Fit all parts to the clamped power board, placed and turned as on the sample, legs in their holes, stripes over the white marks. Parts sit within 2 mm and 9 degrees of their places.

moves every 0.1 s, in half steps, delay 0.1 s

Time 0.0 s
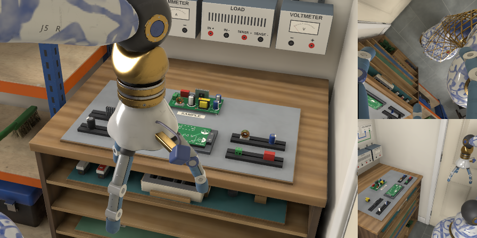C533 R492611375500600500400500495142t500418647i571541647m429541647e426532330

hold
R499502511500502500500t500506500i495497500m505497500
R498506531500506500500t500512500i490494500m510494500
R495512552500512500500i490494500m510494500
R492516570500516500500t500509499i491495499m509495499
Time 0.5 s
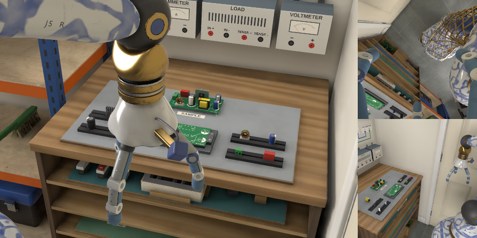C533 R492612379500600500400500499131t500427647i564537647m437537647e427531332

R492518579500522500500t500506500i491495500m509495500
R493520586500526500500t500505500i490495500m510495500
R491520587502528499500t500506500i490494500m510494500
R491520590502532499500t500507500i490494500m510494500
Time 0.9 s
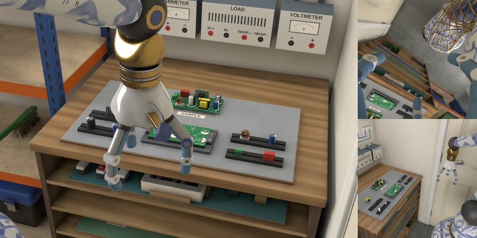C533 R490616396500600499401500516109t500435647i553531647m447531647e430526347

R491520590502534499500t500508500i490494500m510494500
R492518592502536499500t500508500i490494500m510494500
R491518590503536500500t500508500i490494500m510494500
R491520590503534500500t500508500i490494500m510494500
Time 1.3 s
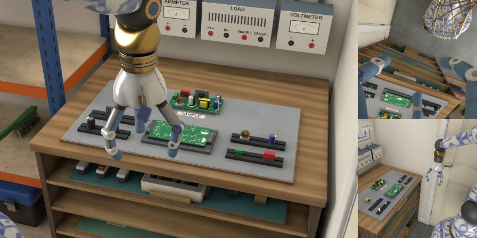C533 R488620413500600499407500538087t500443647i542525647m458524647e435525362

R491522590502534499500t500509500i489494500m511494500
R489520591502534499500t500509500i489494500m511494500
R489520591502532499500t500512500i489494500m511494500
R491520590500530500500t500512500i489494500m511494500e547526557
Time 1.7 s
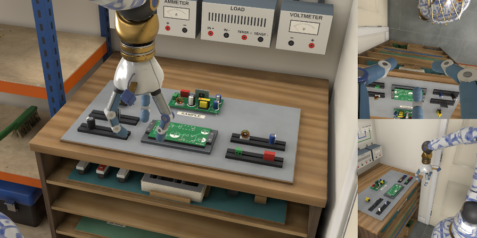C533 R486625435500600499422500563059t500455647i529517647m471517647e449529369

R491518584501524502500t500512500i495497500m505497500e537526558
R492518579503520500500t500512500i495497500m505497500
R493514565502516499500t500512500
R494510548502510499500t500502499i495497498m505497498
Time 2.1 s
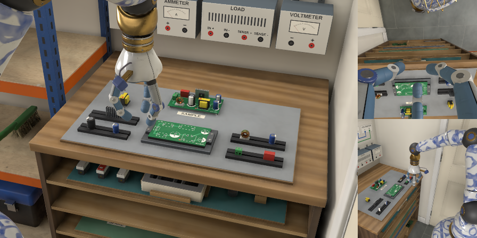C533 R485629453499600499434500576037t500470647i521512647m479512647e458536381

R497506527t500504498i491495496m509495496
R498500510502502499500t500501500i500499500m501500500
Rt500505499i498498499m502499499
R500500500t500507498i496497498m504497498
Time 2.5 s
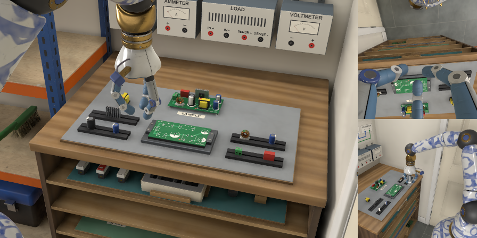C533 R484630458500600500437500578025t500474646i515509645m485509645e461538386

Rt500501501i503502501m497502501
Rt500499501i502501501m498501501 B503498500
Rt500498502i505504503m494503503 B510491500
Ri503502501 B520483500
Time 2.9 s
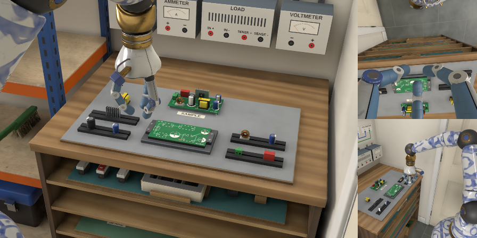C533 R484630458500600500437500578025t500477646i517509645m484510645e461538386

Rm498501501 B529476500
B536471499
B540467499
R501500502 B540466500
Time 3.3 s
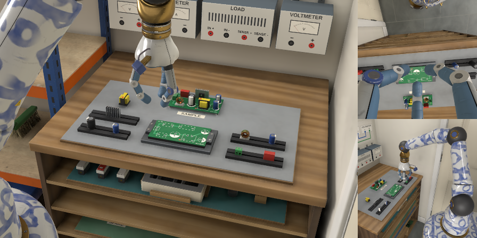C533 R495630472500600500437500578029t500477647i519511646m481511647e470538398

B538468500
B533472500
B527478500
B517486500
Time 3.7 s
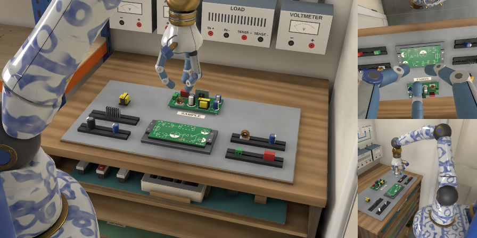C533 R508630489500600500437500578029t500477647i519511646m481511647e483538415

B507494500
hold
hold
hold
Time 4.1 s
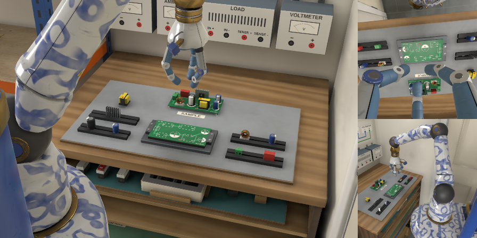C533 R510630492500600500437500578029t500477647i519511646m481511647e486538420

hold
R516500491500508500500
R535500483500518500500t500503500i498499500m502499500
R554500477500530500500t500503499i497498499m504498498e521510484
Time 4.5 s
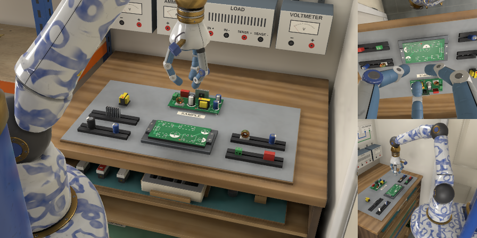C533 R512630491500600500440500580029t500477647i519511646m481511647e486538419

R566500472500542500500t500506497i493496497m508495496e527516479
R575502467500554500500t500501500i499500500m501499500e533520477
R579506463500566500500t500503499i497498499m503498499e530522479
R576524465500572500500t500505499i495497498m505497498e537530481
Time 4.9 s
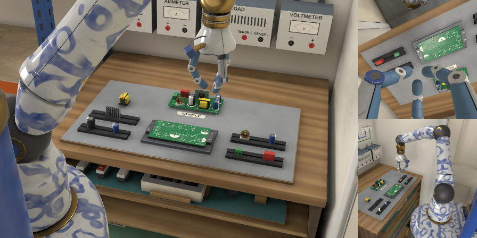C533 R527631484500600500472500596019t500481645i515509645m486508645e492541416

R564542470500572500500t500499501i501500501m499501501e542538482
R550560478500572500500i503502502m496503502e543540486
R537572484500572500500e539540493
R526584488499572498500m497502501e537544497
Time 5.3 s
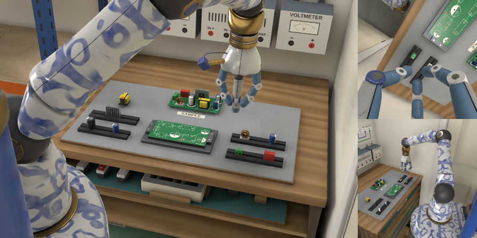C533 R539641478499600500526500597020t500481646i516509646m485509646e501549412

R518586490500566497500e536546498
R509580495502554499500e530542498
R504568499502542499500e527540500
R503552500500526500500e523536499
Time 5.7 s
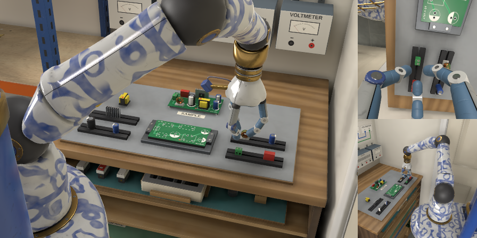C533 R543659476500600500565500576023t500481647i517510647m483510646e508559412

R502538499500514500500e516526500
R500518500e507512499
R498504501502502499500
R500500500
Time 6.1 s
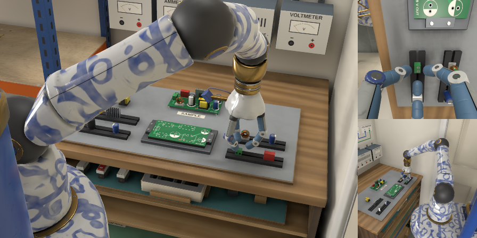C533 R543666477500600500572500569023t500481647i517510647m483510646e512565412

hold
hold
R500508500
R500518500
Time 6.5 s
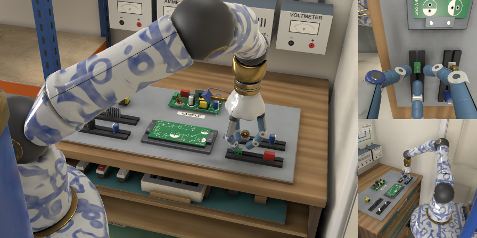C533 R543666477500600501573500569023t500481647i517510647m483510646e512565411

R500520500
R500518500
R500510500
hold
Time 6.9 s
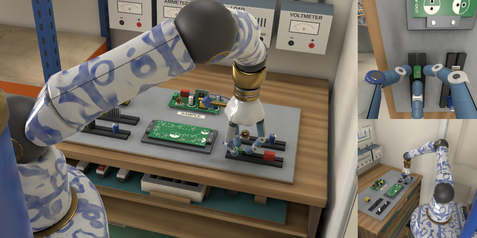C533 R543670476500600500573500569023t500481647i517510647m483510646e513567412

R500500500
Rt500505500i496497500m504498500
hold
Rt500505500i496497500m504498500
Rt500505500i495497500m504497500
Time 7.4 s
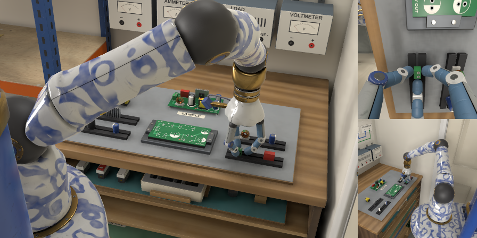C533 R543670477500600500572500569016t500485647i514508647m486508647e513567412

Rt500501500i499500500m504497500
Rm504497500
Rt500499499m504497500
Rt500502499i497498498m501499499
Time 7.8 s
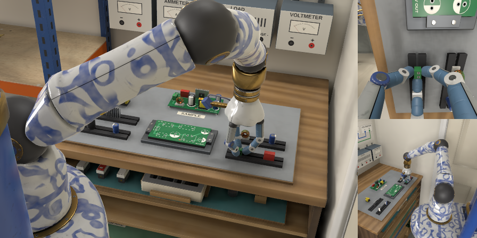C533 R543670477500600500572500569012t500485647i513508647m489506647e513567412

Rt500506497i493495496m504498497
Rt500508498i491494496m505498497
R500496500i493495497m505498497
R500490500t500506498
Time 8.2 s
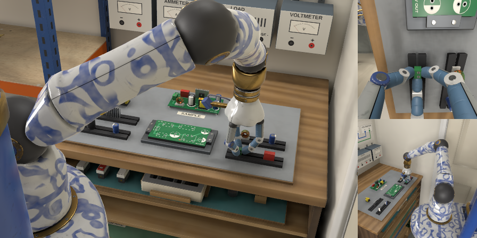C533 R543670477500600500572500569009t500487646i512508646m491505646e513567412

R500486500i493494496m505497497
R500482500
R500484500
hold
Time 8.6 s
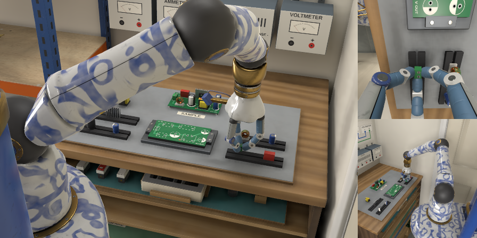C533 R543667477500600501572500569009t500487647i512508647m491505646e513566412

Rt500506497i493493496
hold
hold
R484492506500508500500i492492495m506497497
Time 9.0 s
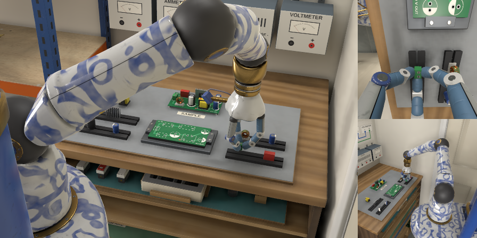C533 R543667477500600500572500569009t500487647i512508647m491505646e512565412

R466486513500516500500t500507497
R450486522500530500500
R439492527501544502500e482476519
R430494532501558502500e483478520
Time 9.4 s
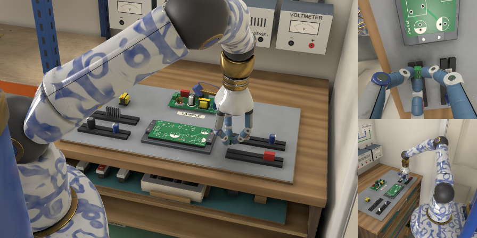C533 R535664480500600501583499556008t500487647i512507647m492505646e510561414

R426496530501568502500t500508496i491492494m506496496
R427498532503572503500e476476527
R430500529504574502500e479482524
R430500529503574503500m506497497e477482528
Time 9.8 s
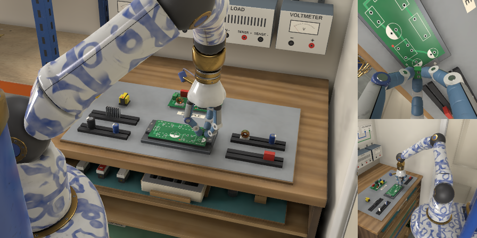C533 R520664487500600502600500508008t500487647i512507646m492505645e505556419

R430500529503574503500e480486528
R425500533503574503500e479486531
R425500533503570503500e481490530
R430502529503560503500e479492531
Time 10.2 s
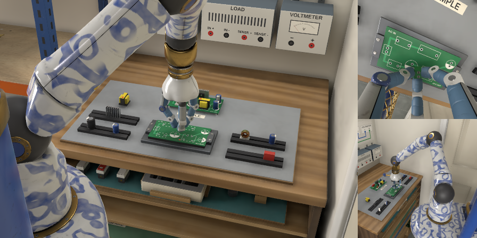C533 R506664493501600504592501461008t500487647i512507646m492505645e500553426

R439504524503546503500
R452504521503530503500
R466506516501518502500
R482504507
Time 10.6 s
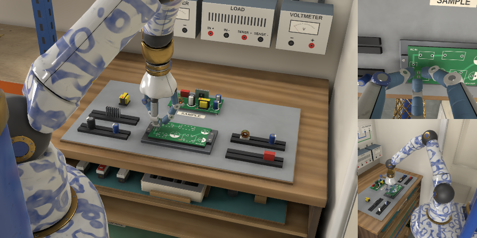C533 R493665499501600505573503432008t500487647i512507646m492505645e495551432

hold
hold
hold
hold
R500502500498502501500
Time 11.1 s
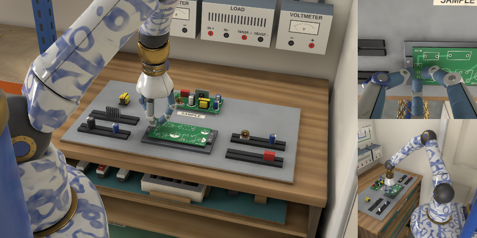C533 R490665500501600505571503429008t500487647i512507646m492505645e494550434

R502506499i492491495
R502508499501502502500
R500508500
R500508500m505497498
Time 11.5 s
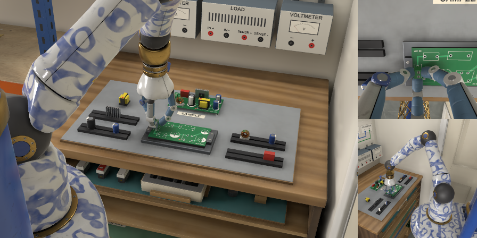C533 R491666500500600505570504428008t500487647i512507647m492505645e495551434

R500508500
R500506500
R500506500
hold
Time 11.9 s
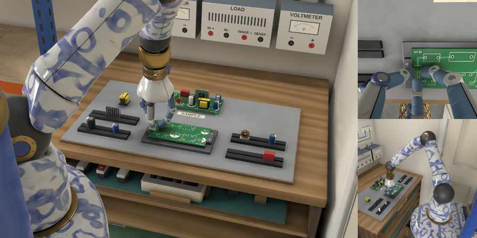C533 R491668500500600505569504428008t500487647i512507647m492505646e495552435

R500500500
hold
R500500500
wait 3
Rt501507496i493492495m504497497
Rt500503498i497497498m501499499
Rt500499500i501500500m499500500
Rt500499500i501501500m499501500
Rt500498500i502501500m498501500
Rt500498500i502501500m498501500
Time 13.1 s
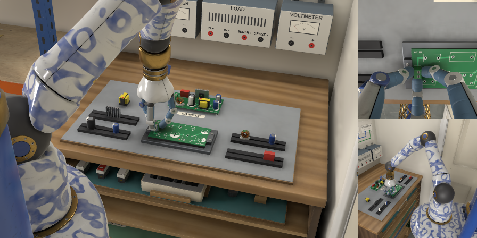C533 R491668500500600506569504428011t500486647i513508647m491505646e495552435

Rt500496500i504502500m496503500
Rt500496500m494503501
Ri502501500
Rt500499500
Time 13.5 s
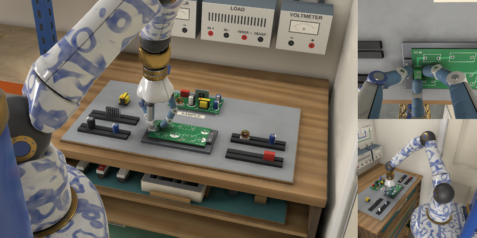C533 R491668500500600506569504428017t500483647i515510647m488507646e495552435

Ri500499500m498501500
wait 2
R500498500
R500494500
R497482500499498498500
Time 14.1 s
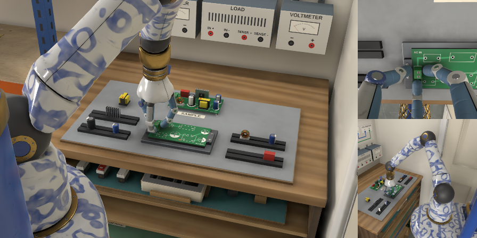C533 R491668500500600506569504428022t500481647i517509647m484509646e495552435

R492468499499496498500t500499500i501501500m499501500
R473456500497490500500
R455454500497486500500
R431466500494480500500
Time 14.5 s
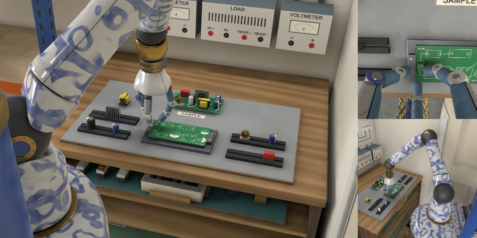C533 R489663499500600505571503430023t500481647i517510647m483510646e493549433

R412484500494476500500
R413504501494478500500
R426518501496482501500
R452526500497488500500
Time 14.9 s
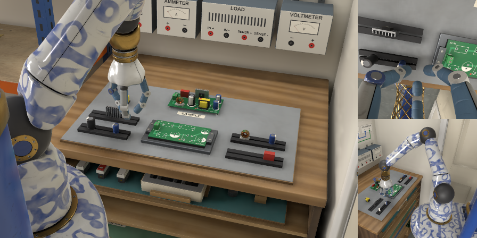C533 R471658500501600501582500443024t500480647i518510647m483510646e487545437

R473528500498494501500
R489520499
hold
hold
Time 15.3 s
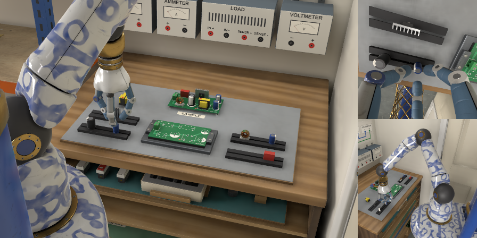C533 R464663499500600499585500448024t500480647i518510647m483510646e486548442

hold
R502510499
R502522499
R502524499
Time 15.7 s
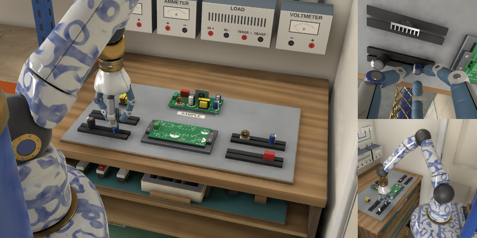C533 R464665499500600500585500448024t500480647i518510647m483510646e486548442

R500522500
hold
R500504500
hold
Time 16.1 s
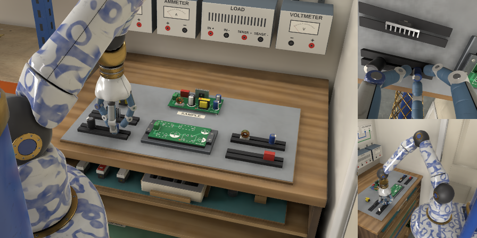C533 R464669499500600500585500448024t500480647i518510647m483510646e487550444

Rt500505500i495497500m504498500
hold
Rt500505500m504498500
Rt500505500i495497500m504497500
Rt500505500i495497500m504497500
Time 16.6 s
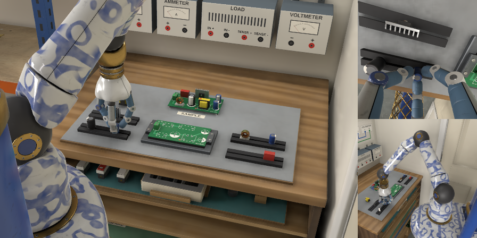C533 R464669499500600500585500448016t500485647i514508647m486508647e487550444

Rt500501500i499499500m501499500
Rt500503498i495497497m505497497
Rt500507496i491495494m509495495
R500496500t500508495i489494493m510494494
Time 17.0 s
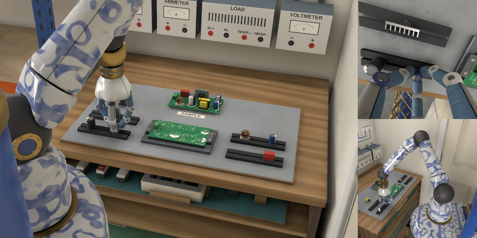C533 R464669499500600500585500448013t500486647i512507647m487507647e487550444

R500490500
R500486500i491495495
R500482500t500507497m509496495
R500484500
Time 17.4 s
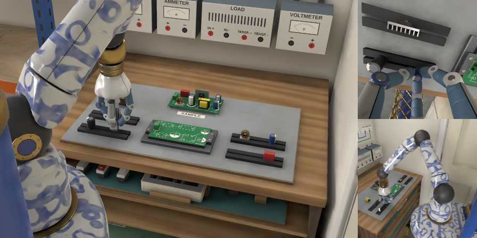C533 R464666499500600500585500448011t500487646i511507646m487507646e487549443

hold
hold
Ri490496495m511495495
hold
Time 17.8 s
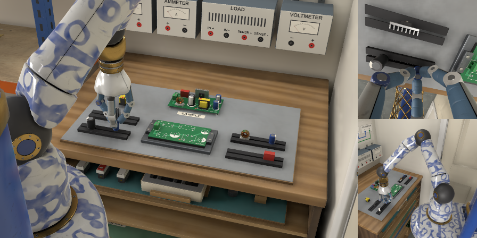C533 R464665499500600500585500448009t500489645i511505646m488507646e486548442

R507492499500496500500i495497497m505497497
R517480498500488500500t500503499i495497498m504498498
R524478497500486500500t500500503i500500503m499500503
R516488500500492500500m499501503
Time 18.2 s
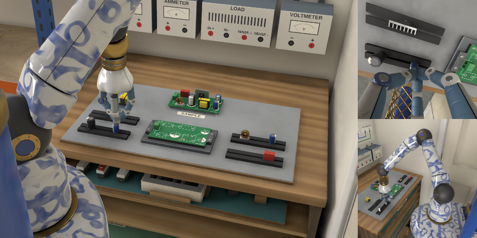C533 R467662499500600500588500452000t500492644i506503644m493504644e487548440

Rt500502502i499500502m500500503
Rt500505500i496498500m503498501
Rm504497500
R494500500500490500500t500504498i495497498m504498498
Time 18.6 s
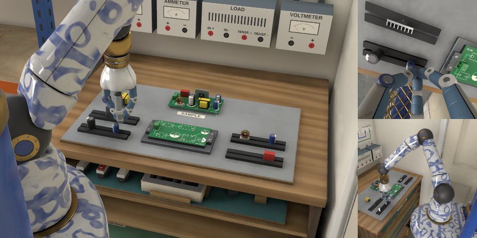C533 R468662499500600500589500454001t500492648i507504647m492505647e488548439

R484500500500476500500t500506497i493496496m506496496
R482504500500472500500t500503498i496497497m504498497
R484512500500478500500t500495499i503501499m497502499
R490510501500486500500t500489499i510505499m491505499
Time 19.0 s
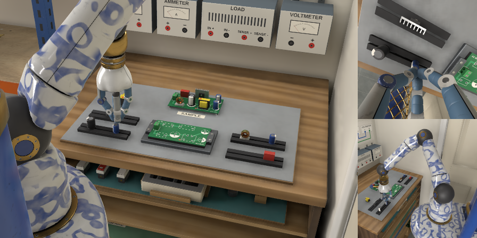C533 R465662499500600500595500469000t500493647i506504647m493504647e488548440

R497504500t500488499i511506499m490506499
Rt500491500i509505500m492505500
hold
hold
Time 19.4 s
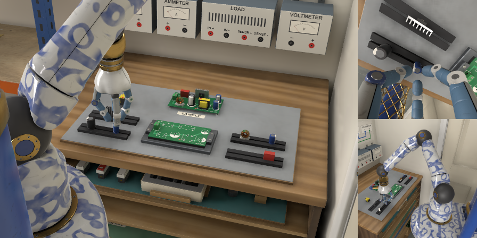C533 R464663499500600500596500472020t500481646i515509646m485509646e489549441

R500508500
R500518500
R501524502
R500524500
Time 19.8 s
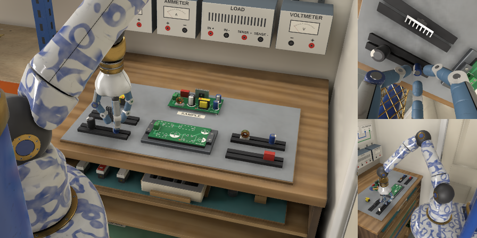C533 R465666499500600500596500472024t500480647i517510647m483510646e489550442

R500516500
R500506500503500500500
hold
R502498499500500500500t500501500i499500500
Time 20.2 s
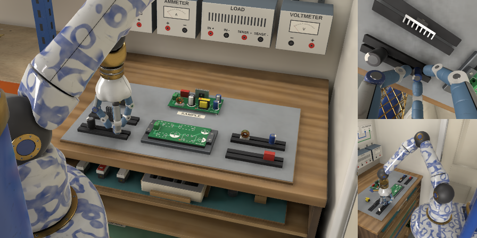C533 R465669499500600500596500472024t500480647i517510647m483510646e489552443

Rt500505500i496498500m503498500
hold
Rt500505500i496497500m503498500
Rt500505500i496497500m504498500
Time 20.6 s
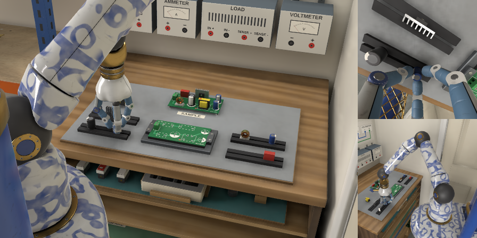C533 R465669499500600500596500472017t500484647i514508647m485509646e489552443

Rt500505500i496497500m504498500
Rt500501500i499500500m504498500
Rt500503498i496498497m503498498
Rt500506496i491495494m507495495
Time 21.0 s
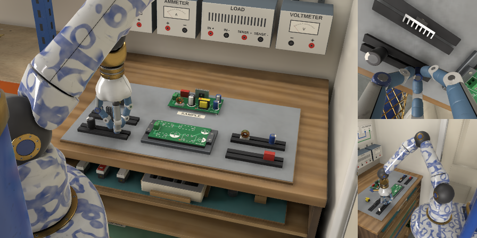C533 R465669499500600500596500472013t500487647i513507648m487508647e489552443

Rt500508496i489494494m509494495
Rm509495495
R500496500i491495495
R500490500
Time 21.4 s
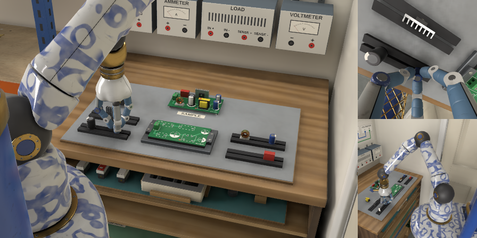C533 R465669499500600500596500472011t500487646i512507646m487507646e489552443

R500484500
R500480500
R498486501
hold
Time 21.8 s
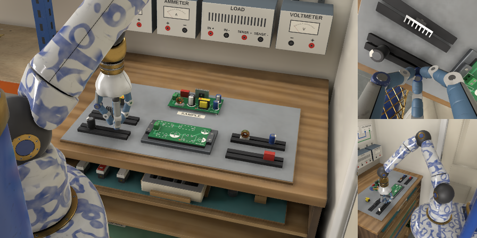C533 R465665499500600500596500472011t500487646i512507646m487507646e489550442

R500498500
hold
hold
R507492499500496500500
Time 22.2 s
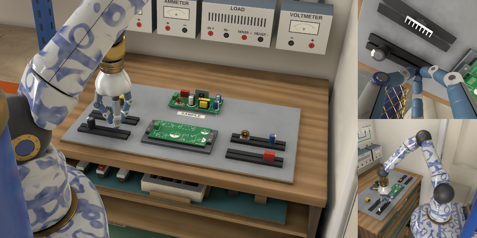C533 R465665499500600500596500472011t500487646i512507646m487507646e489550441

R520480499500492500500
R538476498500480500500
R557478498500468500500
R574484497500454500500
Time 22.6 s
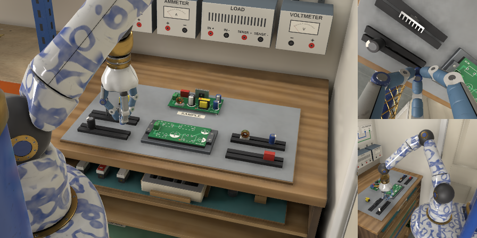C533 R470661499500600500599500483011t500487646i512507646m487507646e491550438

R587490496500442500500
R590494496499434498500
R587498496499432498500
R587500496499430498500
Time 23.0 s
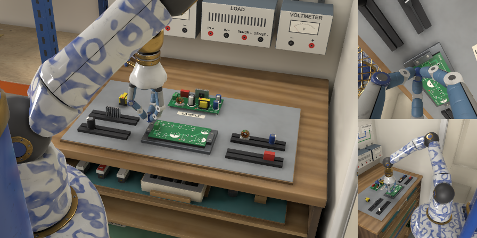C533 R489659498500600500596500527011t500487646i512507646m487507646e500555429

R587500496500428500500
R587502496500432500500
R587504496502436499500
R580508497500444497500
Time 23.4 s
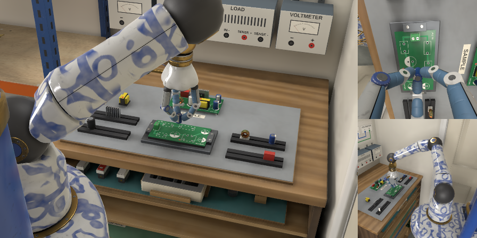C533 R508659497499600499571501570011t500488646i512507646m487507646e509564423

R570512498499458498500
R550514499499472498500
R534518499502484499500
R518514500502492499500
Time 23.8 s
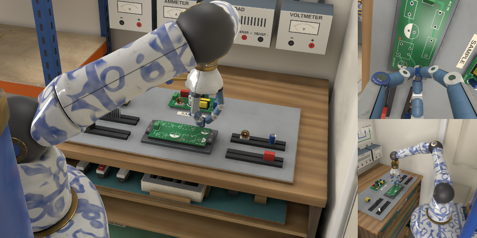C533 R521662496499600499548501588011t500488646i512507646m487507646e513571421

hold
R500500500i492495496m509495495
hold
hold
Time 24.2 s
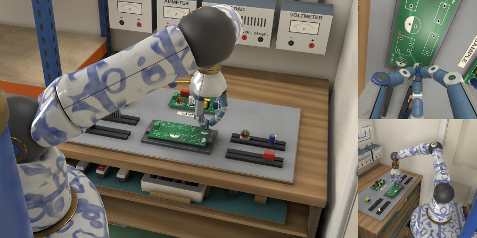C533 R523663496500600499546501589011t500487646i512507646m487507646e514573421

R498502501499500498500
R498508501
R500510503497500500500
R498508501
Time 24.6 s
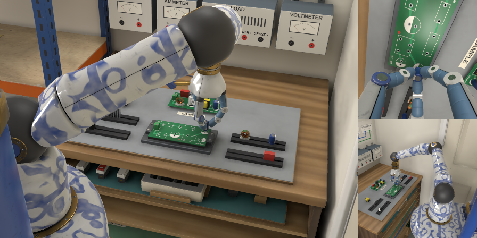C533 R522665496500600499546501589011t500487646i512507646m488507646e514573421

R498506501
R500508500
R500508500
R500508500
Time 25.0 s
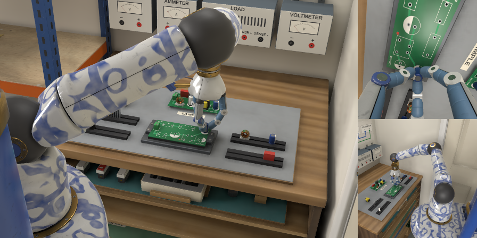C533 R522666497500600498546502589011t500487646i512507646m488507646e514574423

hold
R500500500
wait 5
Ri492496496m508496496
Rt500503498i497498498m504498498
Rt500499500i501500500m499500500
Rm499500500
Rt500498500i501501500m499501500
Rt500498500i502501500m498501500
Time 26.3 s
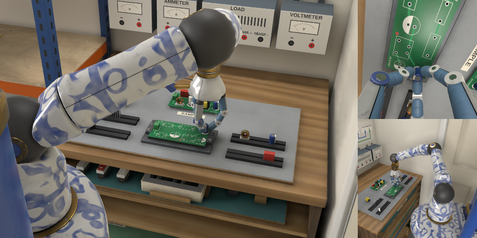C533 R522667497500600498546502589015t500485646i514507646m486508646e514574423

Rt500497500i503502500m497502500
hold
Rt500497500m499501500
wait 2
R500498500
hold
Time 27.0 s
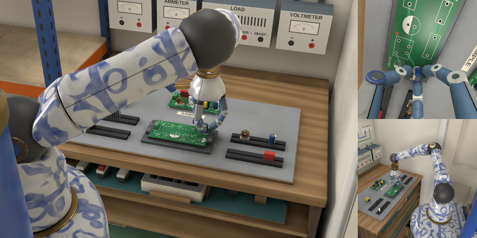C533 R522667497500600498546502589022t500481646i516509646m484510646e515574423

R500498500
R500496500
R504482499
R510466496t500499500i501501500m499500500
R532456494500502500500
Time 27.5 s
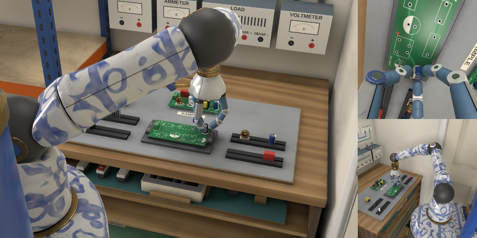C533 R522666497500600498546502589022t500481646i516509646m484510646e514574422

R559454488500504500500
R583464483502504499500
R599478480503504500500
R606494479503504500500
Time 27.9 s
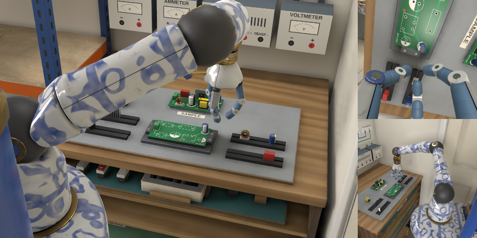C533 R534656494500600499548501587024t500480646i517510647m483510646e514572419

R608504478502504499500
R599514480500504497500
R583526483500504497500
R557534490
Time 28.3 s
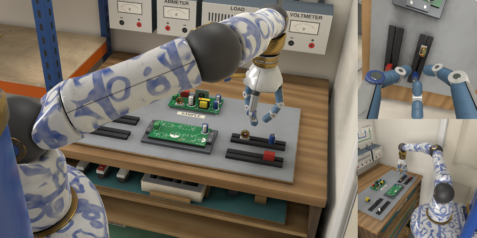C533 R557656489500600500551500586024t500480646i517510647m483510646e517580420

R532536494
R511524498
R503510500
hold
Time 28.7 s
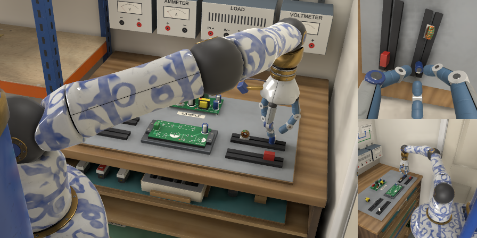C533 R565663488500600500552500586024t500480646i517510647m483510646e518586422

hold
R500510503
R500522506
R501526504
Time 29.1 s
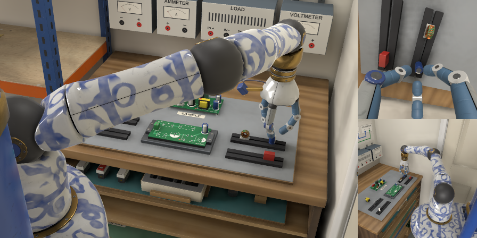C533 R565663488501600500552500585024t500480646i517510647m483510646e519587423

R501522502501502502500
R500512500
R500504500500500500500
hold
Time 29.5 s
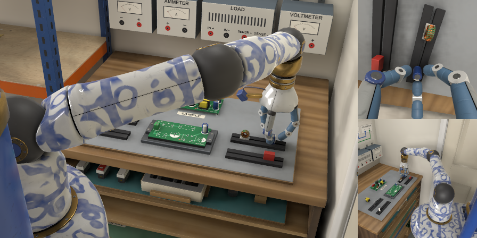C533 R565669489500600500553500585024t500480646i517510647m483510646e519590423

Rt500505500i496498500m504498500
hold
Rt500505500i496498500
Rt500505500i496498500m504498500
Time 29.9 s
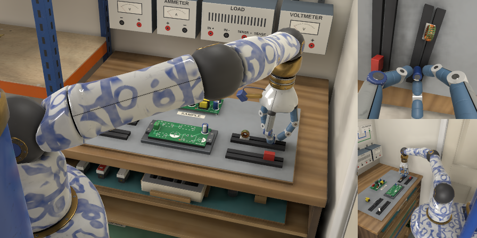C533 R565669488500600500552500585020t500483647i516509647m484509646e519590424

Rt500505500i496498500m504498500
Rt500499500i499500500m501499500
Rt500503498i495497497m504498498
Rt500506496i491495495m508495495
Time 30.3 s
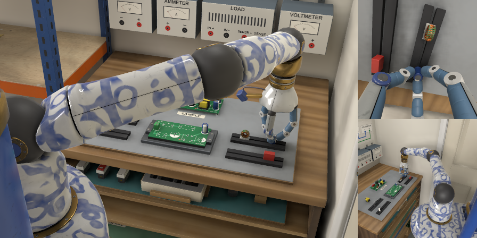C533 R565669488500600500552500585013t500487647i513508647m487508647e519589423

Rt500508496i490494494m509495494
Rm509495495
R500496500
R500490500
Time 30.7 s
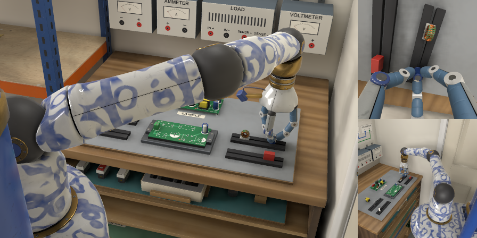C533 R565669488500600500552500585011t500487646i512507646m488507646e519590424

R500484500
R500482500
R500484500
hold
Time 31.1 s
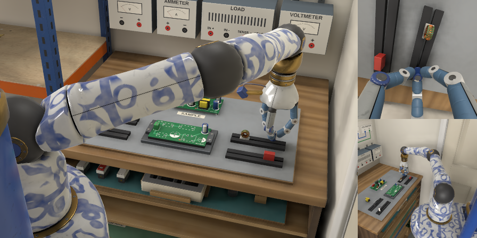C533 R565666488500600500552500585011t500487646i512507646m488507646e519588423

hold
hold
R484492500
R466484501
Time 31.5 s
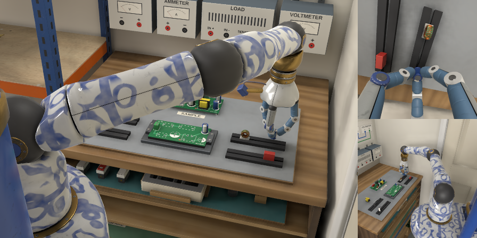C533 R565665488500600500552500585011t500487646i512507646m488507646e519588423

R445484498500498500500
R428490499
R414496498500498503500
R402498498501496504500
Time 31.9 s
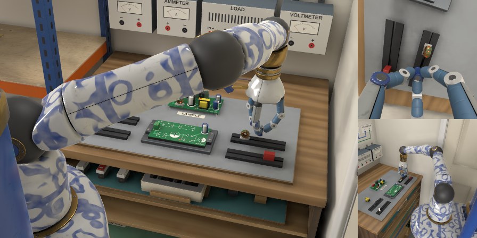C533 R554662489501600500552499586011t500487646i512507646m488507646e518581418

R398498499
R401500499500496503500
R414502498500496503500
R425504499
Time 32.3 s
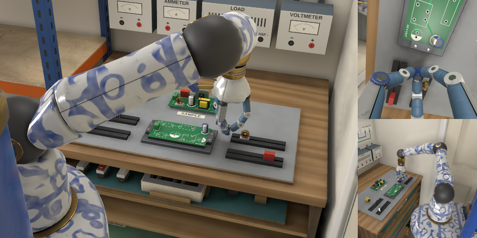C533 R533662488500600501549500587011t500487646i512507646m488507646e516573413

R446506499
R463506500500498503500
R482504500
hold
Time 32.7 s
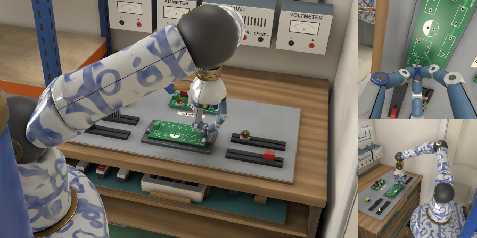C533 R521663488499600501548500588011t500487646i512507646m488507646e514569413

hold
hold
R500502500
R499504498
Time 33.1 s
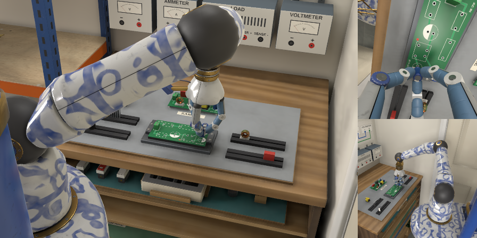C533 R520664488498600501548500588011t500487646i512507646m488507646e514569413

R500506500
R500508500502500499500
R500508500
R502508499i492494496
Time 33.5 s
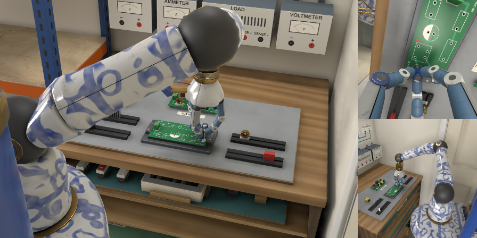C533 R520665488499600501548499588011t500487646i512507646m488507646e514570413

R502508499
R500508500
hold
R500502500
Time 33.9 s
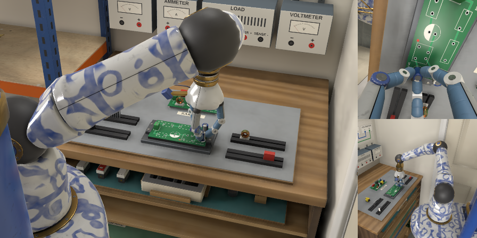C533 R520667488499600501548499588011t500487646i512506646m488507646e515571413

R500500500
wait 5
Rt500503499i496497498m504498498
Rt500501500i499500500m501500500
Rt500499500i501500500m499500500
Rt500498500i501501500m499501500
Rt500498500i502501500m498501500
Rt500497500i502501500m498501500
Rm498501500
Rt500498500i502501500
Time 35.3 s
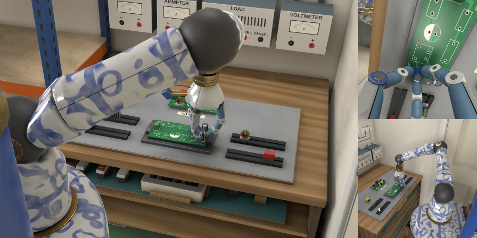C533 R520667488499600501548499588017t500484647i515508647m485508646e515571413

Rt500498500i501501500m499501500
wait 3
R500498500
R500496500
R502486499500502500500
R507466496500504500500
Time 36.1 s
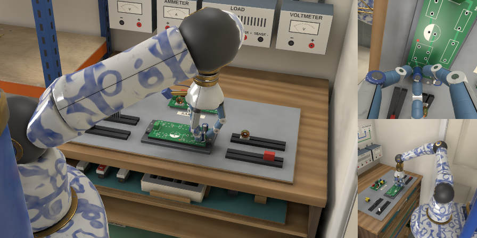C533 R520666488499600501548499588021t500481647i516509647m484509646e515570413

R528452489500506500500t500499500i501501500m498501501
R553450478500510500500
R577460467498516501500t500499500m499501500
R595474462497520500500
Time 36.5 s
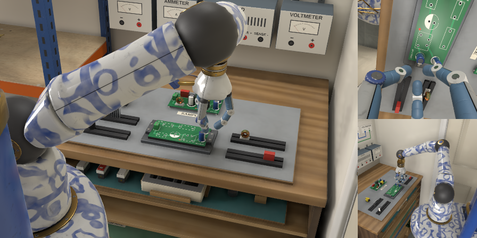C533 R526658485499600502552499585023t500481647i517509647m483510647e513567409

R605490459499522498500
R608504456499524498500
R596518458499522498500
R580534467499516498500
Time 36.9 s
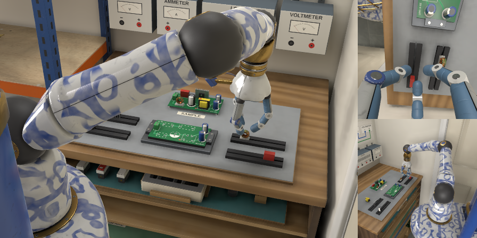C533 R548655476498600501565500576024t500480647i517510647m483510646e515570405

R560542477499512498500
R532542488
R512532495500502497500
R503516497500502497500
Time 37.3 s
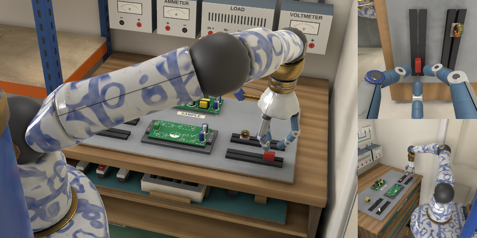C533 R560661471498600500572501569024t500480647i517510647m483510646e518578406

hold
hold
R500508503
R501518504499500498500
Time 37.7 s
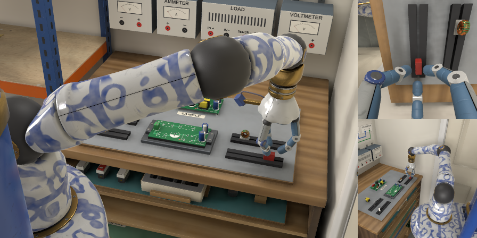C533 R561665471499600500573500569024t500480647i517510647m483510646e519578406

R501524504
R500522503
R500512500
hold
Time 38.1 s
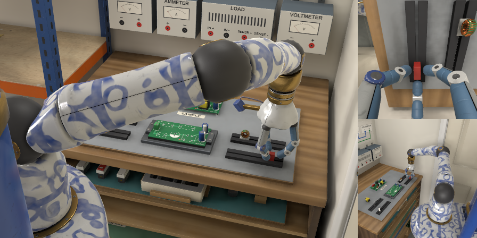C533 R561669471500600500573500569024t500480647i517510647m483510646e519581407

hold
Rt500505500i495497500m504498500
hold
Rt500505500i495497500m504498500
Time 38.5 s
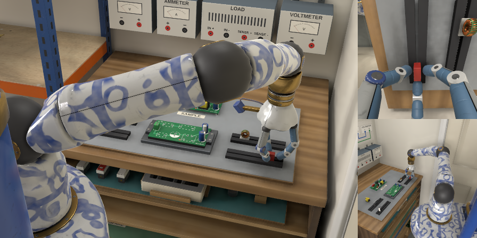C533 R561670471500600500573500569020t500482647i515509647m484509646e519581407

Rt500505500i495497499m504497500
Rt500501500i499499499m504497500
Ri498499499m501499500
Rt500504497i494496496m504497497
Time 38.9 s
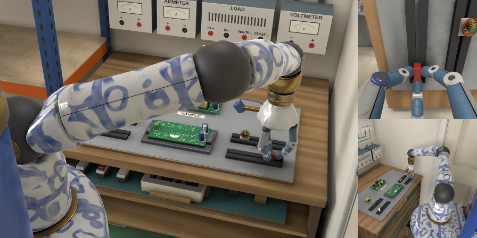C533 R561670471500600500573500569014t500485647i513507647m487507647e519581407

Rt500508496i489494495m507496495
R500496500t500509496i489493494m508495495
R500490500m508496496
R500486500i491493495
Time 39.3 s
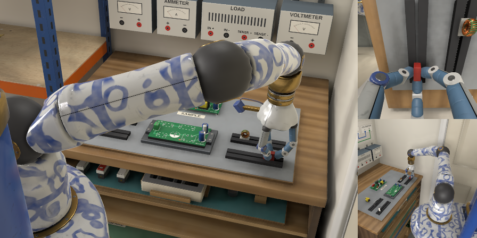C533 R561669471500600500573500569011t500486646i511507646m488507646e519581407

R500482500
R498484501
R498492501
R500498500
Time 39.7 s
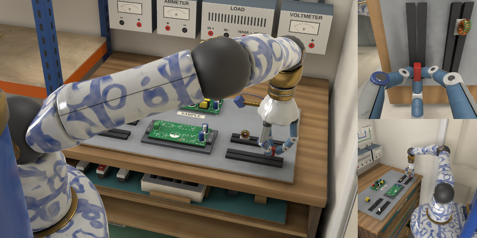C533 R561666471500600500573500569011t500486646i511507646m489507646e519579406

hold
hold
R490486506
R475470514
R453468525
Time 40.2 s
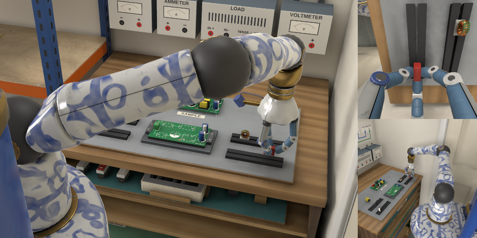C533 R561665472500600500573500569011t500486646i511507646m489507646e519578407

R434474534501500502500
R418482543
R407488549501498504500i492492495
R404494552501498504500
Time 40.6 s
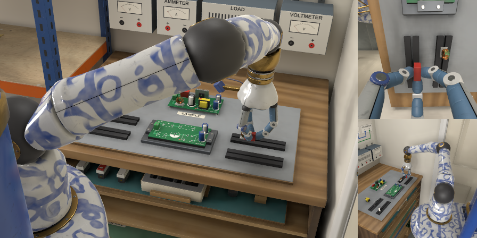C533 R547659479500600500573500569011t500486646i511507646m489507646e516571408

R404496552
R404498552501500504500
R406502550
R406506550503498503500
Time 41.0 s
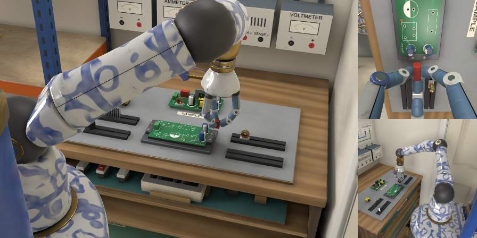C533 R527658490498600501572501569011t500486646i511506646m489507645e513567415

R406508550503498503500
R416512544
R431516536
R453522525
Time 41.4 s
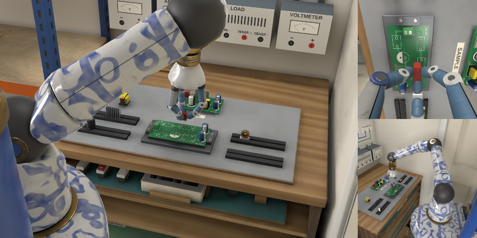C533 R507660501497600502571501570011t500486646i511506646m489507645e510566425

R473522515501500502500
R488514505
hold
R500500500
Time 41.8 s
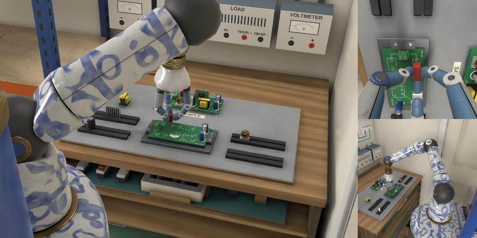C533 R500664505496600502571501570011t500486646i511506646m489507645e509567430

hold
R500500500501500502500
R502500499501502504500
R502502499500504506500i492492495m506497497
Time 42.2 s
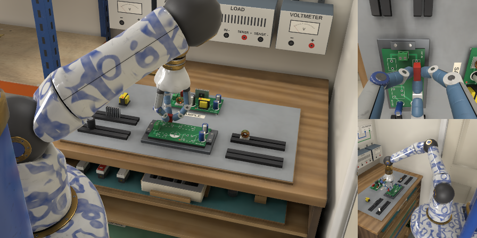C533 R500664505495600503572501570011t500486646i511506646m489507645e509568430

R502504499
R500504500
R500506500
R500508500
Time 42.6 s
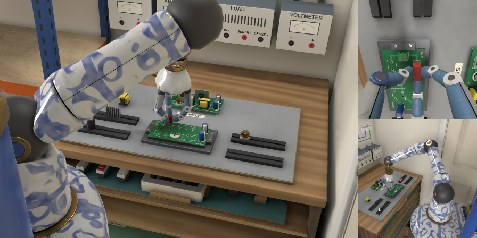C533 R500665504493600502573503569011t500486646i512506646m489507645e510569429

R500508500
R500508500
R500508500
R500506500
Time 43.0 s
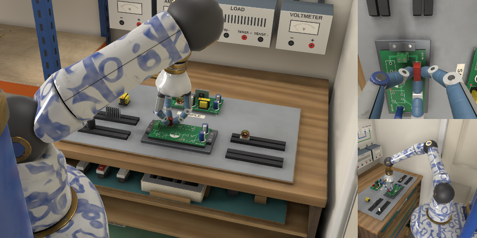C533 R500667504493600502573503569011t500486646i512506646m489507645e510570430

hold
R500502500
hold
R500500500
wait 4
Rm505497498
Rt500506497i494494496m503498498
Rt500502499i498498499m501499499
Rt500499500i501500500m499500500
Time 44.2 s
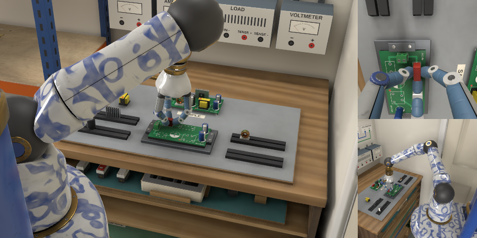C533 R500668504493600502573503569011t500486646i512506647m489507645e510570430

R500500500t500499500i501501500m499501500
Rt500498500i502501500m498501500
Rt500498500i502501500m498501500
Rt500497500i503501500m498501500
Ri503501500
Ri502501500m498501501
Ri501501500m498501501
hold
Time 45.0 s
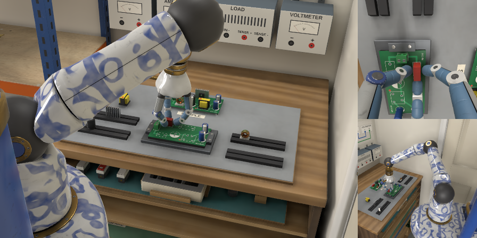C533 R500668504493600502573503569019t500481647i516508647m486508645e510570430

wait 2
R500498500
R498494501m499500500
R495480504500494500500
R489468509500488500500t500497500i502502500m497501500
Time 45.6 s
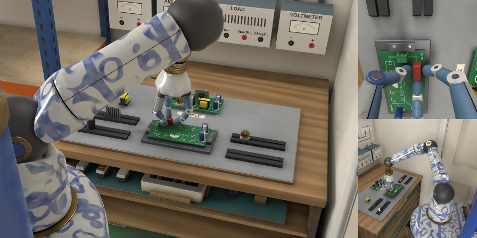C533 R500667505493600502572503569021t500481647i516509647m484509646e510570430

R476464524500478497500t500492500i507504500m493504500
R460468540500466497500
R447476555502452496500i505503500
R438484562502442496500
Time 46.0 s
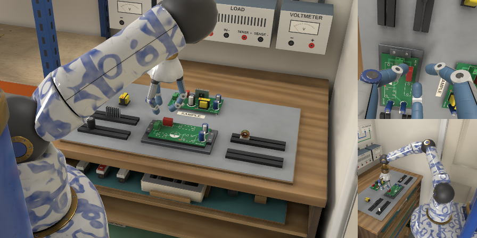C533 R493660511494600502557502582035t500474647i522512647m478512646e508568433

R432492565502436496500
R433498564502434496500
R436502564502436496500
R436506564502442496500
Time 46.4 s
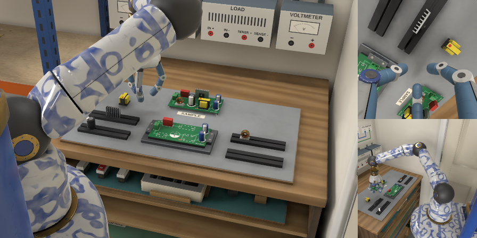C533 R479658525497600500512500599037t500473647i523513647m477513646e502573447

R444514554502454496500
R454520545500466497500
R471522531500478497500
R483524517502488499500
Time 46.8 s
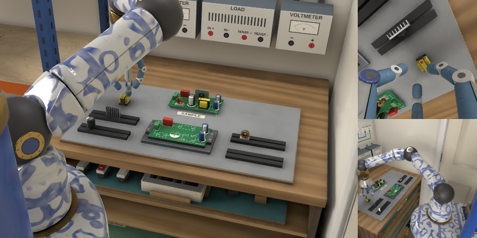C533 R468662536499600499480501598037t500473647i523513647m477513646e494579461

R492514507
hold
hold
hold
R502500499
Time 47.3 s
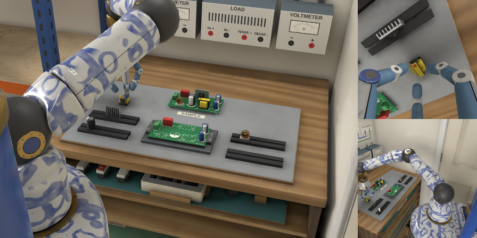C533 R467664538500600500477500597037t500473647i523513647m477513646e492581463

R500502500
R500512500
R499524498
R499528498
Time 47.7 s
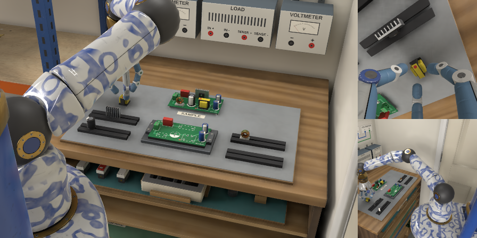C533 R467666538500600500477500597037t500473647i523513647m477513646e492582463

R500524500
R500514500
hold
hold
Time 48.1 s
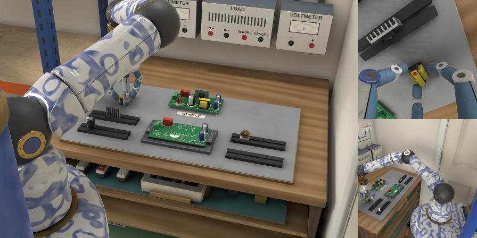C533 R467670537500600500477500597037t500473647i523513647m477513646e493584464

Rt500503500i497498500m502499500
Rt500505500i495497500m504498500
R500500500t500505500
Rt500505500i495497500m504498500
Rt500505500i495497500m504498500
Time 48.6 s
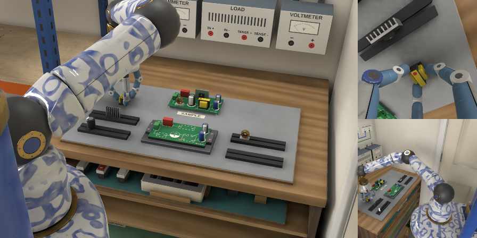C533 R467670537500600500477500597030t500477647i519511647m480512646e493584464

Rt500501500i499499500m504498500
Rt500502499i496498498m502499499
Rt500505498i492495496m506496497
Rt500509496i488493494m509495495
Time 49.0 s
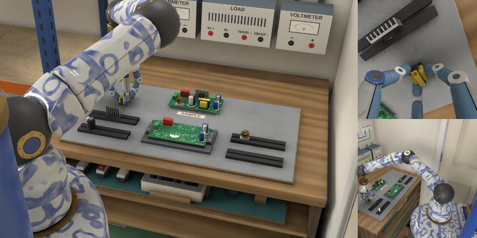C533 R467670537500600500477500597026t500479647i518510647m481511647e493584464

R500494500i489494495
R500486500m509496496
R500482500t500507497
R500482500i490493495
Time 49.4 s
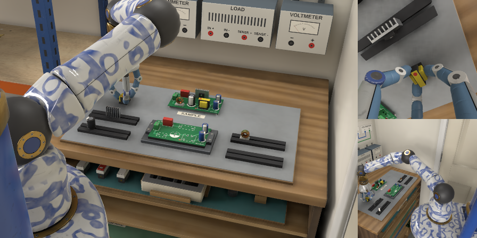C533 R467669537500600500477500597024t500481646i517510647m482510646e493584464

R500488500
hold
R500498500
hold
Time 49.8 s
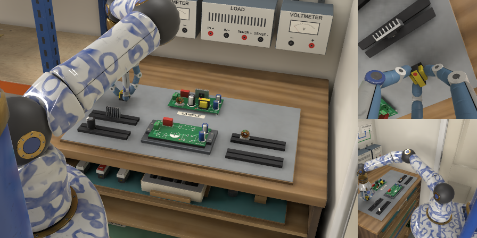C533 R467667538500600500477500597024t500481646i517510647m482510646e493583463

R502496499
R506482492500506500500
R515468481500514500500
R532466464500526500500
R550472448500540500500
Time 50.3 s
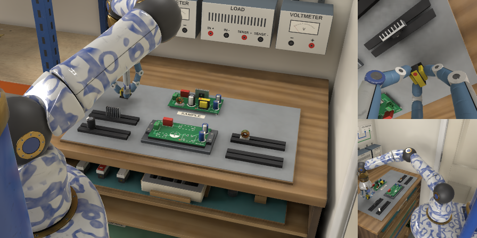C533 R468663536500600500482500598024t500481646i517510647m482510646e494580461

R561478436500556500500
R567484428500568500500
R569492427500574503500
R567496428500576503500
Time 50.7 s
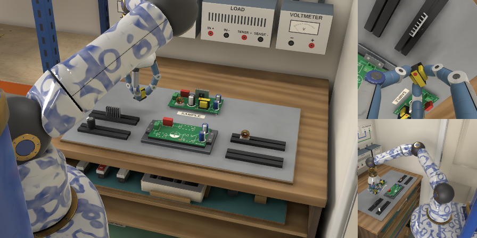C533 R479659525500600501514499599024t500481646i517510647m482510646e501570447

R567498428498578501500
R569500427500578500500m509497496
R569504427500574500500
R569508430501568502500
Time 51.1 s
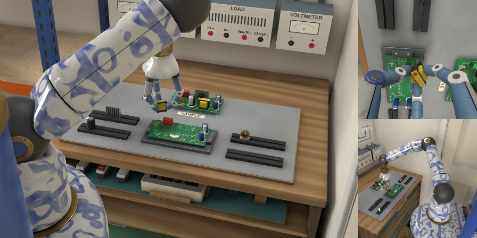C533 R496658507500600502572499570024t500481646i517510647m482510646e505562432

R563512435500556503500
R552516444498542501500
R537522463499528498500
R521524479500516500500
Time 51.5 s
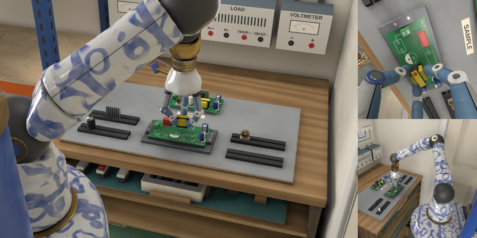C533 R509661492500600502594500534024t500481646i517510647m482510646e506558420

R511516488
hold
hold
hold
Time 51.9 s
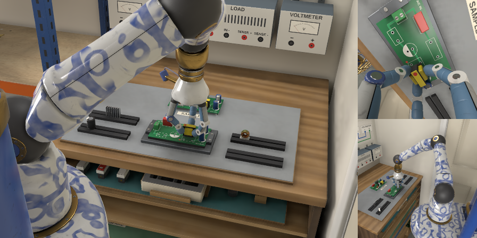C533 R512664489500600502596500527024t500481646i517510647m482510646e507559418

R500500500
R500504500500502500500
R500506500
R500506500503502500500
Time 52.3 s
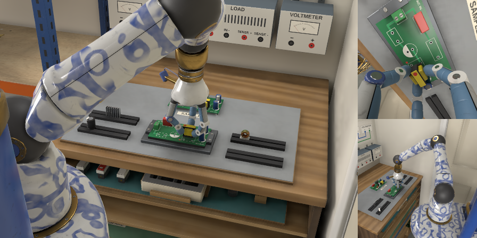C533 R512665489500600502597500526024t500481646i517510647m482510646e507559419

R500508500
R500508500
R498508501
R500506500
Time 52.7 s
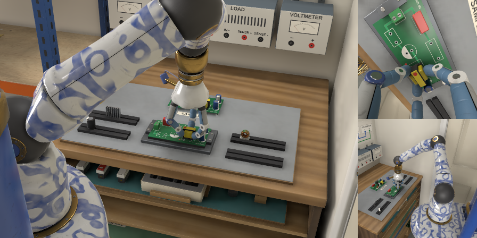C533 R512666489500600503597499525024t500481646i517510647m482510646e508560419

R500506500
R500504500
hold
R500500500
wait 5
Rt500504498i494496497m505499498
Rt500501500i499500500m501500500
Rt500499500i501500500m499500500
Rt500498500i501501500m499501500
Rt500498500i502501500m498501500
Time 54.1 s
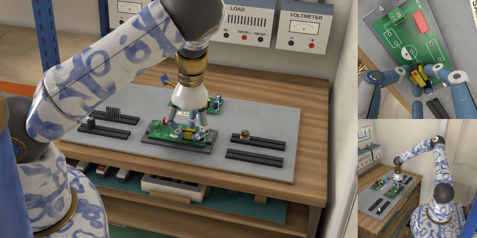C533 R512667489500600503597499525027t500479647i519511647m481511646e508561419

Rt500497500i502501500m498501500
Rt500497500i502501500m497502500
Ri503502500m498501500
Ri502501499
Rt500499500
Rm500500501
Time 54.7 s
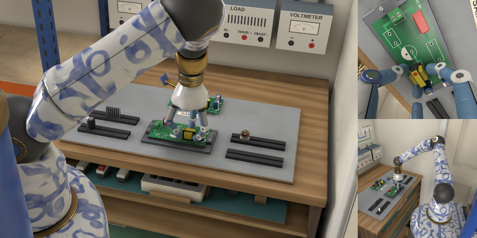C533 R512667489500600503597499525034t500475647i522513647m478512646e508561419

hold
R500498500
R500496500
R500488500
R500472500
R514464501500496500500t500505500i496498500m505497500
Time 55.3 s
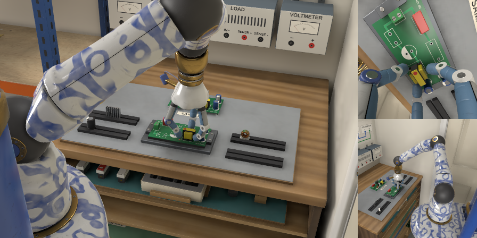C533 R512666489500600503597499525035t500475647i522513646m478512647e508560419

R542466503499488498500
R569476506497478500500t500505500
R586488507497466500500t500503500i496498500
R593496509499460498500t500503499i496498499m505497498
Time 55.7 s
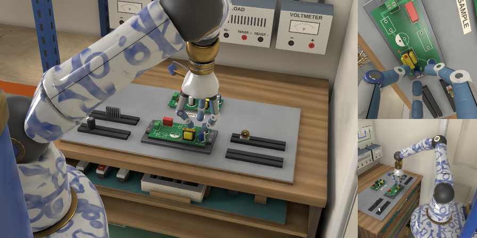C533 R520659490500600502594500534026t500479647i519511646m483510647e509561416

R594500508497458497500t500501500i499500500m501500500
R587506509497462497500i499499500
R578510507499468498500
R561516506499478498500
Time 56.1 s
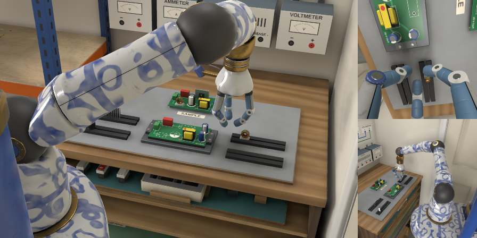C533 R540659492499600501580500560021t500481646i517510646m485509646e514571418

R541520504499488498500
R524518503500494497500
hold
hold
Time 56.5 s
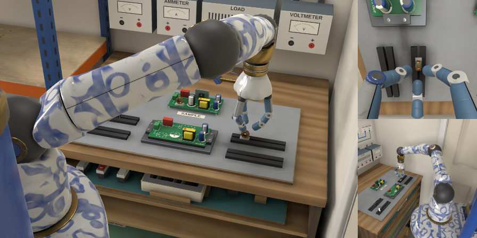C533 R550663492499600500572501569021t500481647i516509646m484509647e516579422

hold
R500514503
R500526503
R500530503
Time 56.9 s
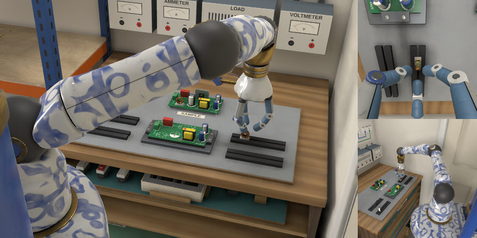C533 R550663492500600500572500569021t500481647i516509646m484509647e516579422

R500524500
R500514500
hold
hold
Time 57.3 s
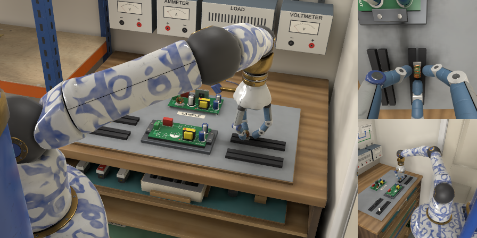C533 R550669493500600500572500569021t500481647i516509646m484509647e517582423

Rt500503500i498499500m503498500
Rt500505500i496498500m505497500
Rt500505500
Rt500505500i496498500m505497500
Rt500503500i496498500m505497500
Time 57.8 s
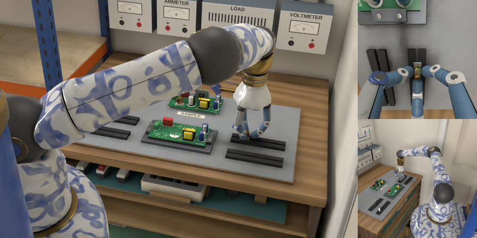C533 R550670493500600500572500569014t500485647i514508646m488507647e517582423

Rt500499500i501500500m505497500
Rt500503498i497498498m504498497
Rt500507496i492495495m507496495
Rt500509496i489493494m507496495
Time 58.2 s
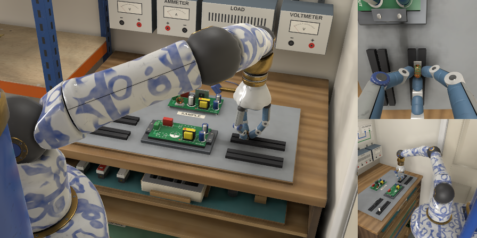C533 R550669493500600500572500569010t500486647i513508647m492505647e517582423

R500494500i490493495
R500488500i491493495m505497497
R500482500i492493495
R500480500
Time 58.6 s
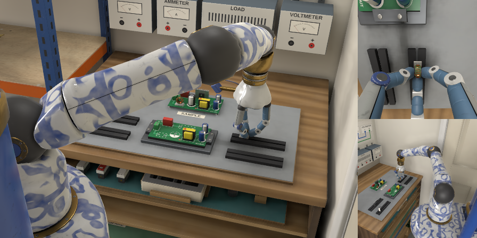C533 R550668493500600500572500569007t500488646i511508646m493504645e517581423

hold
hold
R500498500
hold
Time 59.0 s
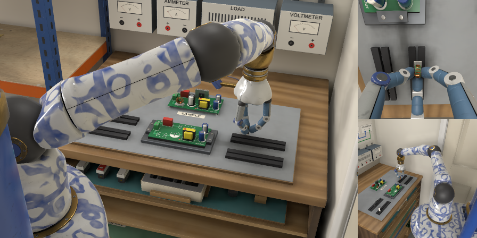C533 R550666493500600500572500569007t500488646i511507646m493504645e517580422

Ri492492495
hold
R496492498
R489474499
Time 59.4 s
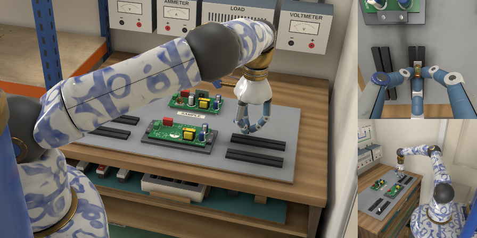C533 R550666493500600500572500569007t500488646i512507646m493504645e517580422

R470462499
R445462501i492491495m504498498
R421470500497500500500
R404480499
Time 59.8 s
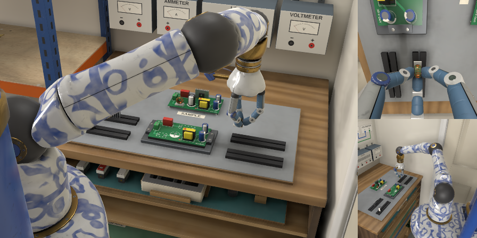C533 R543659493500600500572500569007t500488646i512507646m493504645e515574420

R394488500
R391494500
R394502500
R394508500498498501500
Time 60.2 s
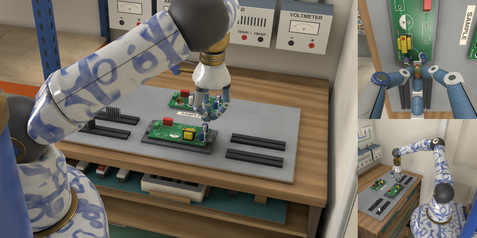C533 R522656493501600499572500569007t500487646i512507646m493504645e510564418

R402516500
R418524500t501508496i492491494m503498498
R442528500
R466530501
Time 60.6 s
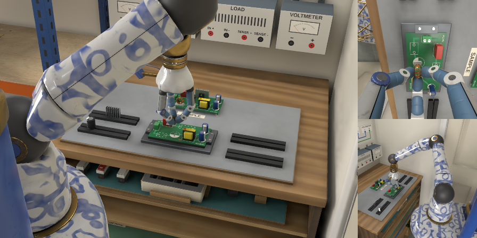C533 R501660493501600499572500570007t500487646i512507646m493504645e506559422

R484524500t501507497i494492496m501499500
Rt501505497i495494496m499500500
R499502498t501505498
Rt501506497i494493496m500499500
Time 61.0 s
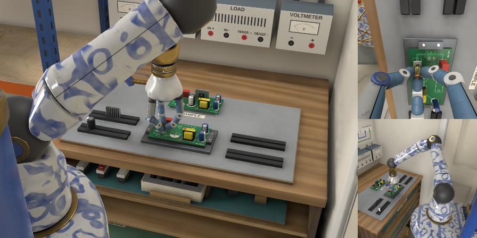C533 R496664493501600498572500569008t500487646i512507646m492505646e506560425

hold
R500500500
R500504500502500499500
R500506500
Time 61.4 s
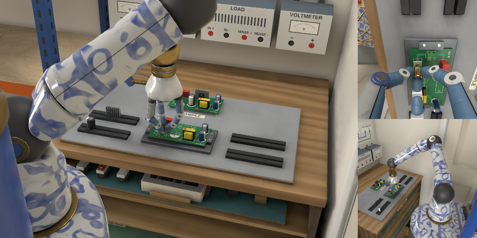C533 R496664493501600499572501570008t500487646i512507646m492504646e506560425

R500506500
R500508500
R500508500
R500508500
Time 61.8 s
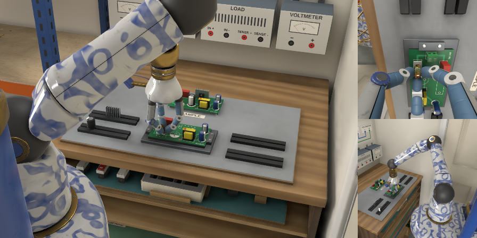C533 R496666493501600499572500570008t500487646i512507646m492504646e506561425

R500500500t501507497i493492495m503499498
Ri493492496
Rt501507497
Rt501507497m502500499
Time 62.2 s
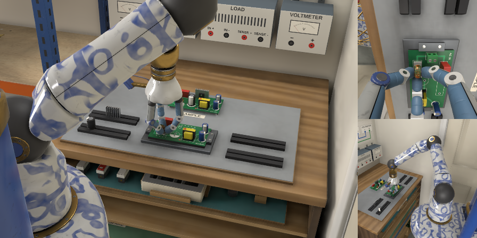C533 R496666493501600499572500570008t500488646i512507646m492504646e506561425

hold
hold
R502500499t501506497i494493496m501500500
R502502499t501506497
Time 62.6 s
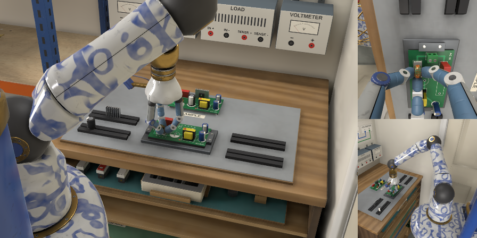C533 R496666493501600499572500570008t500488646i512507646m492505646e506561425

R502504499
R502506499
R500504500
hold
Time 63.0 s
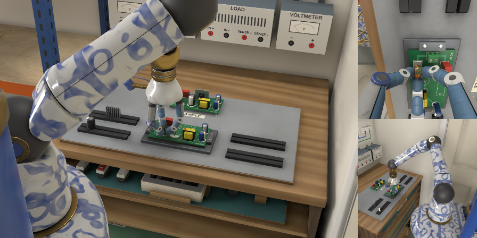C533 R496667493501600499572500570008t500488646i512507646m492505646e507561425

hold
Rt501505498
Rt500502499i497497498m501500500
Rt500499500i501500500m499500500
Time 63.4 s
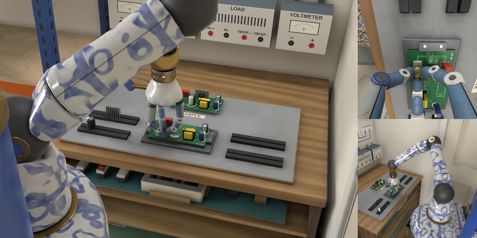C533 R496667493501600499572500570008t500487646i512507646m492505646e507561425

Ri501501500m499501500
Rt500499500i502501500m498501500
Rt500498500i502501500m497502500
Rt500497500i503501500m497502500
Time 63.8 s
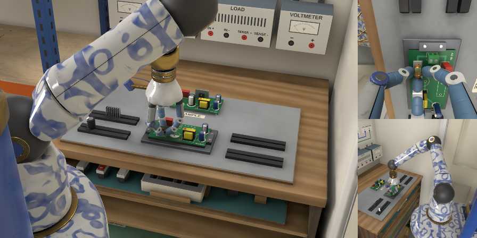C533 R496667493501600499572500570012t500486646i514509646m491506646e507561425

hold
Rt500498500i501500500m496502500
hold
Rm497502500
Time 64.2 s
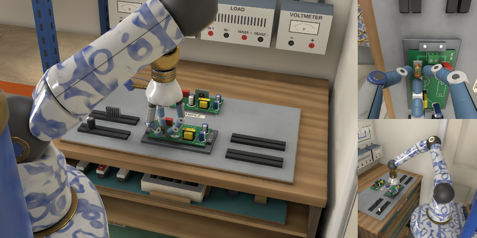C533 R496667493501600499572500570017t500483646i516509646m488507646e507561425

hold
hold
R499498498
R499496498
R493486501500496500500
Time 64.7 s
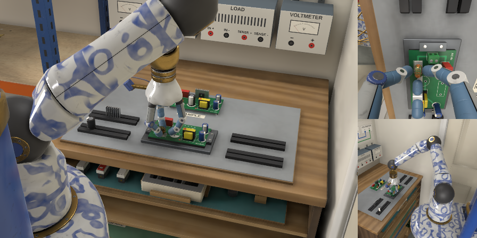C533 R496667492501600499572500570020t500483646i516509646m485509646e507561425

R486472505500488500500t500498500i501500500m498500500
R465468509500474500500t500494500i504502500m495502500
R442470513501460502500
R425478518500446500500
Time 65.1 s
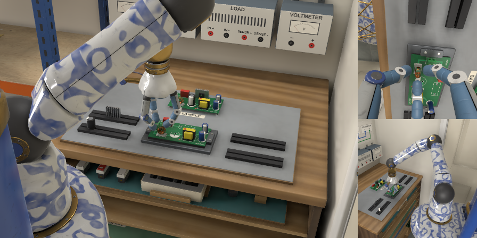C533 R491662494501600500561499579025t500479647i518510646m482510646e505559425

R418486519500434500500t500499500
R415494521498426501500
R415496521498422501500
R415500521500424503500
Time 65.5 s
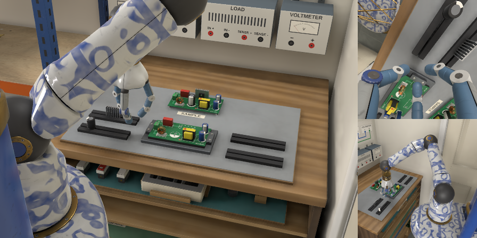C533 R473659498501600500515500599030t500477647i520511646m480511646e503559431

R414502520501428502500
R416504520501436502500
R425506518500448500500
R442510513500466500500
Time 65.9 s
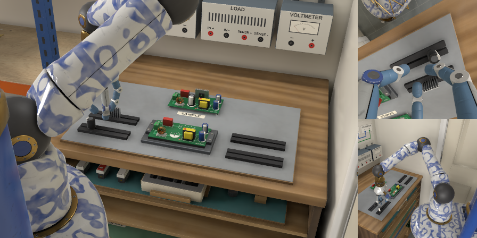C533 R455660503500600500465500594030t500477647i520511646m480511646e500563442

R458514510500480500500
R478510506
R491504502501498502500
hold
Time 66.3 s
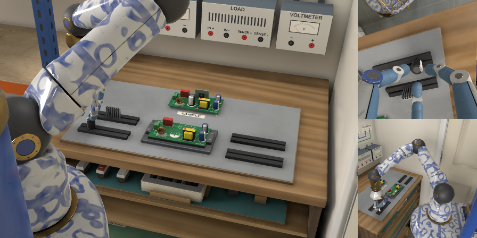C533 R447662505501600500453500588030t500477647i520511647m480511646e497566449

hold
R503512497498500501500
R503522497
R502524499
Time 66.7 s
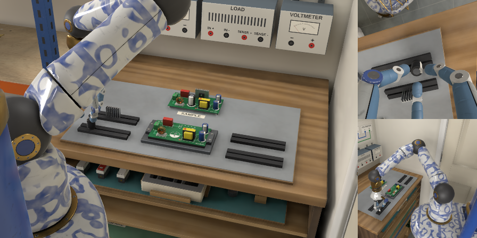C533 R447664504500600500452500588030t500477647i520511647m480511646e497567449

R502522499
R502514499
hold
hold
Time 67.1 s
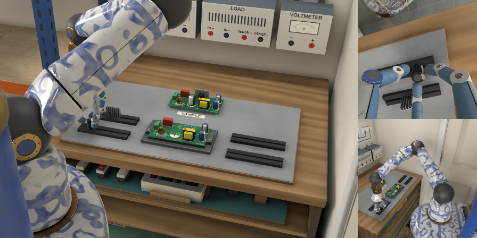C533 R448668504500600500452500588030t500477647i520511647m480511646e497569451

Rt500503500i498499500m502499500
Rt500505500i496498500m503498500
Rt500505500i496498500
Rt500505500i496498500m504498500
Rt500505500i496498500
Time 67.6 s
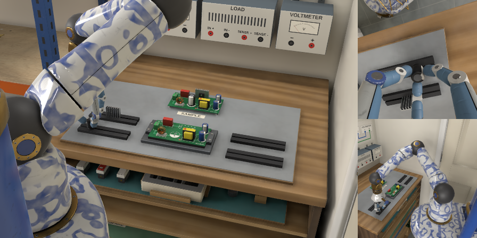C533 R448667504500600500452500588022t500482647i517510647m483510646e497569451

Rt500505500i496497500m504498500
Rt500501499i498499499m501499499
Rt500504497i494496496m505497497
Rt500507496i490494494m509495495
hold
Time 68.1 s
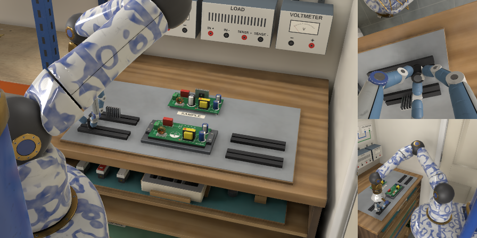C533 R448667504500600500452500588019t500483647i515509647m484509647e497569450

hold
R500494500
R500488500e503500497
R500482500e503498495
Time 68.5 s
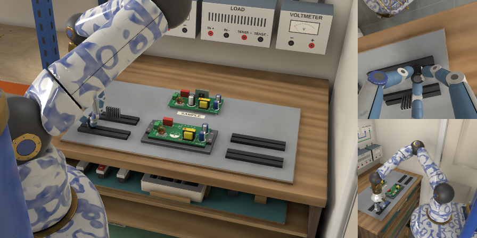C533 R448667504500600500452500588017t500484646i514508646m485509646e497568450

R500482500
R500488500
hold
hold
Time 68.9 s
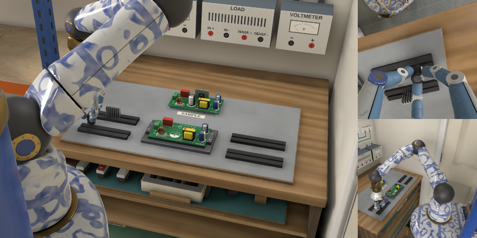C533 R448664504500600500453500588017t500484646i514508646m485509646e498568449

R504480499500494500500
R514462498500484500500
R536456493500472500500
R559460488500458500500
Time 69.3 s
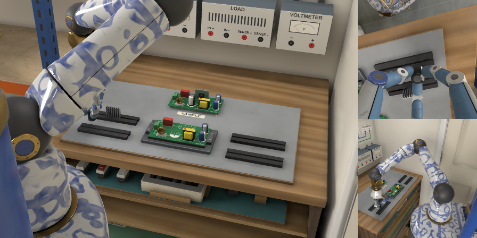C533 R449660504500600500448500585017t500484646i514508646m485509646e499566447

R578468485500442500500
R589478483500430500500
R592488484502424499500
R586494483500424497500e539532447
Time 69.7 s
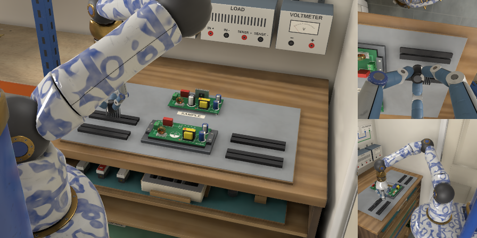C533 R465653501499600500418499557017t500484646i514508646m485509646e507567435

R588500482500424497500
R588504485499424498500
R592510484499424498500e520520456
R589516483502428499500e514510458
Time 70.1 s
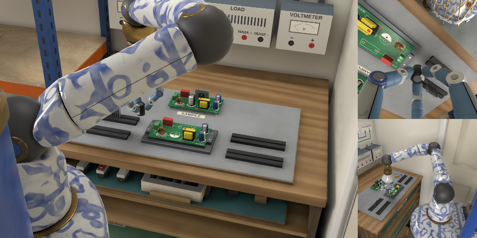C533 R484652497499600500400499504017t500484646i514508646m485509646e514574423

R578526485502442499500e509508468
R562536489502454499500e504502483
R537538494500470497500e503504492
R519532497500484497500e504510499
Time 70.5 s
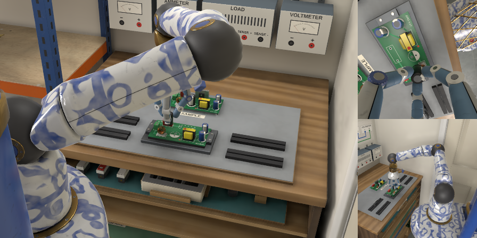C533 R501658494499600500408499461017t500484646i514508646m485509646e517576416

R507518499e503508500
R502506499500498500500e500502500
Ri492495496m508494496
hold
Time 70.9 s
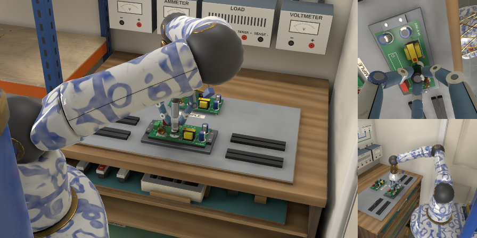C533 R503663493499600500411499454017t500484646i514508646m485509646e517578416

hold
R498502501502502499500
R500506503
R501508502500502500500
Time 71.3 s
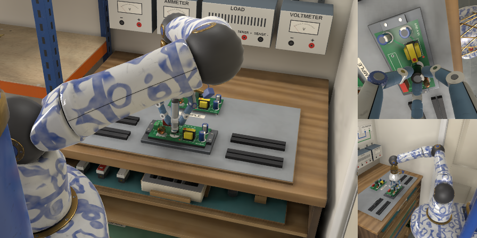C533 R503663493500600501411500454017t500484646i514508646m485508646e517578416

R500508500
R499508498
R499508498e495488507
R500508500e492482509
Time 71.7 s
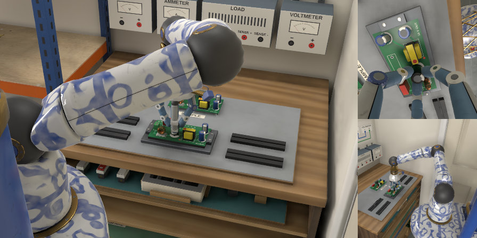C533 R503664494500600501411500455017t500484646i514508646m485508646e517579417

R500506500e494486508
Re495494504
R500500500e502504499
hold
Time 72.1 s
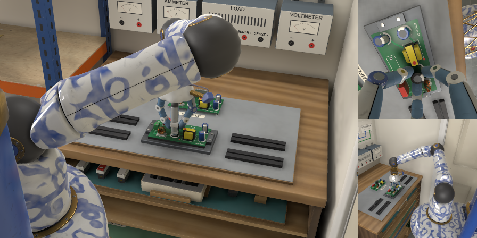C533 R503666494500600501411500455017t500484646i514508646m485508646e516575418

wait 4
Rt500504498i496498498m504497498
Rt500501500i499500500m501500500
Rt500499500i501500500m499500500
Rt500498500i501501500m499501500
R500500500t500498500i502501500m498501500
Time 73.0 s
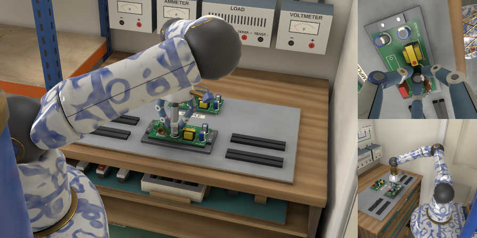C533 R503666494500600501411500455019t500483647i515509646m484509646e516576418

Rt500497500i502501500m498501500
hold
Rt500498500i502501500
Rt500498500
Rm500501500
hold
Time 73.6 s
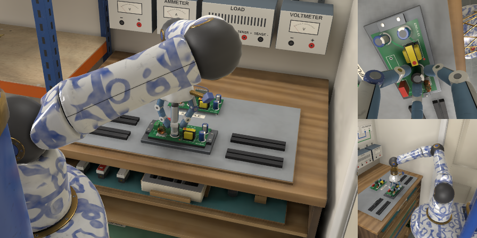C533 R503666494500600501411500455027t500478647i518511646m482511646e517576418

hold
R500498500
R500496500
R497486503i501500500
R491468505
R472460517500504500500t500501500i500500501
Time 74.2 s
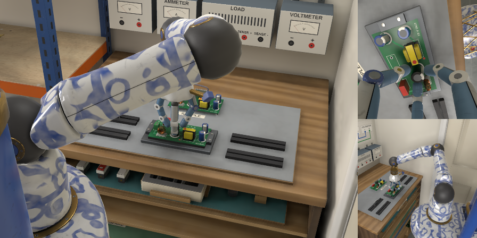C533 R503665494500600501411500455027t500478647i518511646m482511646e516576417

R444464533499508498500
R420474548497512500500i499500500
R407486557498514501500
R401494560500516500500
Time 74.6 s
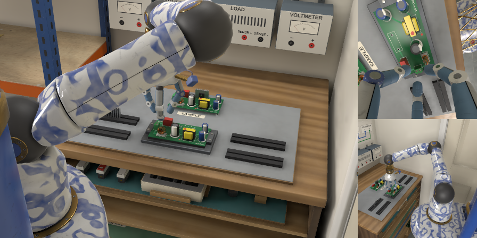C533 R495657499501600500409501459027t500479646i519511647m482511646e512571425

R401500560500518500500
R405508556501516502500
R414516551501514502500
R435522538500510500500
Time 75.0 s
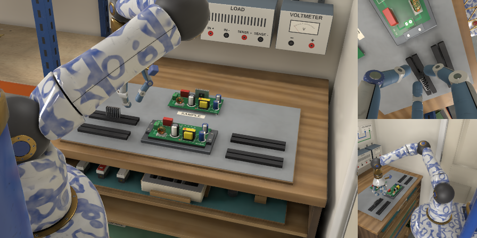C533 R471657513500600499404500472026t500479646i518510646m482511646e504570443

R460526524
R481522511501502502500
R493510504
hold
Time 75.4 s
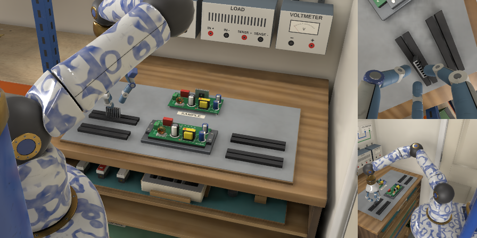C533 R461662519501600499403500476026t500479646i518510646m482511646e499574453

hold
hold
hold
R502510499
R500520497
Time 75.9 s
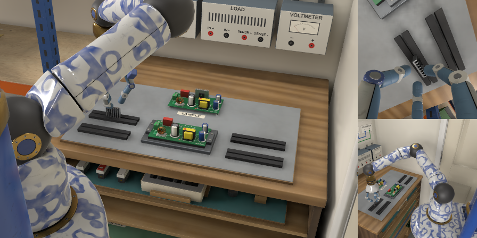C533 R461662519500600500403500477026t500479646i518510646m482511646e499574453

R499524498
R499524498
R500522500
R502518499
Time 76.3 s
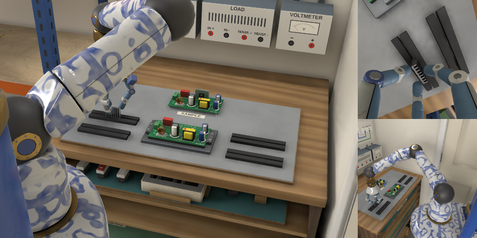C533 R461666519500600500403500476026t500479646i518510646m482511646e499576454

R502510499
R500504500
hold
Rt500505500i496498500m503498500
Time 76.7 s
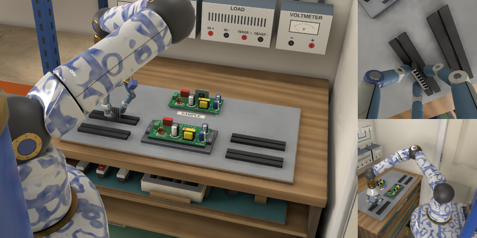C533 R461670519500600500403500476026t500479646i518510646m482511646e499577454

hold
Rt500505500i496498500m503498500
Rt500505500i496497500m504498500
Rt500505500i496497500
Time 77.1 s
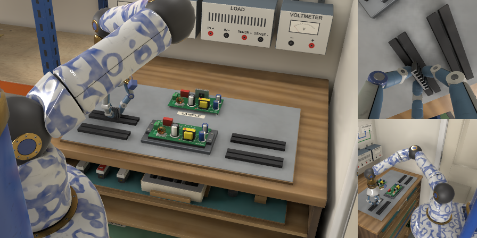C533 R461670519500600500403500476019t500484647i515509647m484509646e499577454

Rt500501500i500499500m504498500
Rt500503498i496497497m503498498
Rt500506497i492495495m507495496
Rt500508496i489494494m509495495
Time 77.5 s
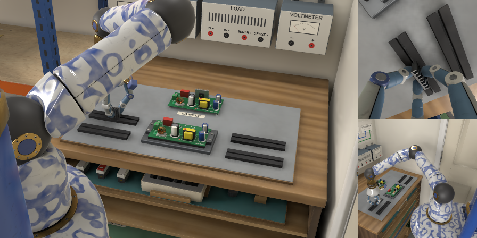C533 R461670519500600500403500476016t500485647i514508647m486509647e499577454

Ri490495495
R500496500
R500490500
R500484500
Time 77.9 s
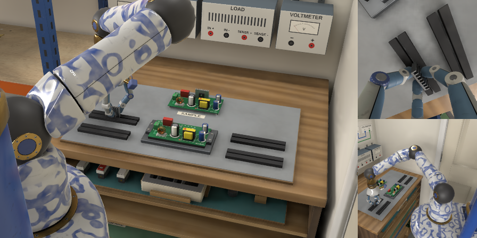C533 R461669519500600500403500476014t500486646i513508646m486508646e499577454

R500482500
R500484500
hold
hold
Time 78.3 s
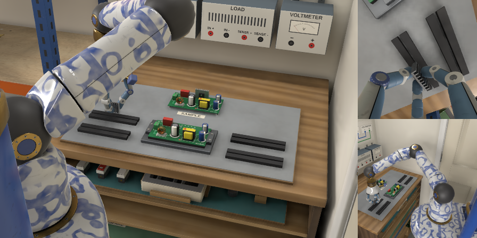C533 R461666519500600500403500476014t500486646i513508646m486508646e499576453

hold
R503486497500508500500
R509474495500520500500
R520468493500536500500
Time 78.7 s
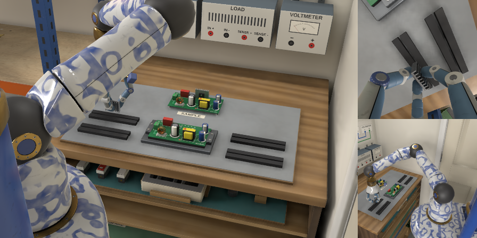C533 R461664519500600500402500481014t500486646i513508646m486508646e499575453

R533470489500552500500
R541476486500566500500
R544482483500574500500
R543486486500576500500
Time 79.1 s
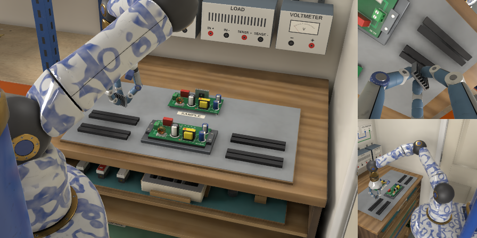C533 R469658516500600500403500523014t500486646i513508646m486508646e500569447

R542490487498576501500
R541494486497576500500
R541496486499578498500
R538498486500578500500
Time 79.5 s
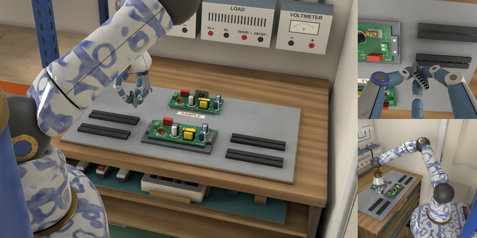C533 R478657513500600499431501572014t500486646i513508646m486508646e500564442

R536498487500576500500
R536498487500576500500
R536498487499578498500
R536500487500578500500
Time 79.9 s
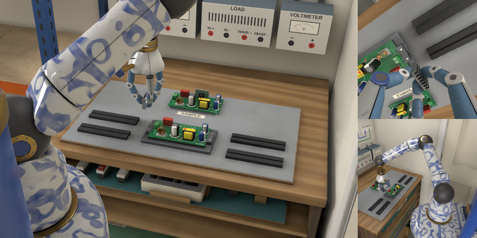C533 R486656510500600499482501598014t500486646i513508646m486508646e499559438

R536500487500578500500
R538502486500578500500
R539502487499576498500
R541504486499576498500
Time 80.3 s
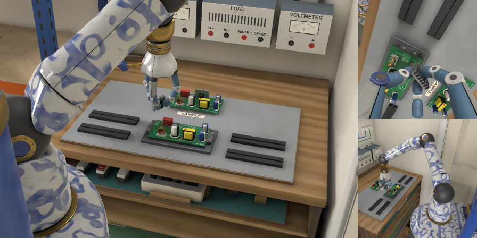C533 R493656507500600499532501595014t500486646i513508646m486508646e498556436

R541504486500576500500
R545508485502578499500e509502486
R546512483502576499500e517510486
R542518484500566500500e522518486
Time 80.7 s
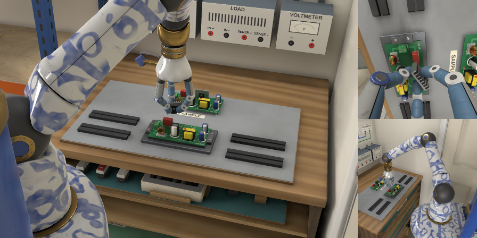C533 R503658504500600499583500555014t500486646i513508646m486508646e498555434

R536522487500554500500e521520490
R525526492499540498500e516520497
R514524495499524498500e511516501
R504514499e507510502
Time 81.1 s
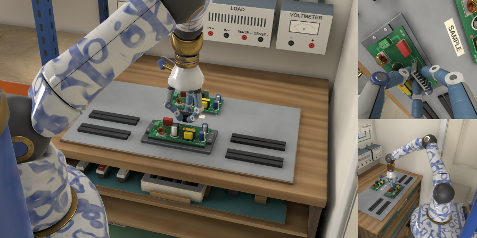C533 R510663501500600499598500522014t500486646i513508646m486508646e502559432

R502504499502502499500
hold
hold
R500500500
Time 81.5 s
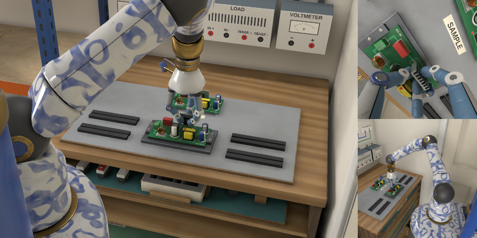C533 R510664501501600499598500520014t500486646i513508646m486508646e503560432

R500502500
R500506500500500503500
R500508500
R500508500
R498508501
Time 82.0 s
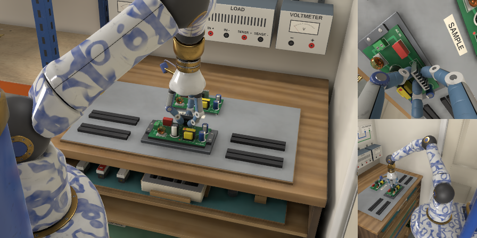C533 R510665501499600499598501520014t500486646i513508646m486508646e504561432

R498508501
R500506500m510496495
R500506500
R500504500
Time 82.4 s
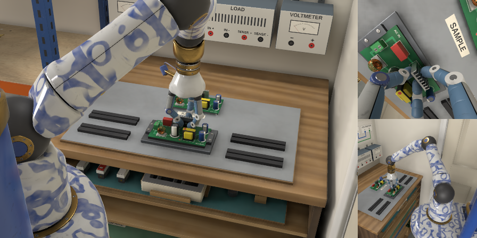C533 R510667501499600499598501520014t500486646i513508646m486508646e504562433

hold
R500500500
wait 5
Rt500504498i494497497m506497497
Rt500501500i499500500m501500500
Rt500499500i501500500m499500500
Rt500498500i501501500m499501500
Rt500498500i502501500m498501500
Rt500497500i502501500
Ri502501500m498502500
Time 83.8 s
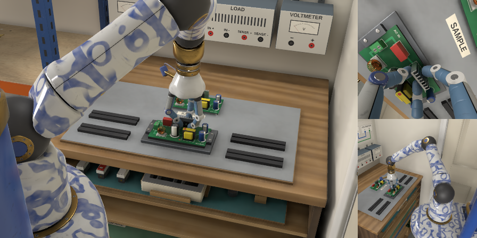C533 R510668501499600499598501520019t500484647i515509647m484509646e504562433

Rt500497500m499501500
hold
Rt500498500
hold
Ri501500500
R500498500
R500496500
R500488500
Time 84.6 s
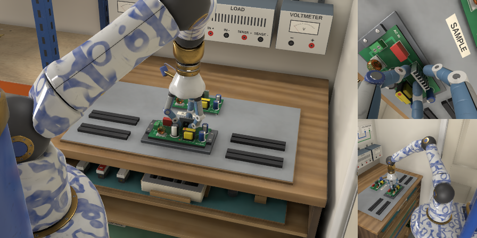C533 R510668501499600499598501520024t500480647i517510647m483510646e504562433

R500472500m499500500
R499450498t500495500i504503500m496502500
R495424497t500490500i509505500m491505500
R483410496502500499500t500485500i513508500m487507500
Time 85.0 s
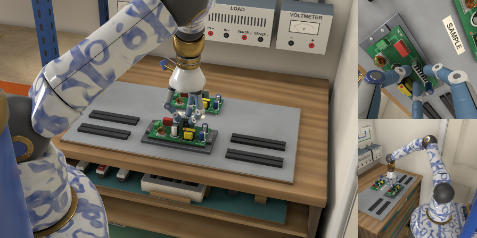C533 R510661501499600499598501520026t500479647i518510647m482511646e503559431

R467414492t500483500i515509500m484509500
R455430488t500482500i516510500m483509500
R458454489t500484500i514508500m485508500
R469474492t500490500
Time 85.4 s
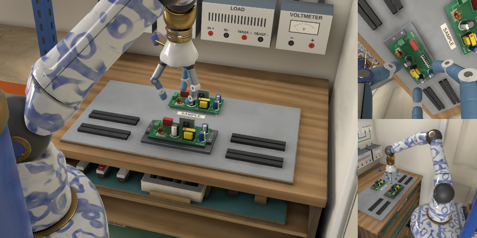C533 R504644500500600500598499520062t500460647i533519647m466519646e496548425

R486488496m495503500
hold
hold
hold
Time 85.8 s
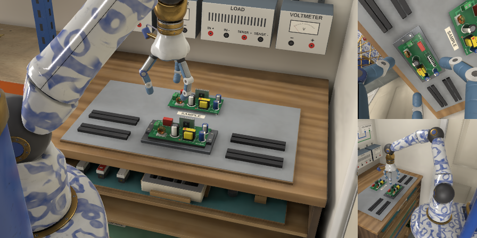C533 R500640499500600500598500520082t500450647i542524647m457524646e494545424

hold
hold
hold
hold
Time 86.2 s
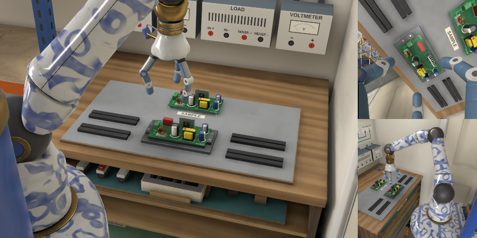C533 R500640499500600500598500520083t500450647i543525647m457524646e494546424

hold
hold
hold
hold
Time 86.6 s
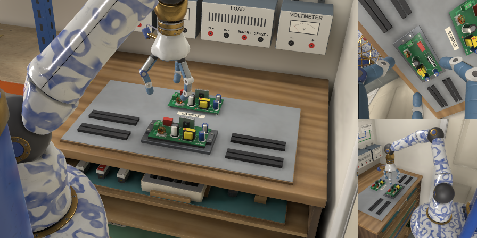C533 R500640499500600500598500520083t500450647i543525647m457524646e494546424

done
